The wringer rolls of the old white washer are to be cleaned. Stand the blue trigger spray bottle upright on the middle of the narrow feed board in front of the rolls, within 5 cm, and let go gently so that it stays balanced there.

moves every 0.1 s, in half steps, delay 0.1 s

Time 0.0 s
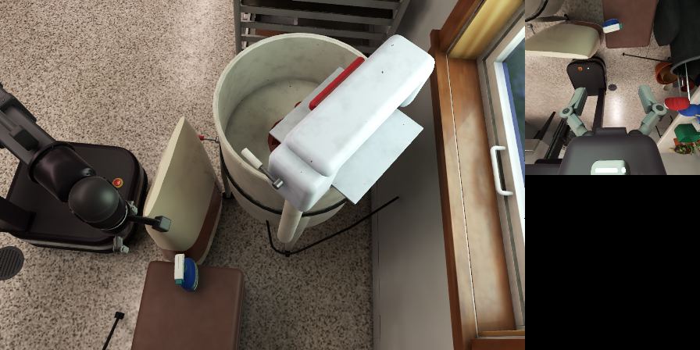C567 R437698301500600500490500400070e418649317

hold
R501500502499506498500
R503500503498516494500
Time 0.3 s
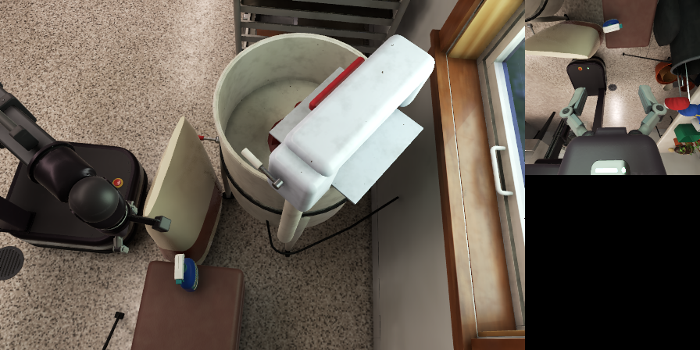C567 R437698301501600500488500401070e417649317

R504500507499526490500
R505498511498536488500
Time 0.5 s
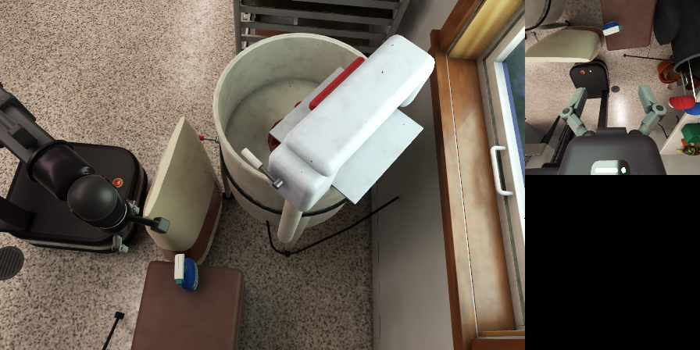C567 R437698302505600499479500402070e416649318

R508498512495542485500
R508496514493546483500
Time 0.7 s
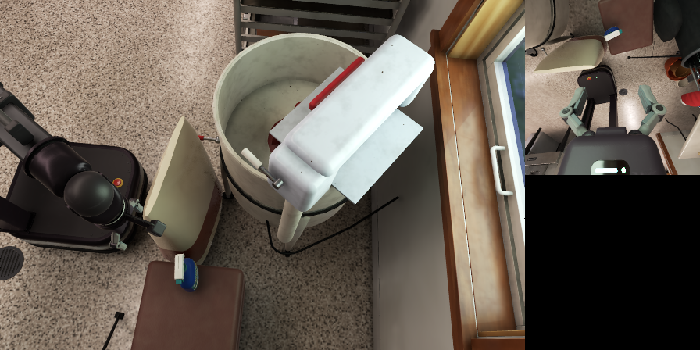C567 R439697303511599495459500409070e414649321

R508496514491548484500
R508494512490550486500
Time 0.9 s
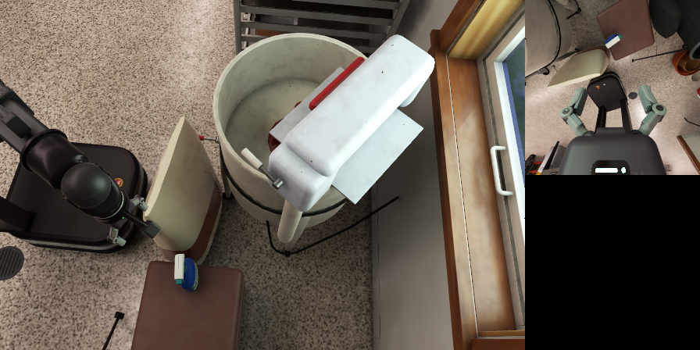C567 R439697304515599491447500415070e413649325

R508494512490550486500
R508492512488550487500
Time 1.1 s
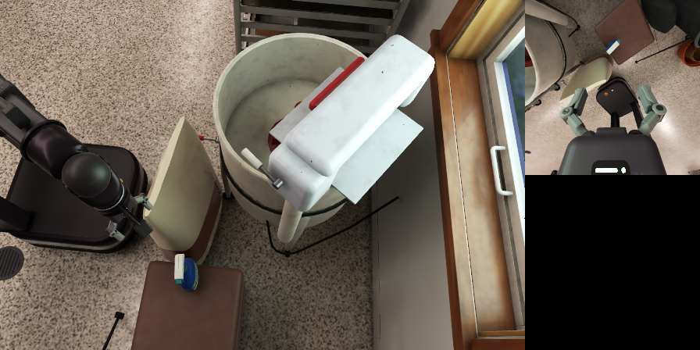C567 R440696306517597484431500427070e412649329

R506492513486548488500
R506490513484548488500
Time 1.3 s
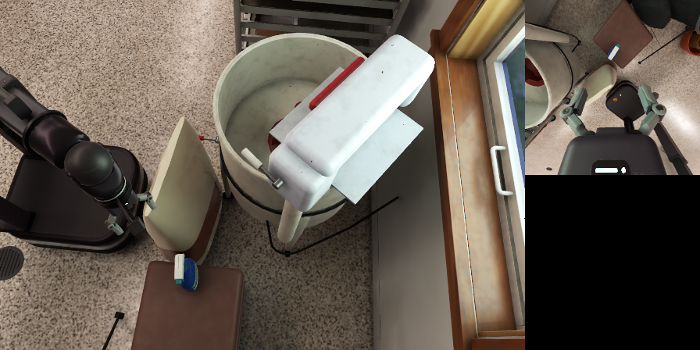C567 R441696307517595475419500441070e412649334

R508490512484550490500
R508488512483550493500
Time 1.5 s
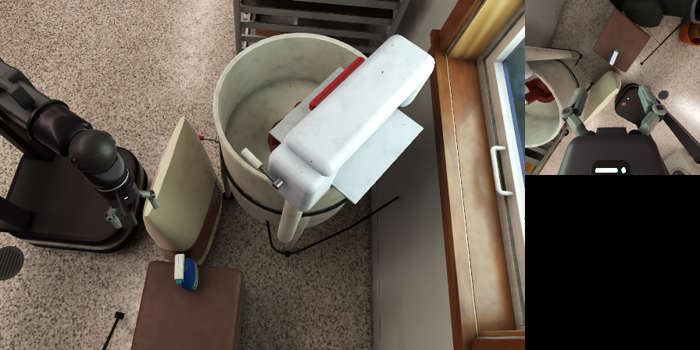C567 R441694309515593467409500458070e413649339

R505488511484546494500
R505490509486542496500
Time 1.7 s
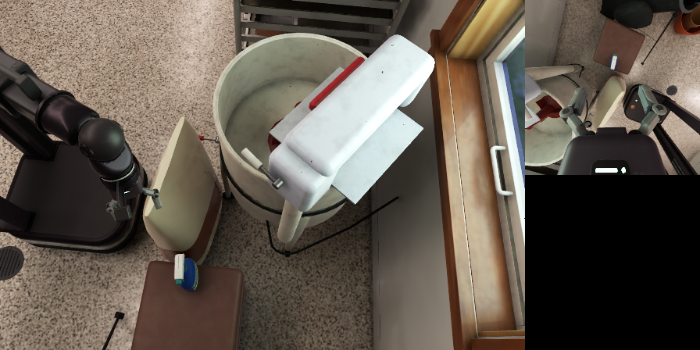C567 R442693310511590458403500475070e416649343

R504490507489532497500
R502494506491522498500
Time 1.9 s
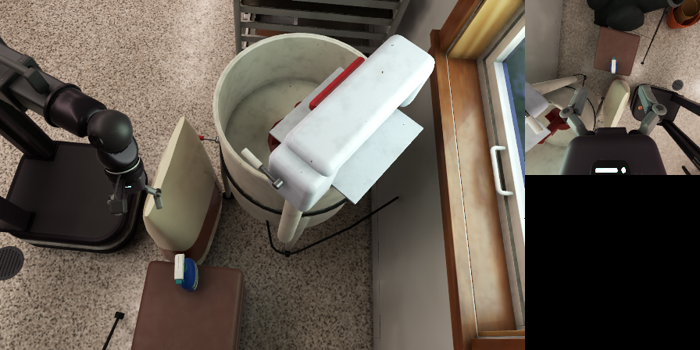C567 R443692311505588453401500489070e418649346

R501496504496512499500
hold
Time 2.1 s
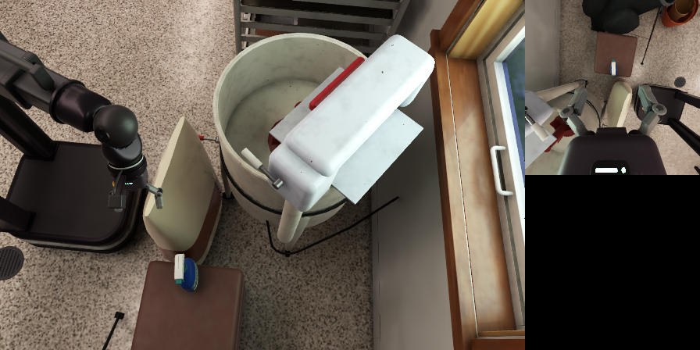C567 R443692311504587451400500493070e419649347

hold
hold
R500502500
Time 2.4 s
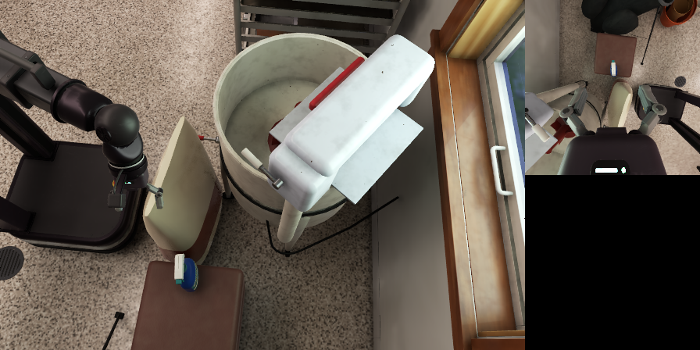C567 R443692311504587451400500493070e419649347

R500506500
R500512500e500514500
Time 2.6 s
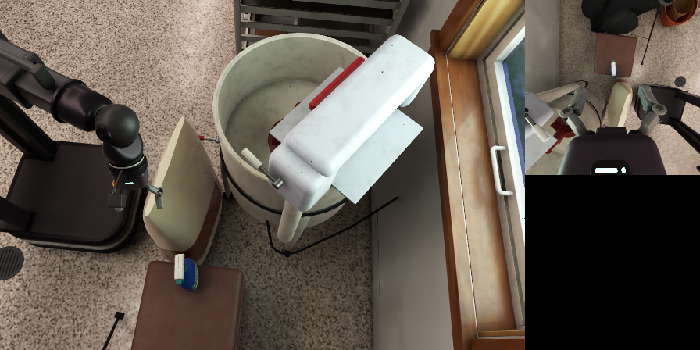C567 R443692311504587451400500493070e419650347

R500520500e500520500
R500528500e500528500
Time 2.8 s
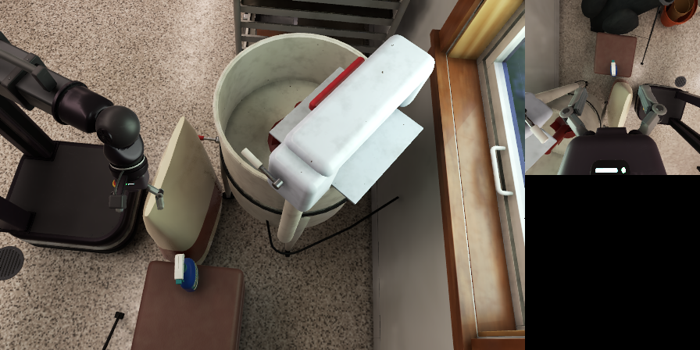C567 R443695311504587451400500493070e419652347

R500534500e500534500
R500538500e500538500
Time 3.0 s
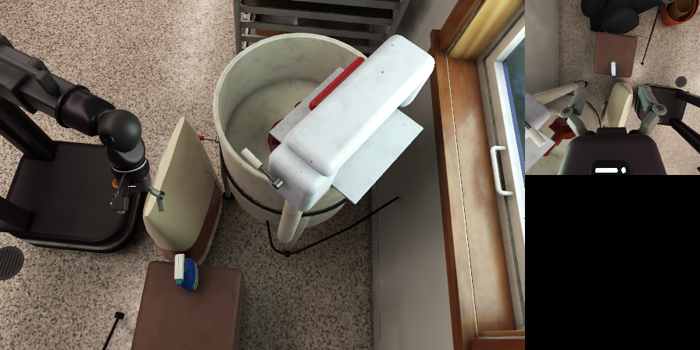C567 R443698311504587451400500493070e419655347

R500544500e502540499
R500550500e501542498
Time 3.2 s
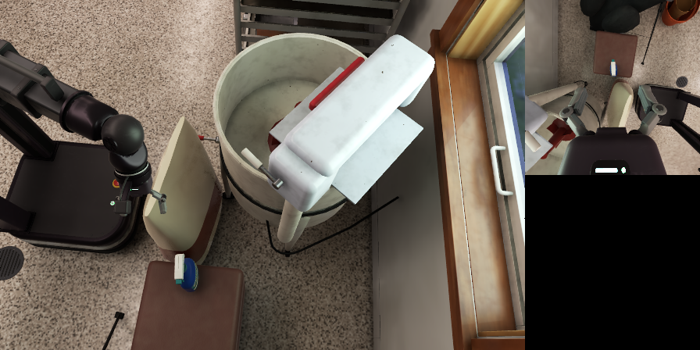C567 R443703311504587451400500493070e419660347

R500556500e503544495
R500556500e503542495
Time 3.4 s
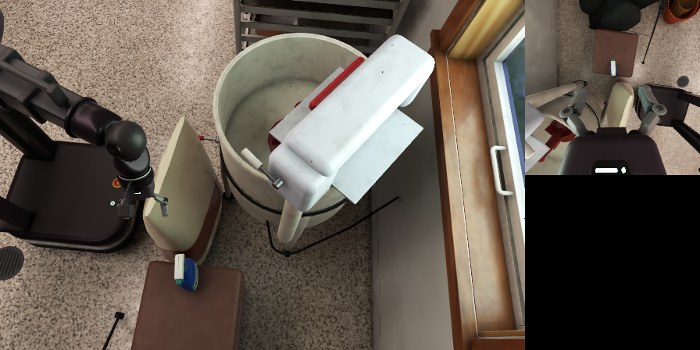C567 R443708311504588453400500493070e419665347

R500554500e501542498
R500552500e502542499
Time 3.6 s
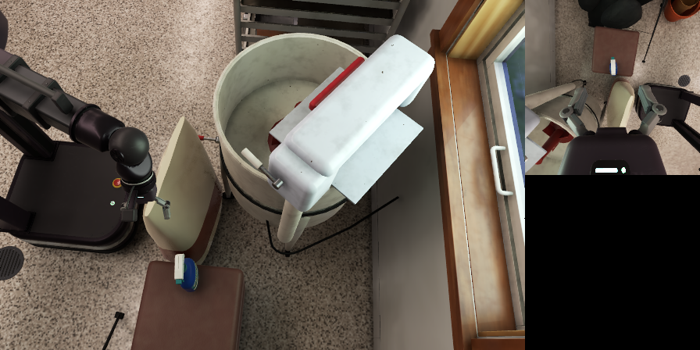C567 R443713311504588453400500493070e419670346

R500554500e502542499
R502552499e502542499
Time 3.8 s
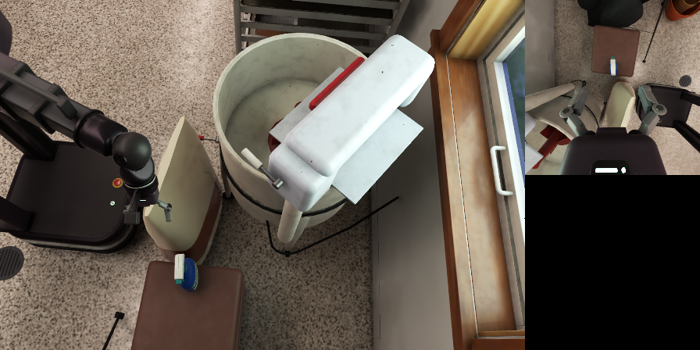C567 R443718311504588453400500493070e419675346

R502552499e502542499
R500552500e500542500
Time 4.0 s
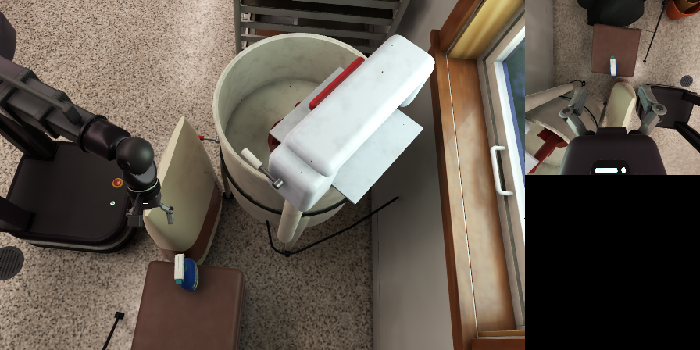C567 R443724311504588453400500493070e419680346

R500552500e500542500
R500552500e500542500
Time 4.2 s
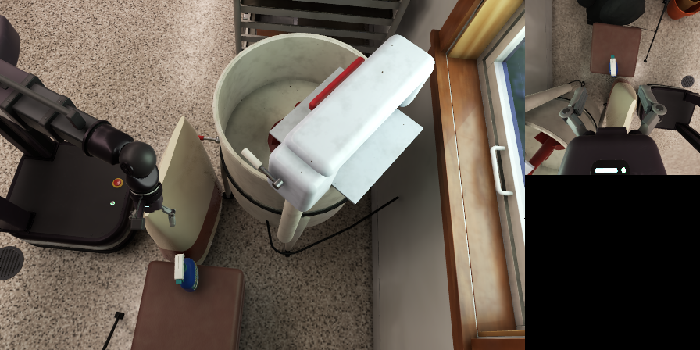C567 R443728311504588453400500493070e419685346

R500552500e500542500
R500554500e500542500
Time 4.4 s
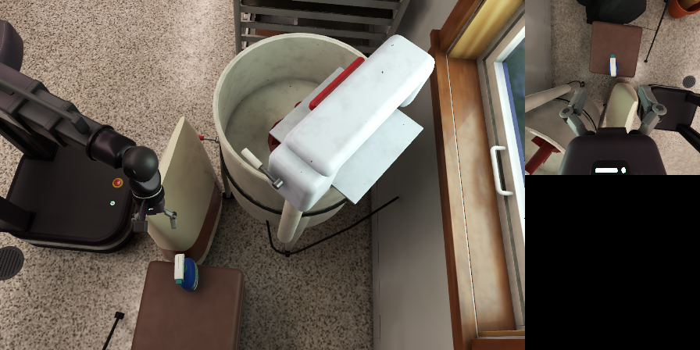C567 R443733311504588453400500493070e419690346

R500554500e501542498
R500554500e501542498
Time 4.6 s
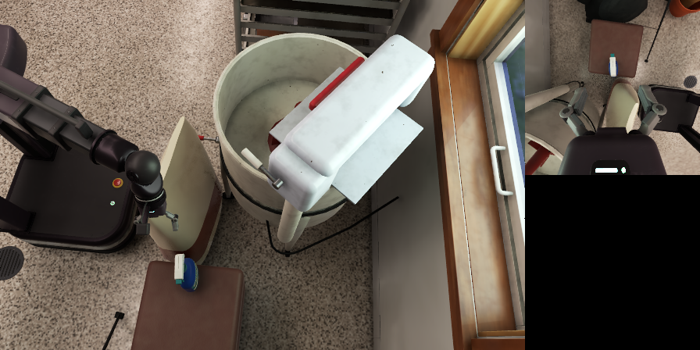C567 R443738311504588453400500493070e419695346

R500552500e500542500
R500552500e500542500
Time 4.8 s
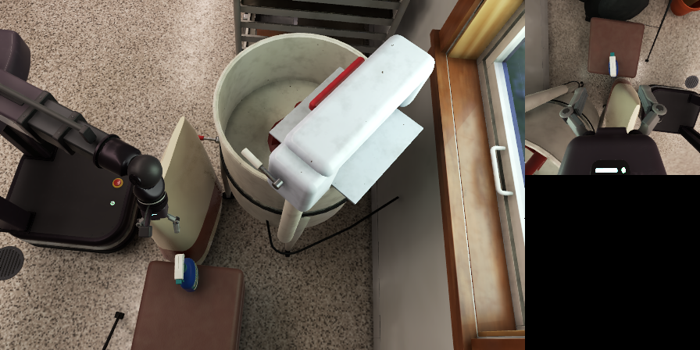C567 R443743311504588453400500493070e419700346

R500552500e502542499
R500554500e502542499
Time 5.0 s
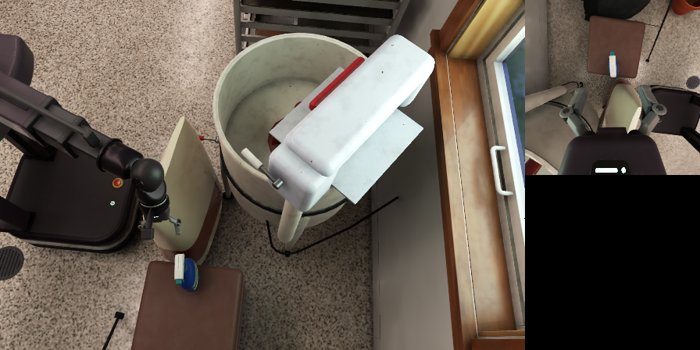C567 R443748311504588453400500493070e419705346

R500554500e502544499
R500554500e502542499
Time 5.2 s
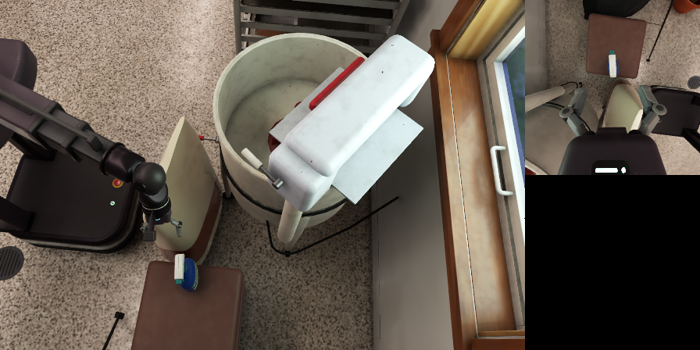C567 R443753311504588453400500493070e419710346

R500552500e502542499
R500552500e502542499
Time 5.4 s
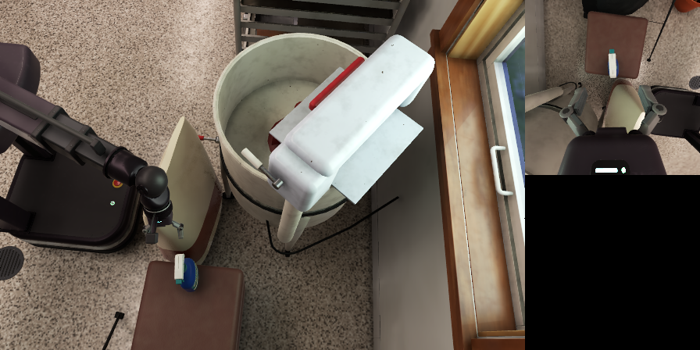C567 R443758311504588453400500493070e419715346

R500554500e502544499
R500552500e502542499
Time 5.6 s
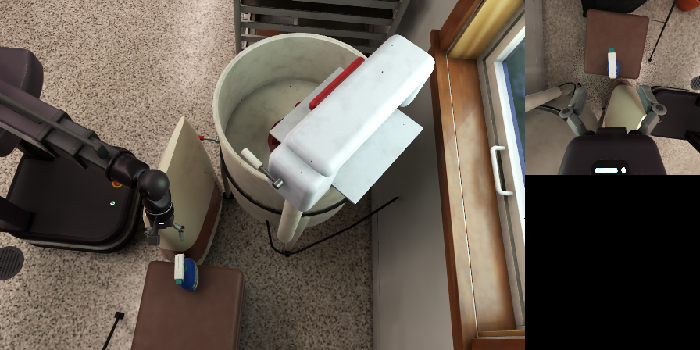C567 R443763311504588453400500493070e419720346

R500552500e502542499
R500552500e502544499
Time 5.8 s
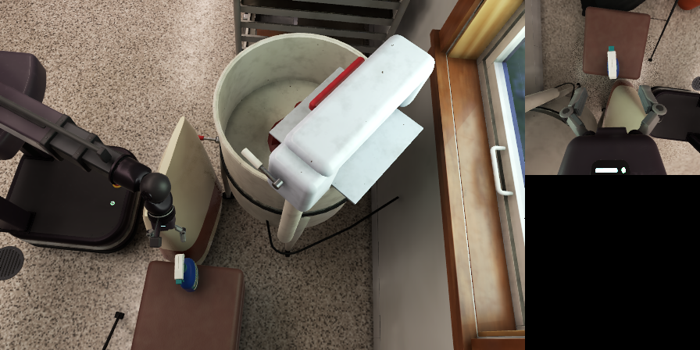C567 R443769311504588453400500493070e419725346

R500554500e502542499
R500554500e502542499
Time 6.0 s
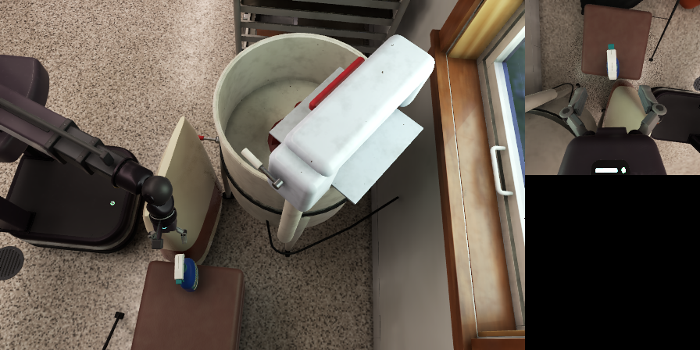C567 R443773311504588453400500493070e419730346

R500552500e502542499
R500552500e502542499
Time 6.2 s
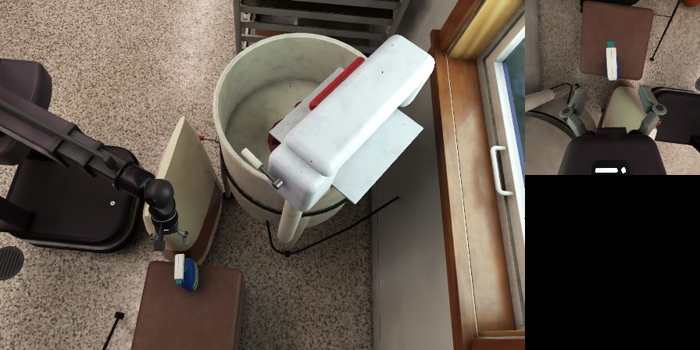C567 R443778311504588453400500493070e419735346

R500552500e502542499
R500548500e502542501
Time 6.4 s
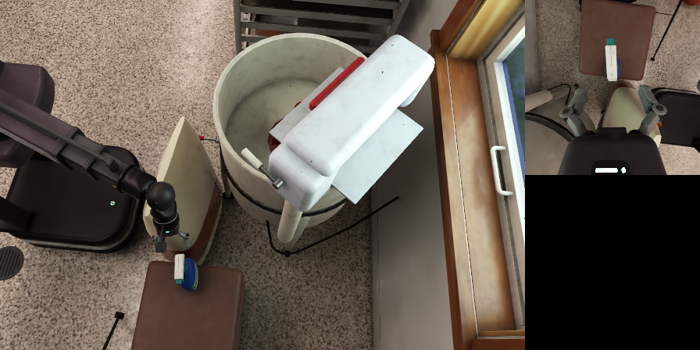C567 R443783311504588453400500493070e419740346

R500542500e501542504
R500534500e501536504
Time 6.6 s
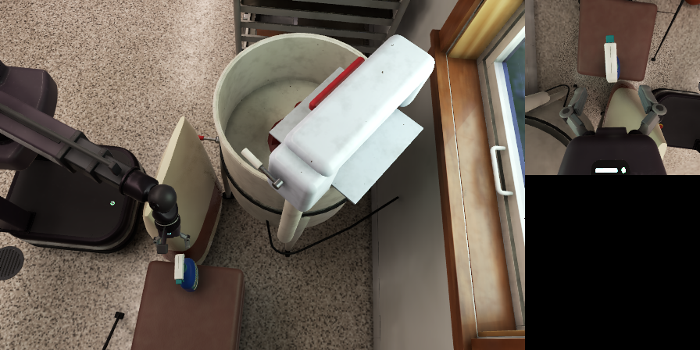C567 R443788311504587452400500493070e419745347

R500522500e502524501
R502512499e502514501
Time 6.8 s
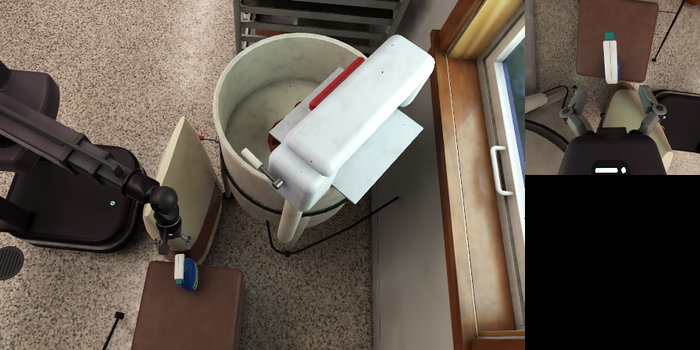C567 R443790311504587451400500493070e419748347

R501508502e502508499
hold
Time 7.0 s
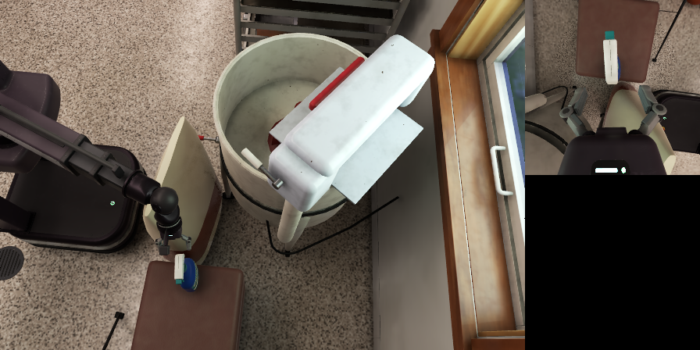C567 R443791311504587451400500493070e419749347

R500500500
hold
hold
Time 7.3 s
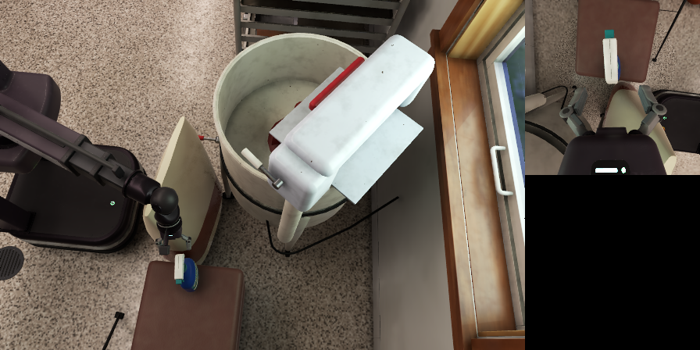C567 R443791311504587451400500493070e419749347

hold
R500502500
R500514500e500514500
R500532500e502530499
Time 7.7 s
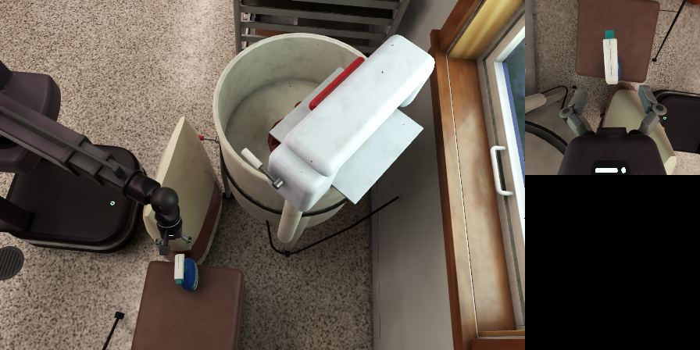C567 R443792311504587451400500493070e419750347

R500548500e501542498
R500554500e501544496
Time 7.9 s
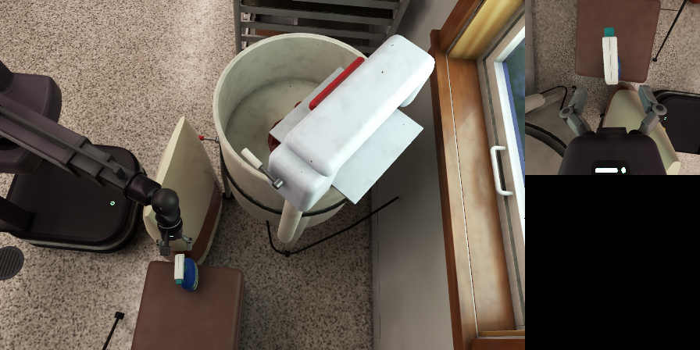C567 R443797311504588452400500493070e419755347

R500554500e501544496
R500550500e502542499
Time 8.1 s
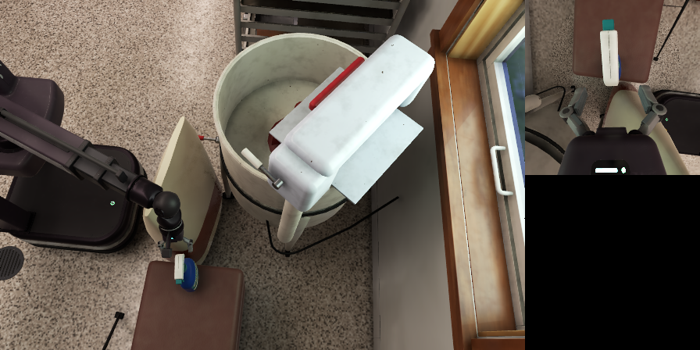C567 R443803311504588453400500493070e419760347

R500540500e501542504
R500522500e501524504
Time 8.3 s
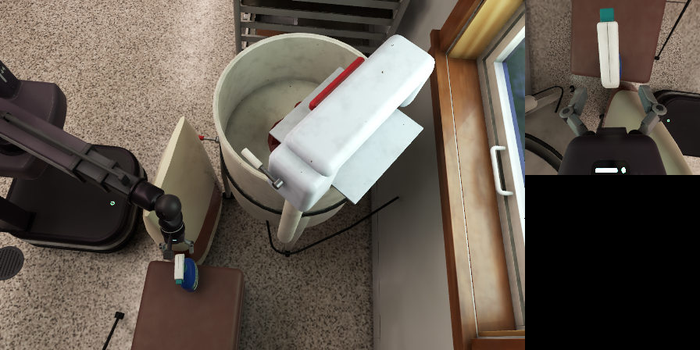C567 R443806311504588452400500493070e419765347

hold
hold
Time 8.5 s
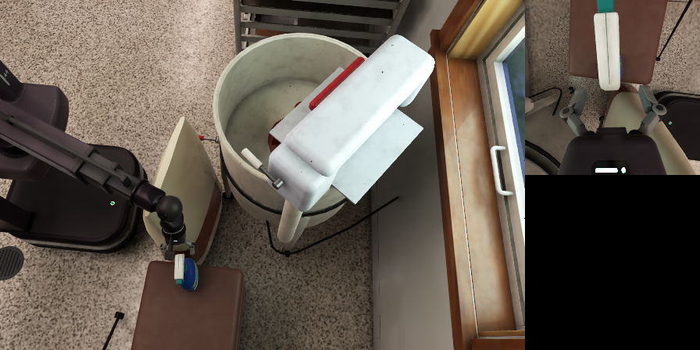C567 R443808311504587451400500493070e419766347

R503498491
R506500479
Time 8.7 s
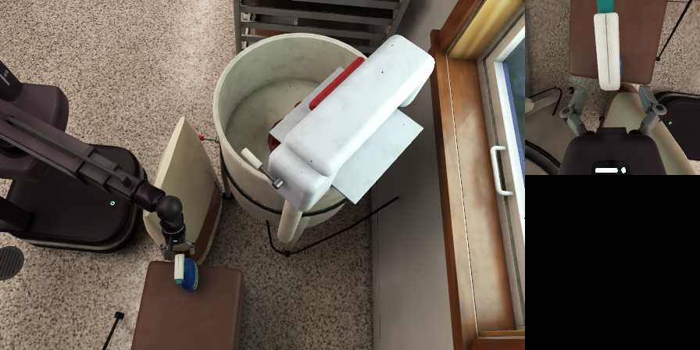C567 R443808311504587451400500493070e419765346

R507500469498500501500
R506498465
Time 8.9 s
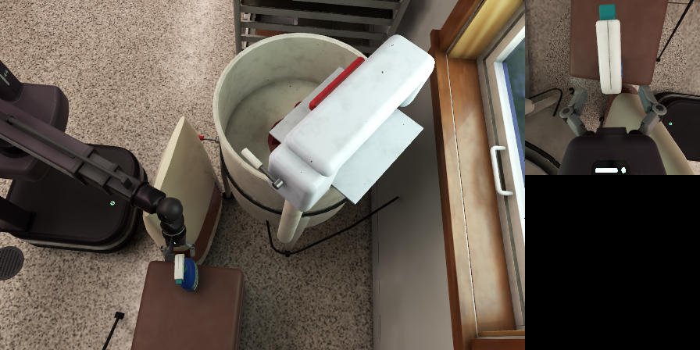C567 R444808308504587451400500493070e420766344

R504498465
R503500470500498500500
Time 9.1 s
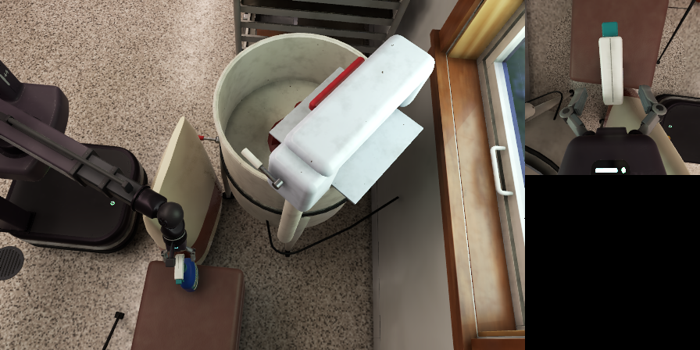C567 R444808304503587451400500493070e421765340

R502500479
R502500485
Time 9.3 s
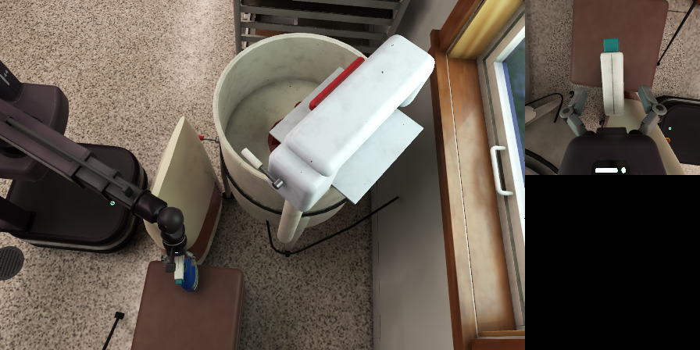C567 R444808301504587451400500492070e421765338

hold
R499500498
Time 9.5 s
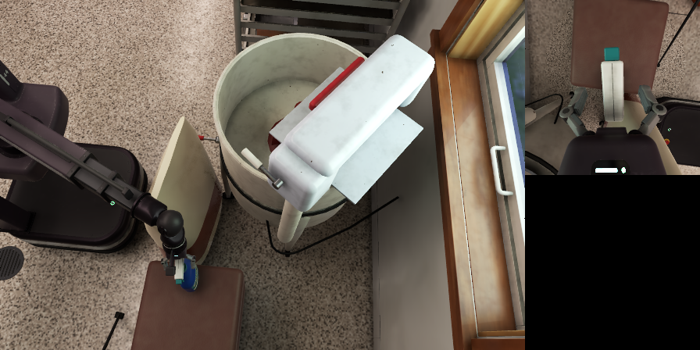C567 R444808300504587451400500492070e422765337

R500500500500500500460
R500500500500500500460
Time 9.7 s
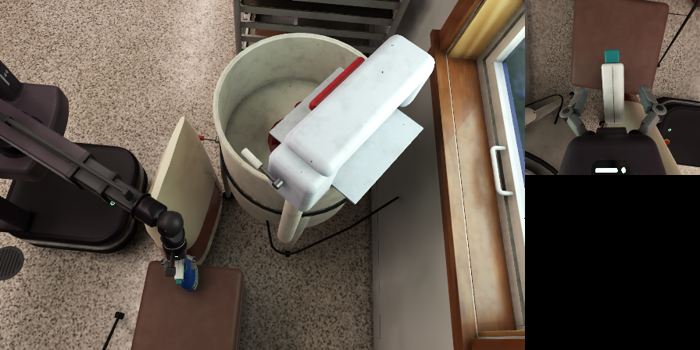C567 R444808299504587451400500492068e421765337

R500500500500500500460
R500500500500500500460
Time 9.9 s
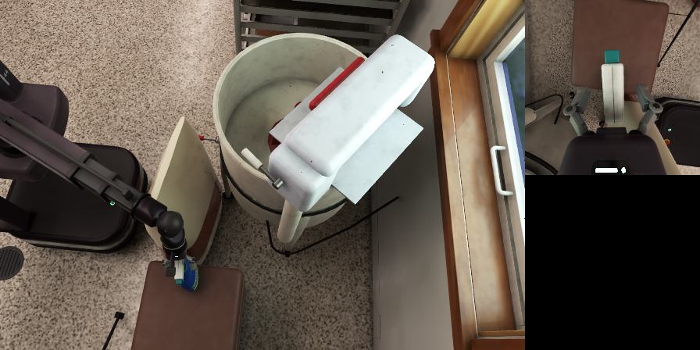C567 R444808300504587451400500492054e421765337

R500500500500500500460
R500500500500500500466
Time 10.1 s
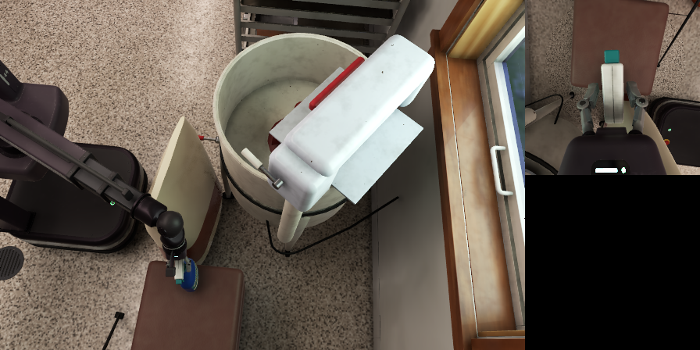C567 R444808299504587451400500492030e421765337

hold
hold
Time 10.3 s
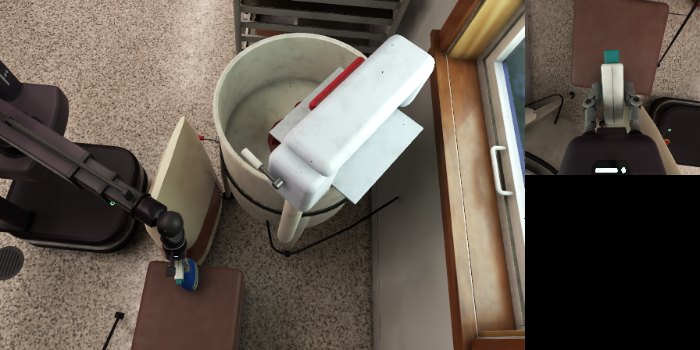C567 R444808299504587451400500492024e421765337

hold
hold
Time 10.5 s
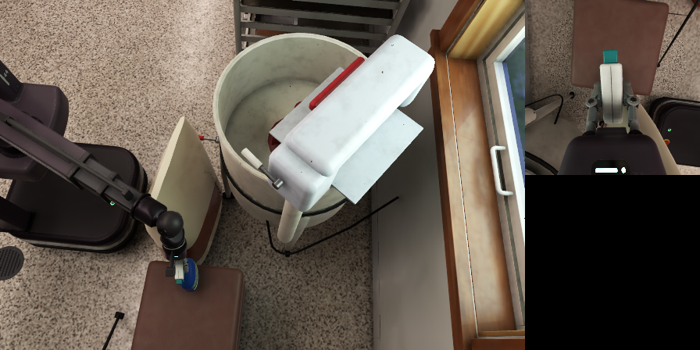C567 R444808299504587451400500492024e421765337

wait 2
R500498500
R500490500e499492502
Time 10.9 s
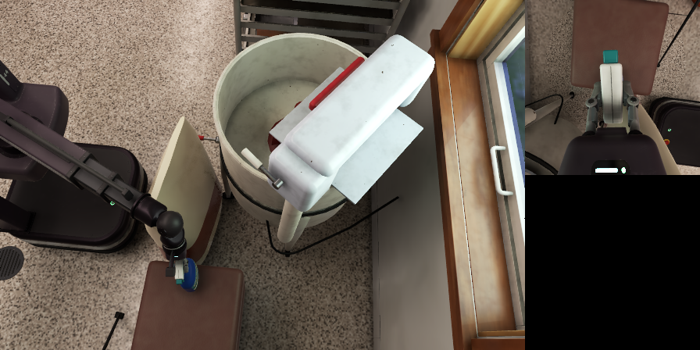C567 R444808299504587451400500492024e421765337

R500480500e501482502
R501470502e499472502
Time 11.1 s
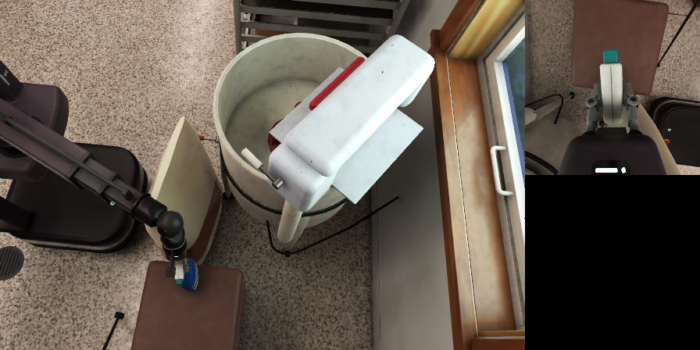C567 R444807299504587451400500492024e421763337

R499456502e500464506
R499448502e498458507
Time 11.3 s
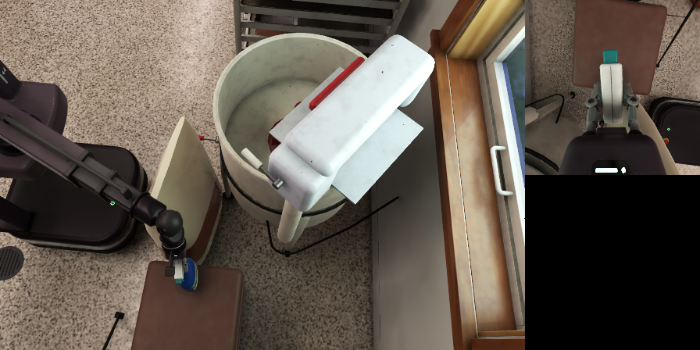C567 R445802299504587450400500492024e421759337

R499442502e498456507
R501438502e498456509
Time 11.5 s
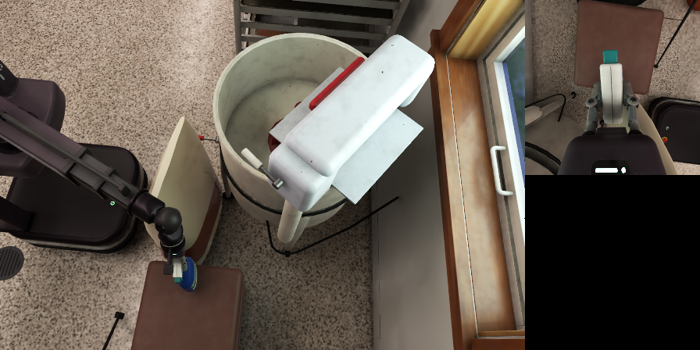C567 R444798300504586450400500492024e421754338

R500442500e499458504
R498442501e499458502
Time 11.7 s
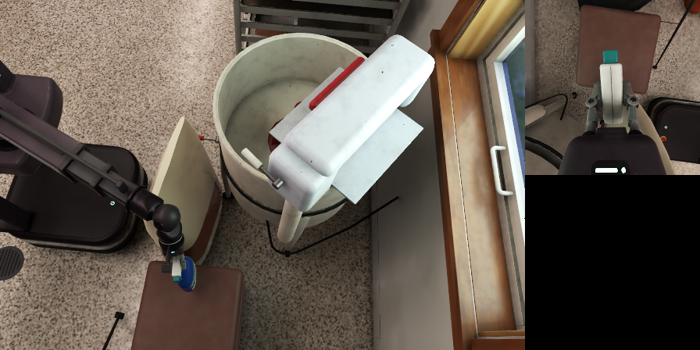C567 R445792300504586448400500492024e421749338

R498444501e499458502
R501440502e499458504
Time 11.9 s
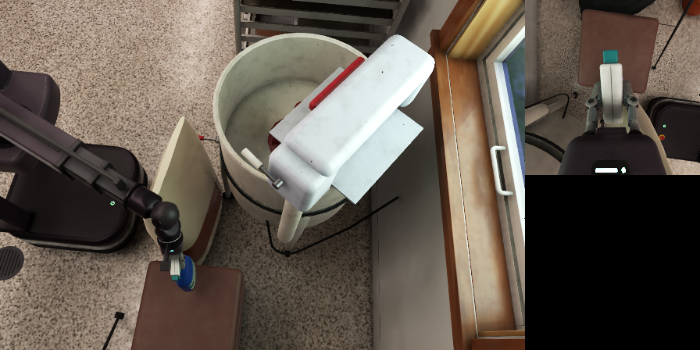C567 R444787299504586449400500492024e421744338

R501440502e499458504
R498442501e499458502
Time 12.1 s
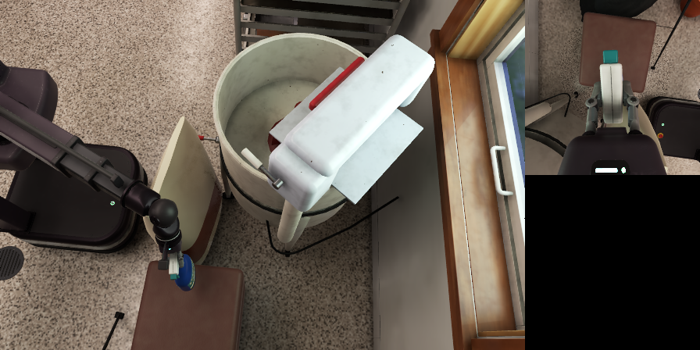C567 R445781300504586448400500492024e421739338

R498442501e499458502
R501442502e499458502
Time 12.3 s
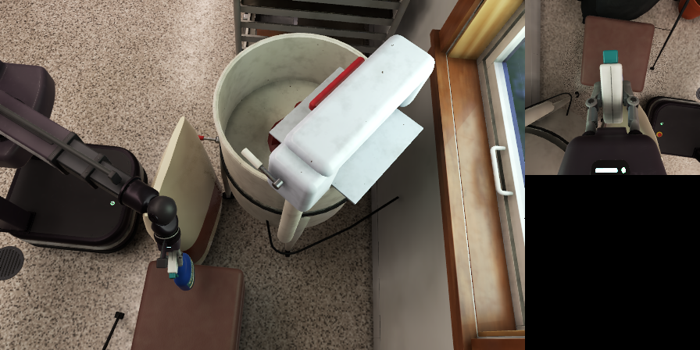C567 R444777299504586449400500492024e421734338

R501444502e501458502
R498442501e499456502
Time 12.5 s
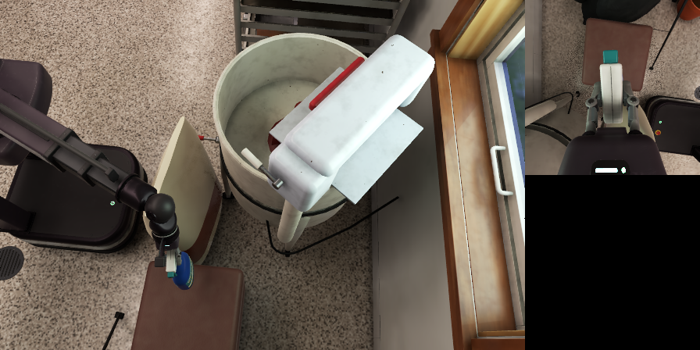C567 R445772300504586449400500492024e421729338

R498440501504500501500e499458502
R501442502e499458504
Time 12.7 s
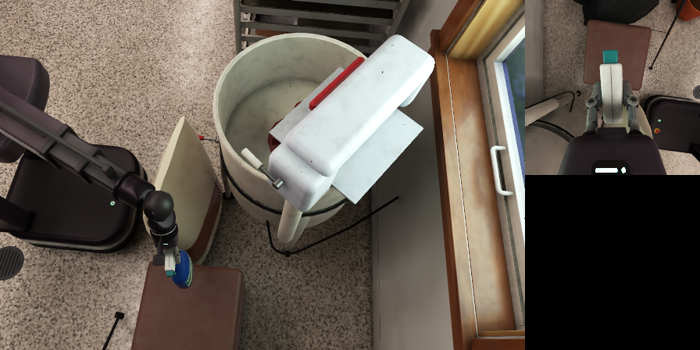C567 R444767299504586449400500492024e421724338

R501444502e499458502
R498444501e498458501
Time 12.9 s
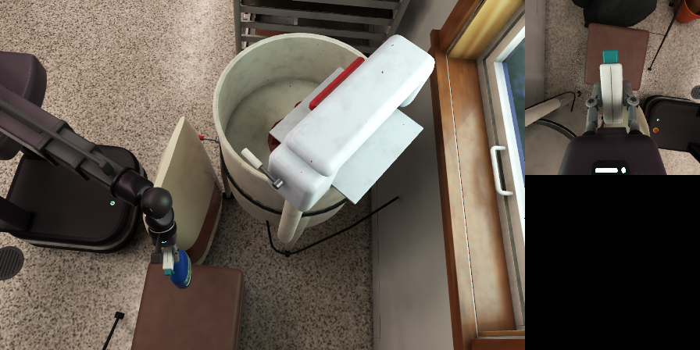C567 R445762300504586448400500492024e421719338

R498444501e498458501
R501446502e498458501
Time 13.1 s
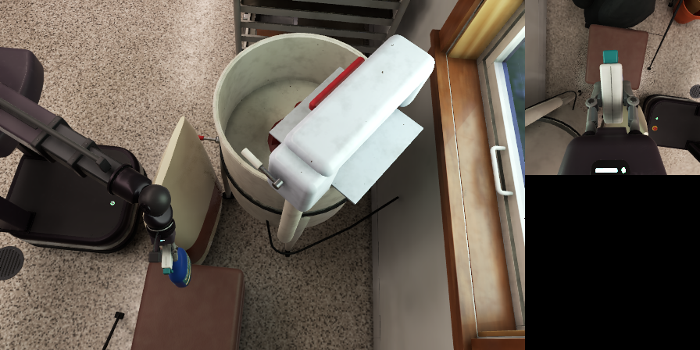C567 R444757299504586449400500492024e421714338

R501452502e499458498
R498460501e499462498
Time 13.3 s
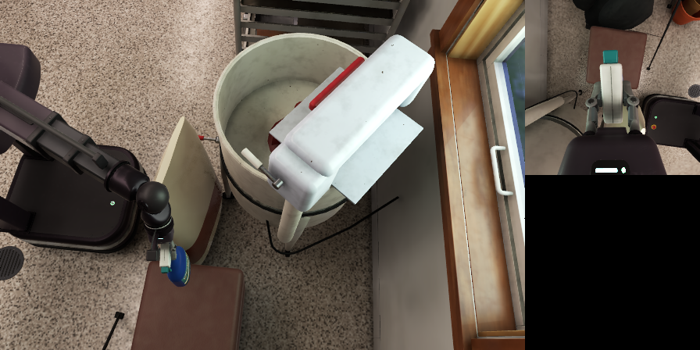C567 R445751300504586450400500492024e421709338

R498472501e499476496
Re500494500
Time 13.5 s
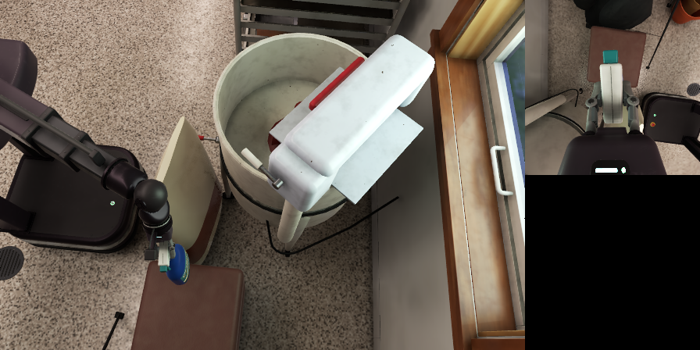C567 R444749299504587450400500492024e421706337

hold
hold
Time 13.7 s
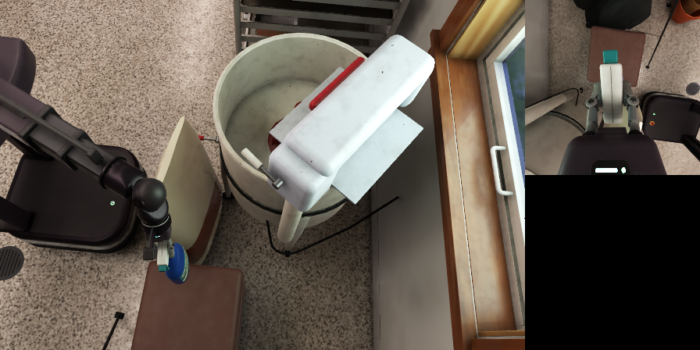C567 R444748299504587450400500492024e421706337

hold
hold
R499494502
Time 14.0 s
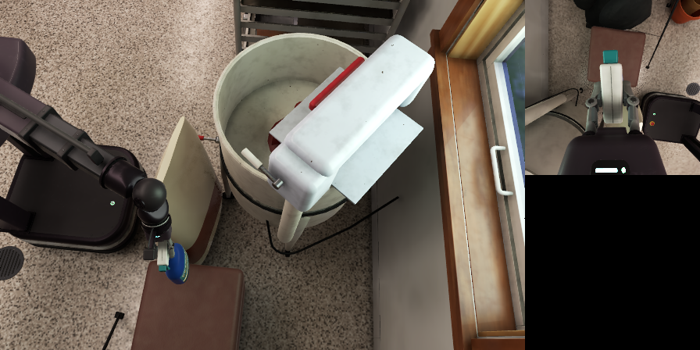C567 R444748299504587450400500492024e421706337

R499488502
R501478502e499484502
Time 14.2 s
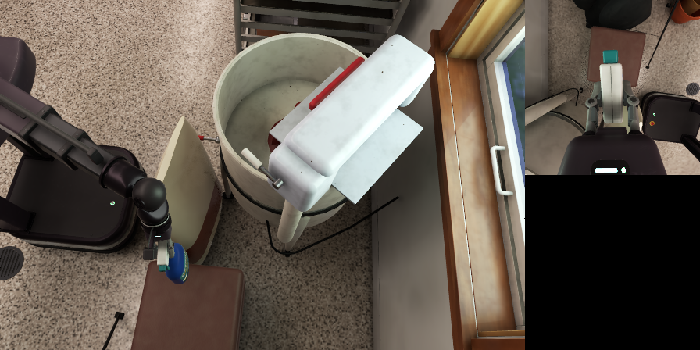C567 R444747300504587450400500492024e421705337

R501468502e499474502
R498458501e499464502
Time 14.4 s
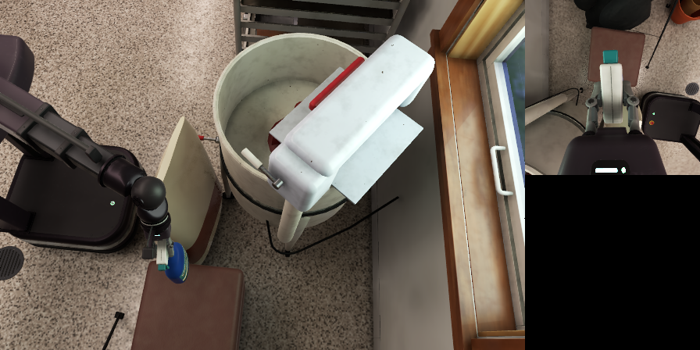C567 R445744300504587450400500492024e422701337

R498452501e499458502
R501444502e497456505
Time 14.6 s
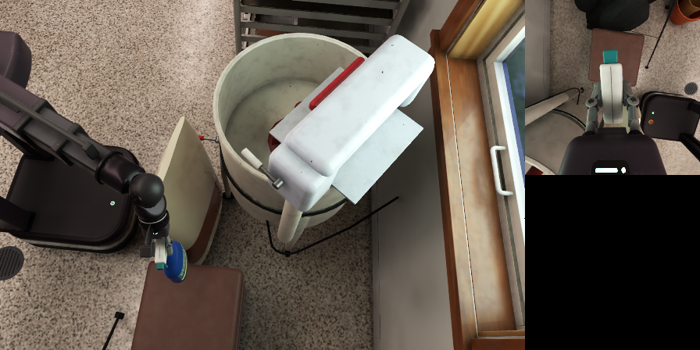C567 R444739299504587450400500492024e421696337

R501440502e498456509
R499440502e497458505
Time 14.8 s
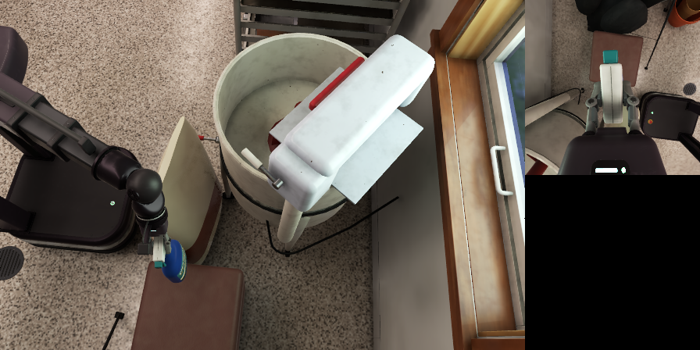C567 R445733300504586449400500492024e421691338

R498444501e499458502
R498442501e499458502
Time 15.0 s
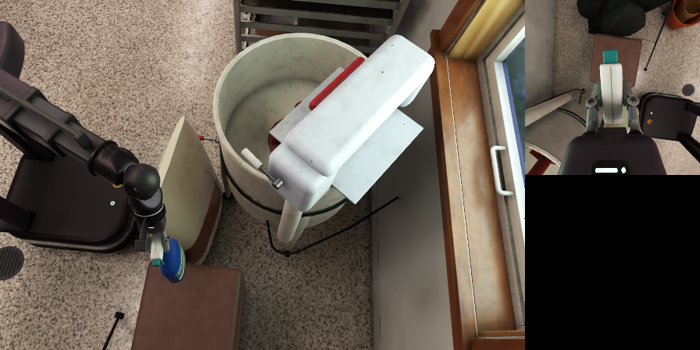C567 R444728300504586449400500492024e421686338

R500442500e499458502
R501442502e499458502
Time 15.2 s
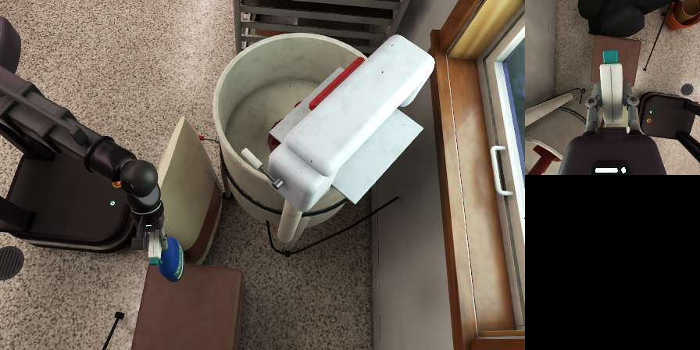C567 R445722299504585448400500492024e421681338

R499444502e499458502
R499444502e499458502
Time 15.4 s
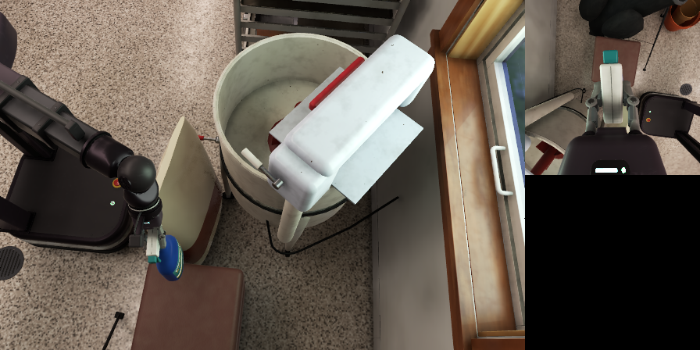C567 R445718300504586448400500492024e421676338

R498444501e498458501
R500442500e499458502
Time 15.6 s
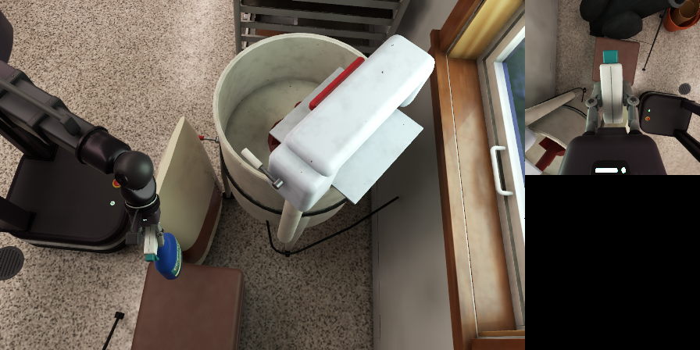C567 R444713300504586449400500492024e421671338

R501444502e499458502
R499444502e499456502
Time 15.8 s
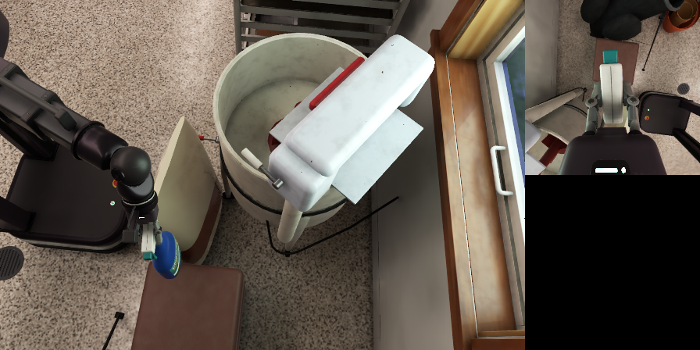C567 R445708299504586448400500492024e421666338

R499444502e499456502
R498442501e499458502
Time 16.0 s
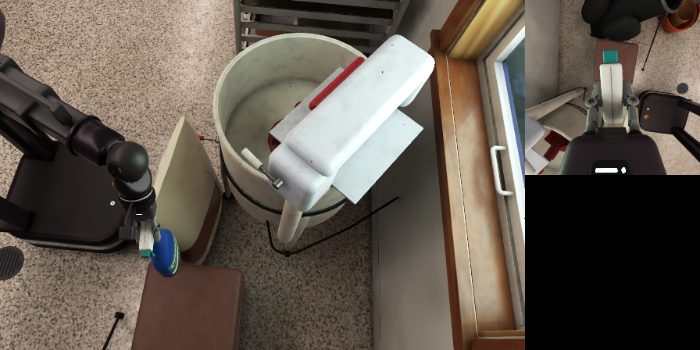C567 R445703300504586449400500492024e421661338

R498442501e499458502
R499444502e499456502
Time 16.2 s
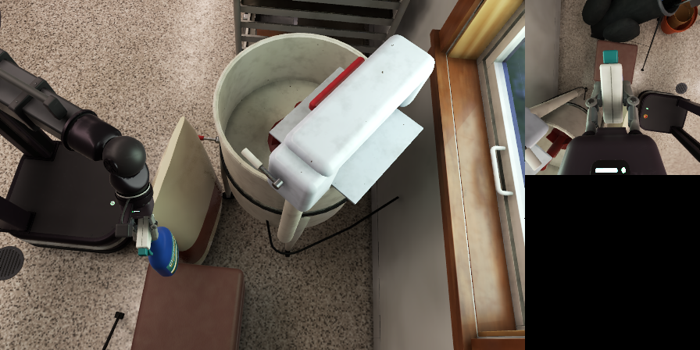C567 R444698299504586448400500492024e421656338

R501448502e500456500
R501454502e501458496
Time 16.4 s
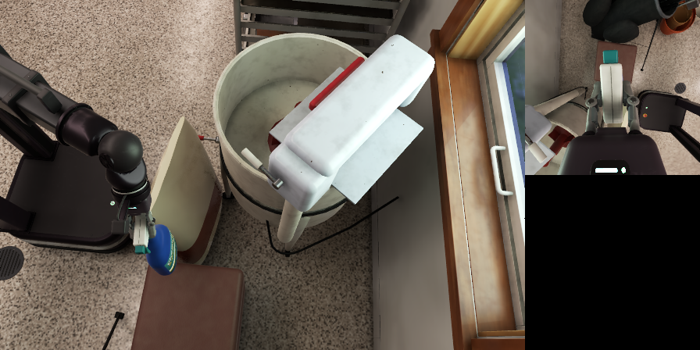C567 R445693300504586449400500492024e421651338

R498466501e499468498
R498480501
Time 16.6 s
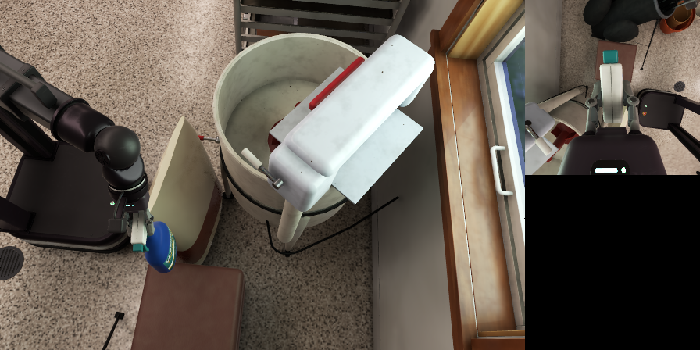C567 R444689299504587451400500492024e421647337

hold
R501498502
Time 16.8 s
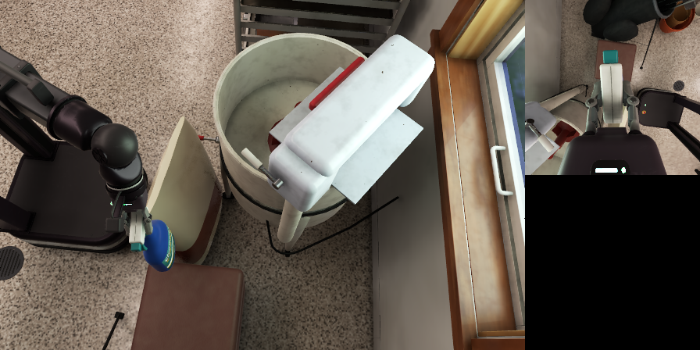C567 R444689299504587450400500492024e421646337

hold
hold
R502498520500494500500
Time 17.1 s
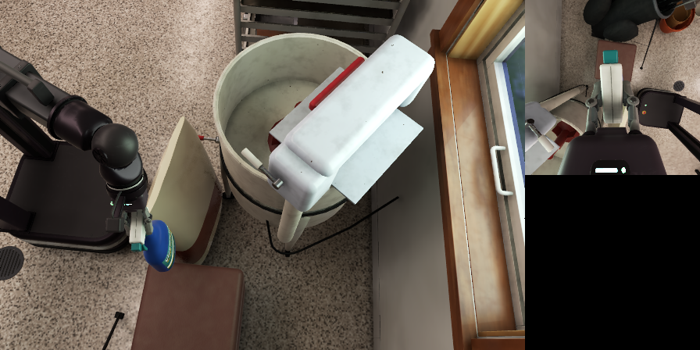C567 R445689299504587450400500492024e421646337

R506498542500486500500
R511498566500476500500
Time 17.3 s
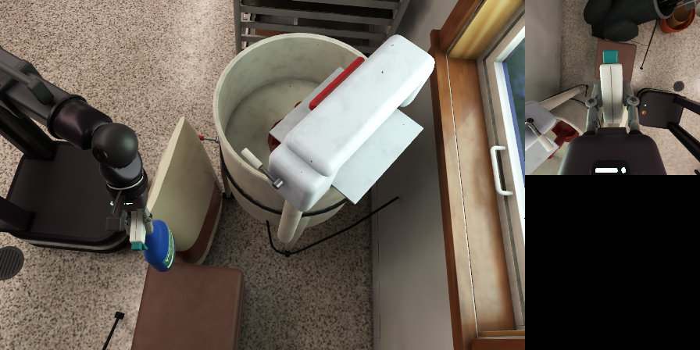C567 R445689304506587450401500487024e421646341

R516498581502470499500
R524498599502462499500
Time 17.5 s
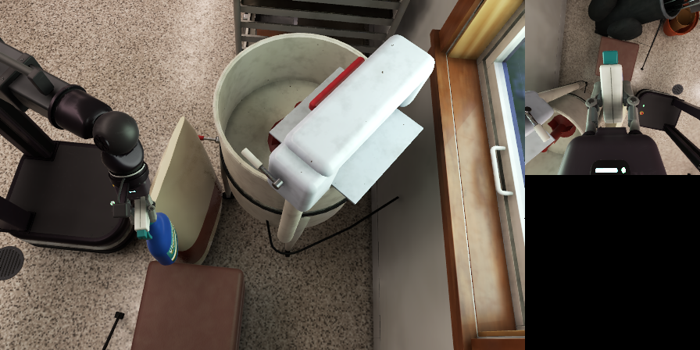C567 R447689310510587451402500479024e419646348

R530500614500454500500
R534500621500450500500
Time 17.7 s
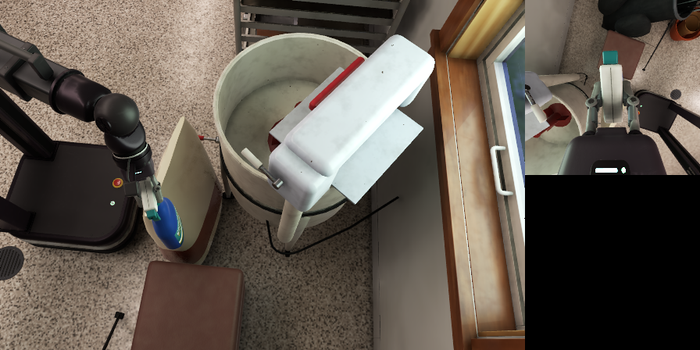C567 R450688321518587454407500464024e418646358

R536500621502450499500
R541498617502448499500
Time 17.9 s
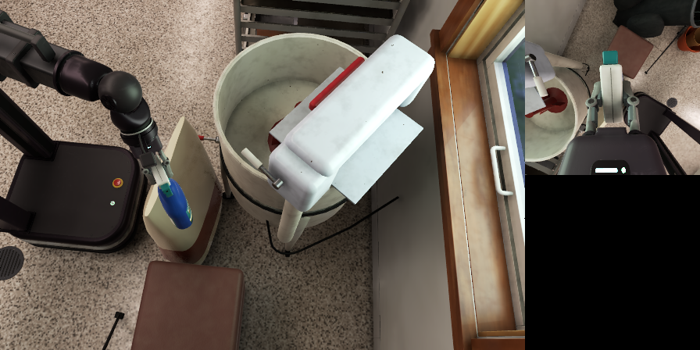C567 R454689335526587458415499447024e418646367

R547498615500446500500
R550498612500446500500
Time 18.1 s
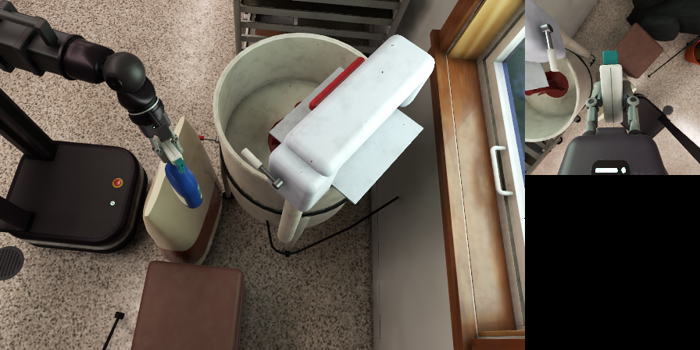C567 R459688348534587464428500431024e419646375

R554500609501446498500
R561500605501446498500
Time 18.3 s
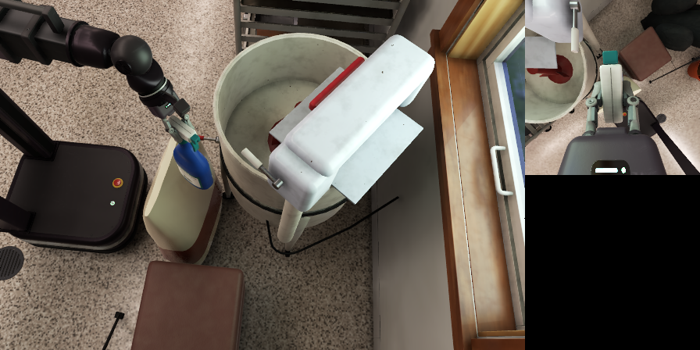C567 R465689360541587472443500418024e421646381

R563500600500446500500
R568498594500444500500
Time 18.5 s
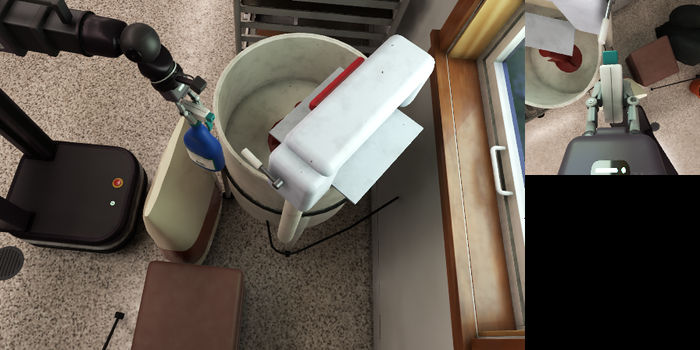C567 R474689374547587483466500406024e426646387

R571498589500444500500
R575498584500446500500
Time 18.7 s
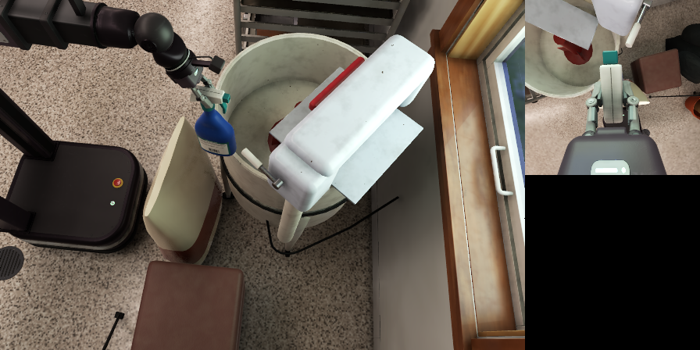C567 R479689382549587491482500402024e433646391

R579498581502446499500
R585498575502444499500
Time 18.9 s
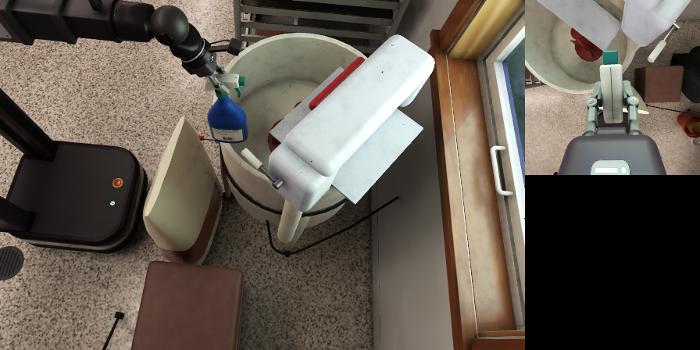C567 R488689391550587501502500400024e441646394

R588498570500444500500
R592498564500446500500
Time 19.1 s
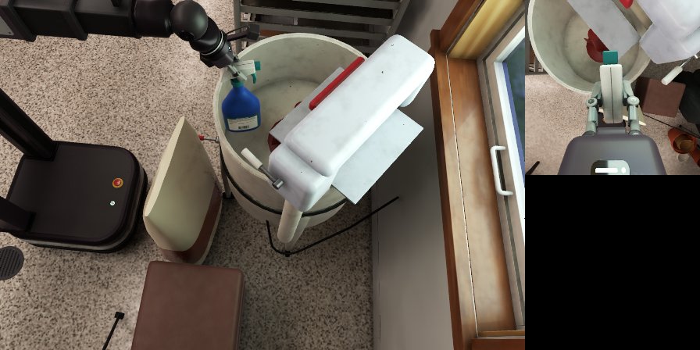C567 R497689399548587512523500403024e452646396

R597498559500446500500
R604498554500448500500
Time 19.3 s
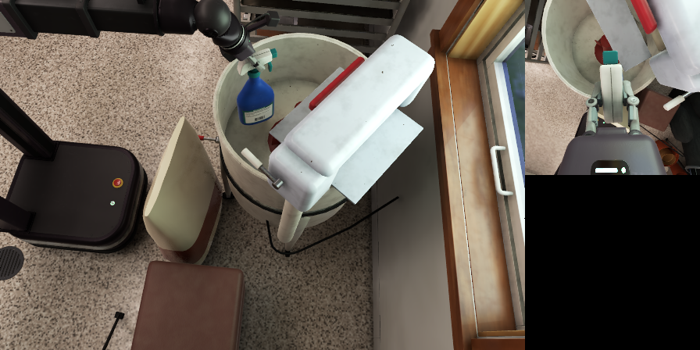C567 R508689406545587521542500409024e464646398

R607498549500452500500
R602498540502462499500
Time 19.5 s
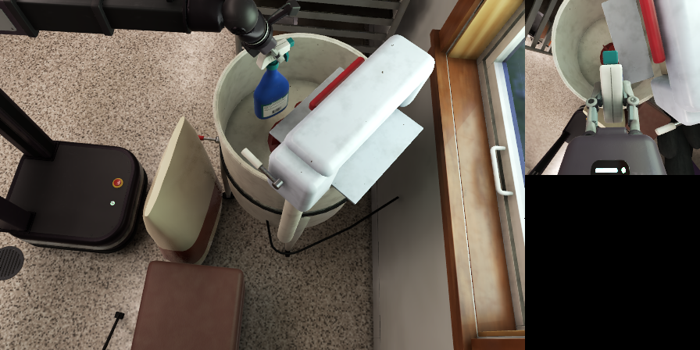C567 R520689412540587529559500420024e479646400

R593496533500474500500
R578498524499488498500
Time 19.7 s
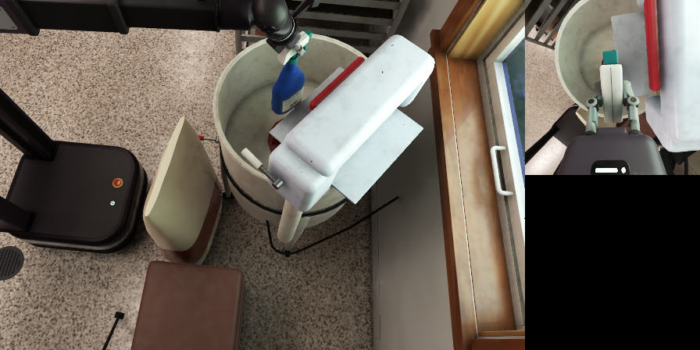C567 R531689416535587535569501428024e491646401

R564498518499496498500
R549498510
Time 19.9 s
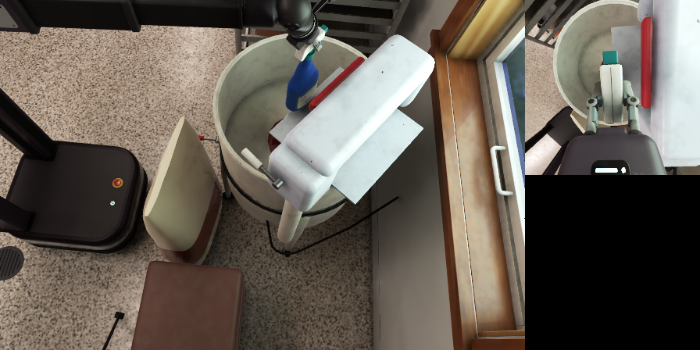C567 R540689419535587536572500431024e499646403

R537496506
R524498503
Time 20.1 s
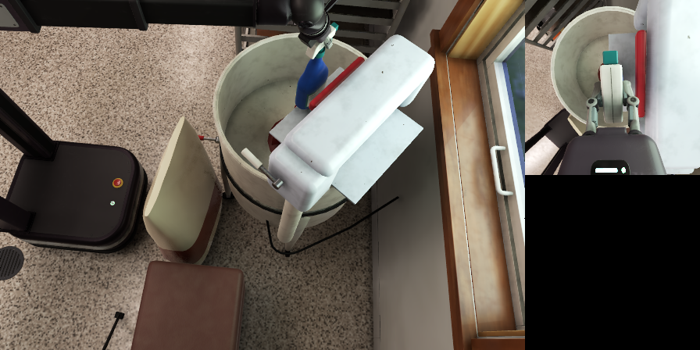C567 R545689420534587536572500431024e504646404

R511498503
R502498501
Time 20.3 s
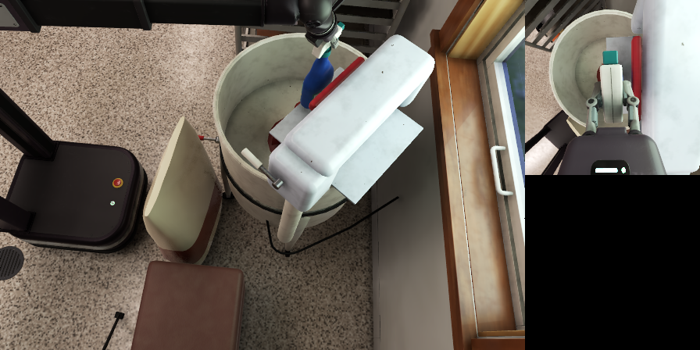C567 R548689420535587536572500431024e505646404

hold
hold
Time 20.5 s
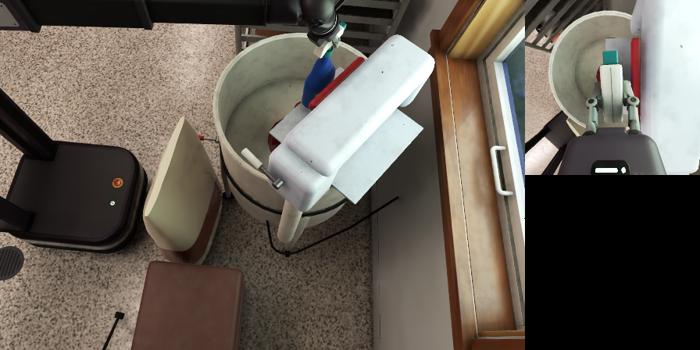C567 R548689420535587536572500431024e506646404

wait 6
R498500499e497506497
Re499508498
R498502499e497508497
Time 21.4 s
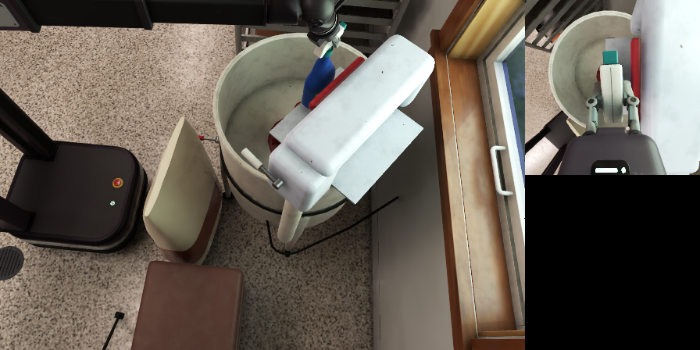C567 R548689420535587536572500431024e506646404

R498502499e500508500
R498504499e498510499
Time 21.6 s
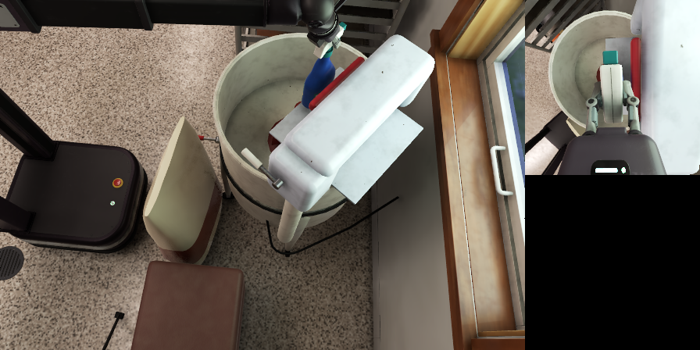C567 R548689420535587536572500431024e506647404

R498504499e500510500
R498504499e498510499
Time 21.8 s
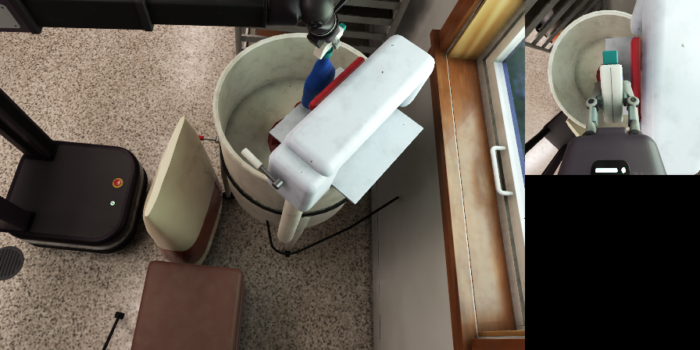C567 R548690420535587536572500431024e506648404

R498504499e498510499
R498506501e498512499
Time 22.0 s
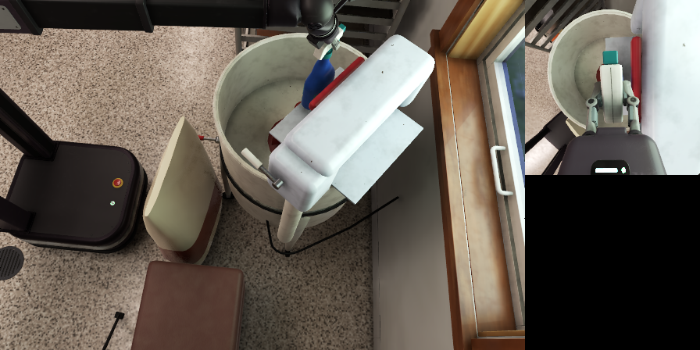C567 R548691420535587536572500431024e506648404

R498506501e498512499
R498506499e498512499
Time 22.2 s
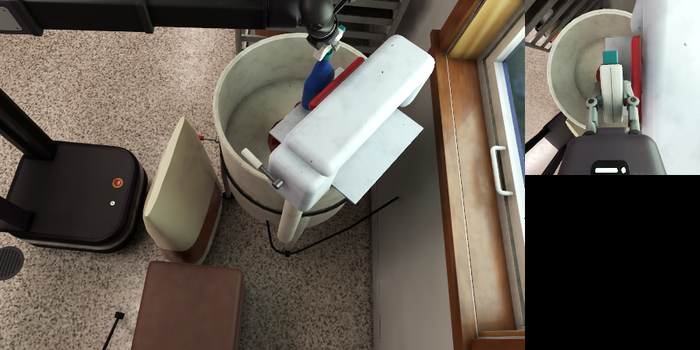C567 R548692420535587536572500431024e506649404

R496508499e497514497
R496508499e498514499
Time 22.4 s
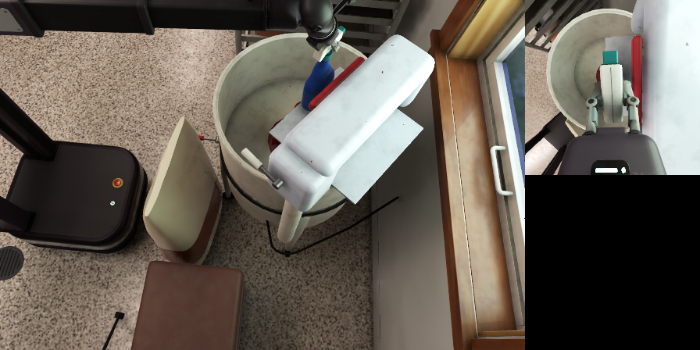C567 R548693420535587536572500431024e505651404

R498508501e499514498
R499508498e499514498
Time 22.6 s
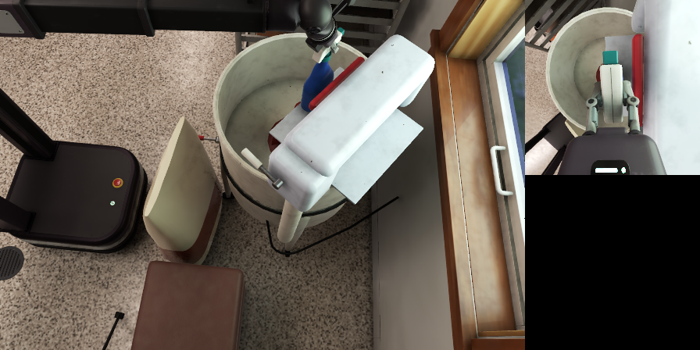C567 R547694420535587536572500431024e505652404

R498508499e499514498
R498494499
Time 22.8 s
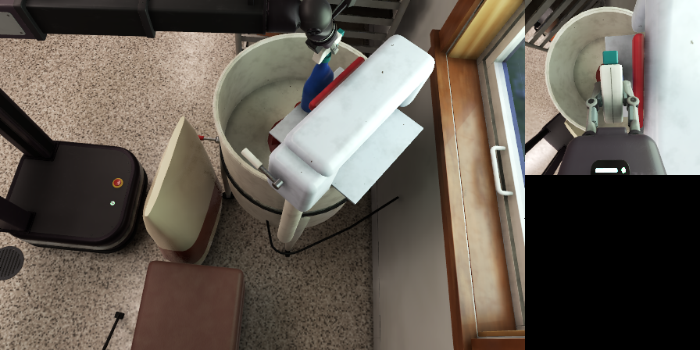C567 R548695420535587536572500431024e505653404

hold
hold
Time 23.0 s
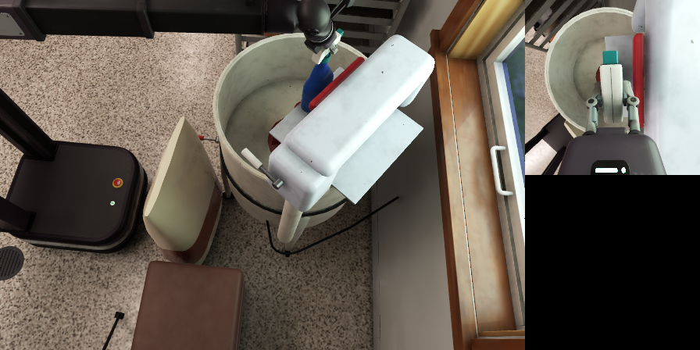C567 R547694420535587536572500431024e506652404

hold
hold
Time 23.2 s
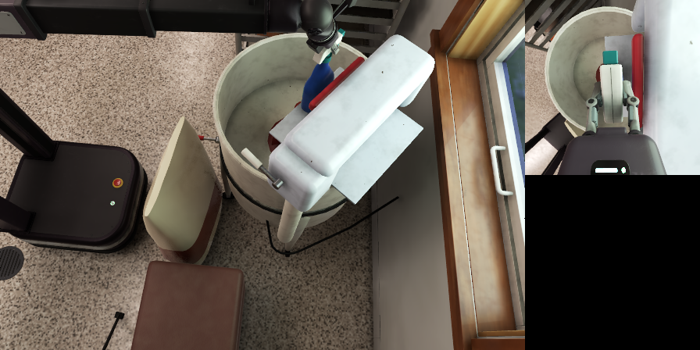C567 R548694420535587536572500431024e506652404

hold
hold
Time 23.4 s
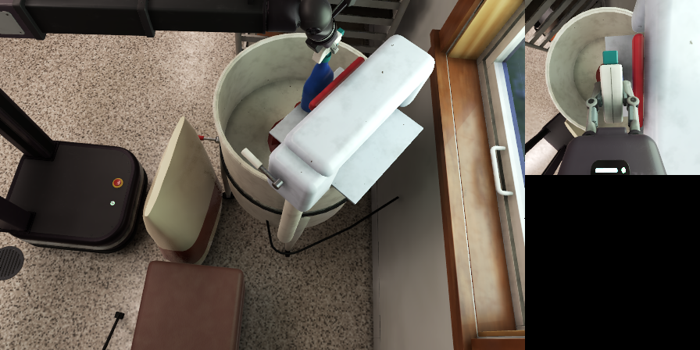C567 R548694420535587536572500431024e506652404

R498502499e497508497
Re500510500
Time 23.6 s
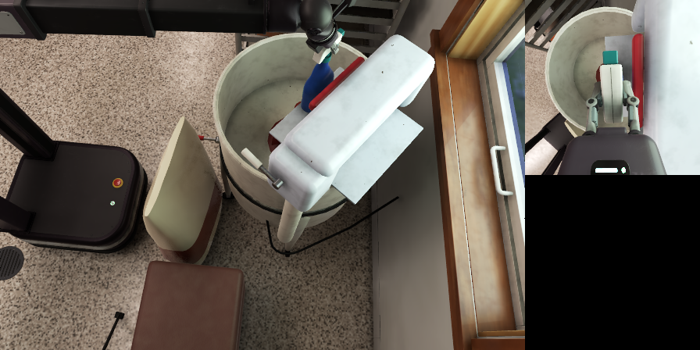C567 R548694420535587536572500431024e506652404

hold
hold
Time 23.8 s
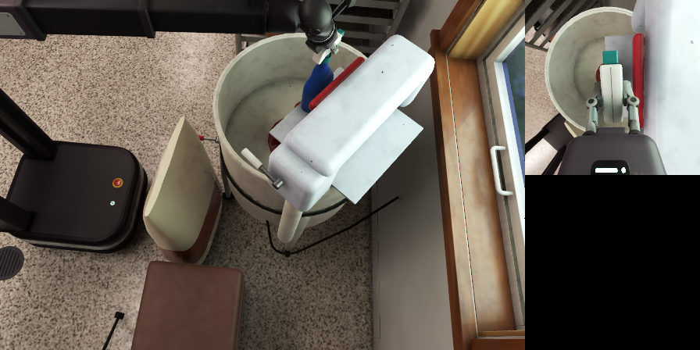C567 R548695420535587536572500431024e506652404

R498494499
hold
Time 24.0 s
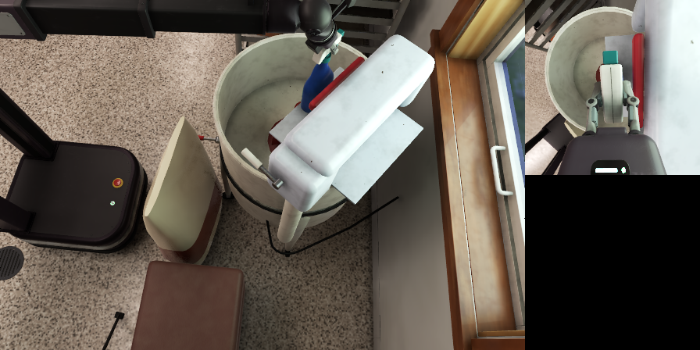C567 R548694420535587536572500431024e505652404

hold
hold
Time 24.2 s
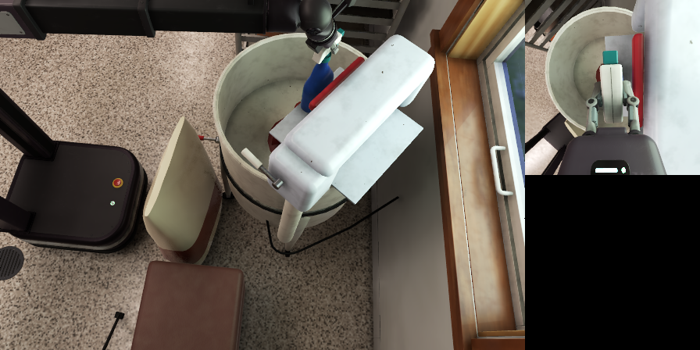C567 R548694420535587536572500431024e505652404

R500504500500500500540
R500504500500500500540
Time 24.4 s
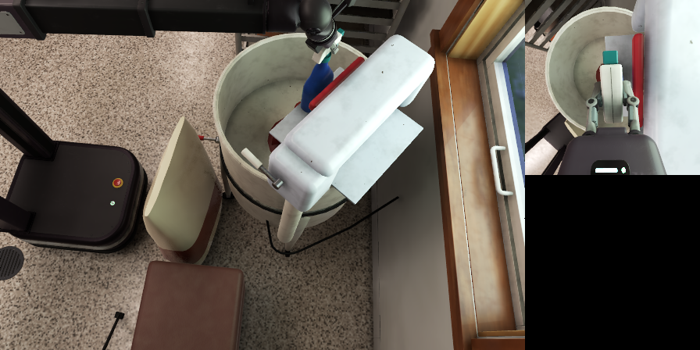C567 R548695420535587536572500431025e506652404

R498500501500500500540
hold
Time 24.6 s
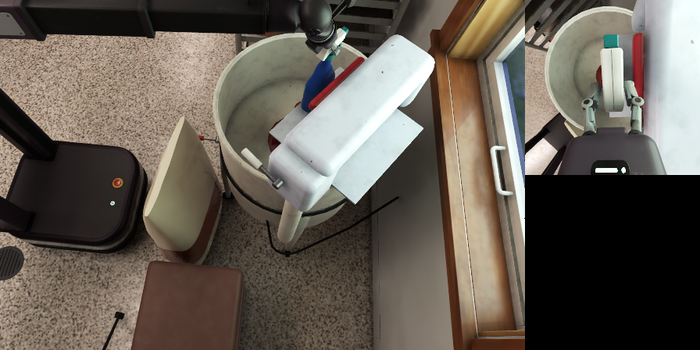C567 R547695420535587536572500431045e506652404

hold
hold
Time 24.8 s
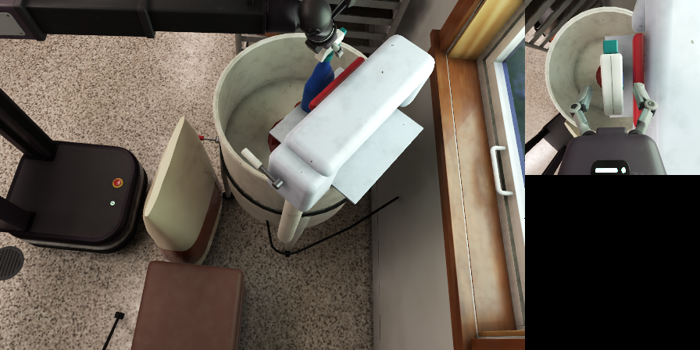C567 R547695420535587536572500431065e506652404

R499500498500500500504
R493500492
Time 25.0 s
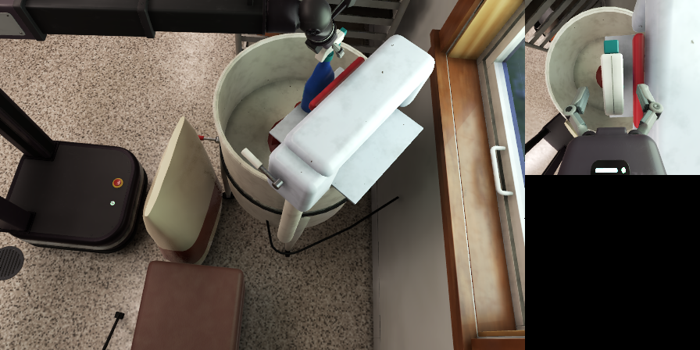C567 R547695420535587536572500431069e506652404

R482500480
R467498466
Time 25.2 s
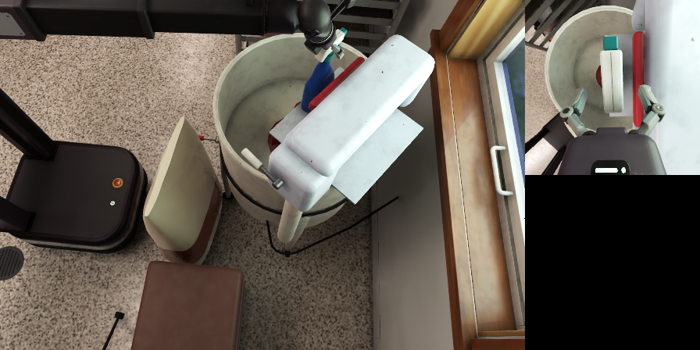C567 R546695418535587536572500431069e504652402

R455498455
R443500448
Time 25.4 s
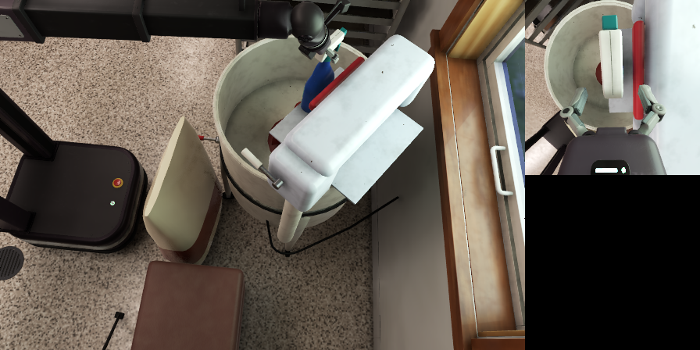C567 R541695413535587536572500431069e499652398

R431500445
R429500452
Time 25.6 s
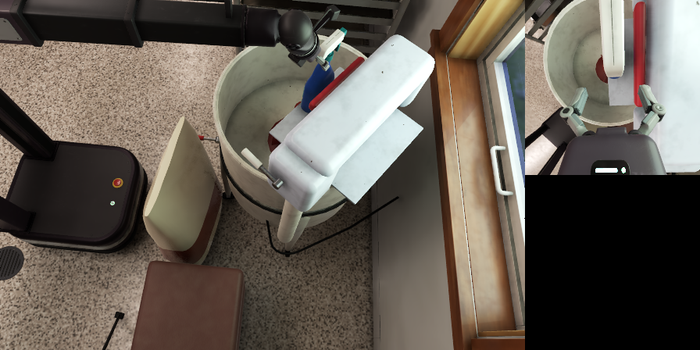C567 R533695407535587536572500431069e491652393

R432500468
R447500483
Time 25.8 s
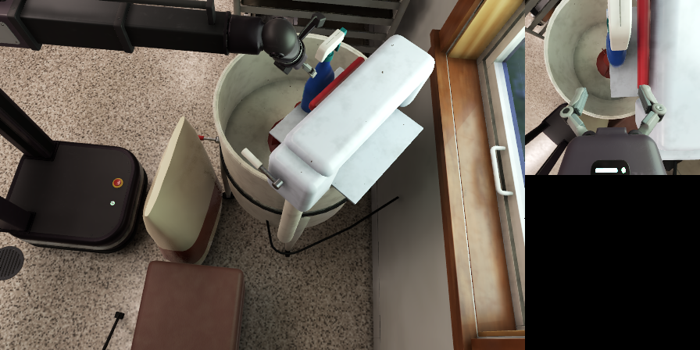C567 R525695404535587536572500431069e484652389

R465500494
R483500499
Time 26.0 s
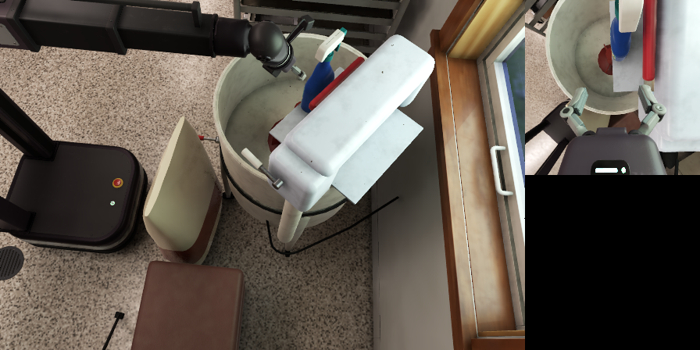C567 R521695403535587536572500431069e479652389

hold
hold
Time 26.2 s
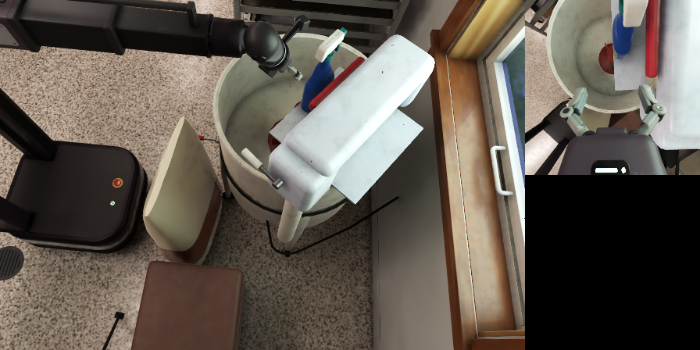C567 R520695403535587536572500431069e479652389

hold
hold
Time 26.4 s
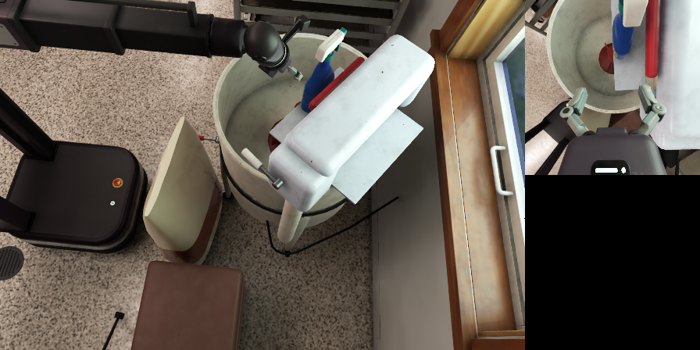C567 R521695403535587536572500431069e479652389

hold
hold
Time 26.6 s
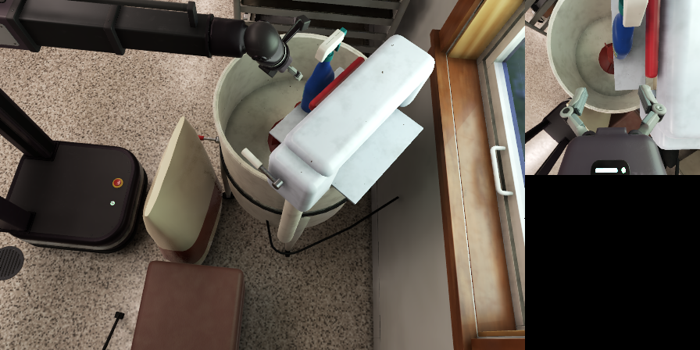C567 R521695403535587536572500431069e479652389

hold
hold
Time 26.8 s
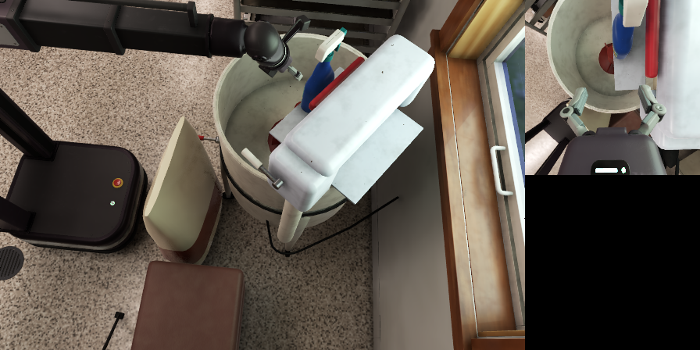C567 R521695403535587536572500431069e479652389

hold
hold
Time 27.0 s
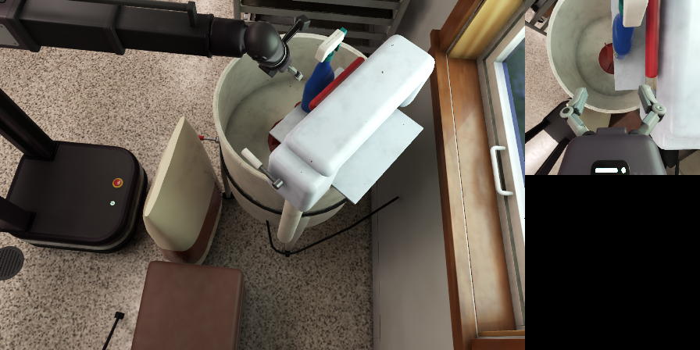C567 R521695403535587536572500431069e479652389

done
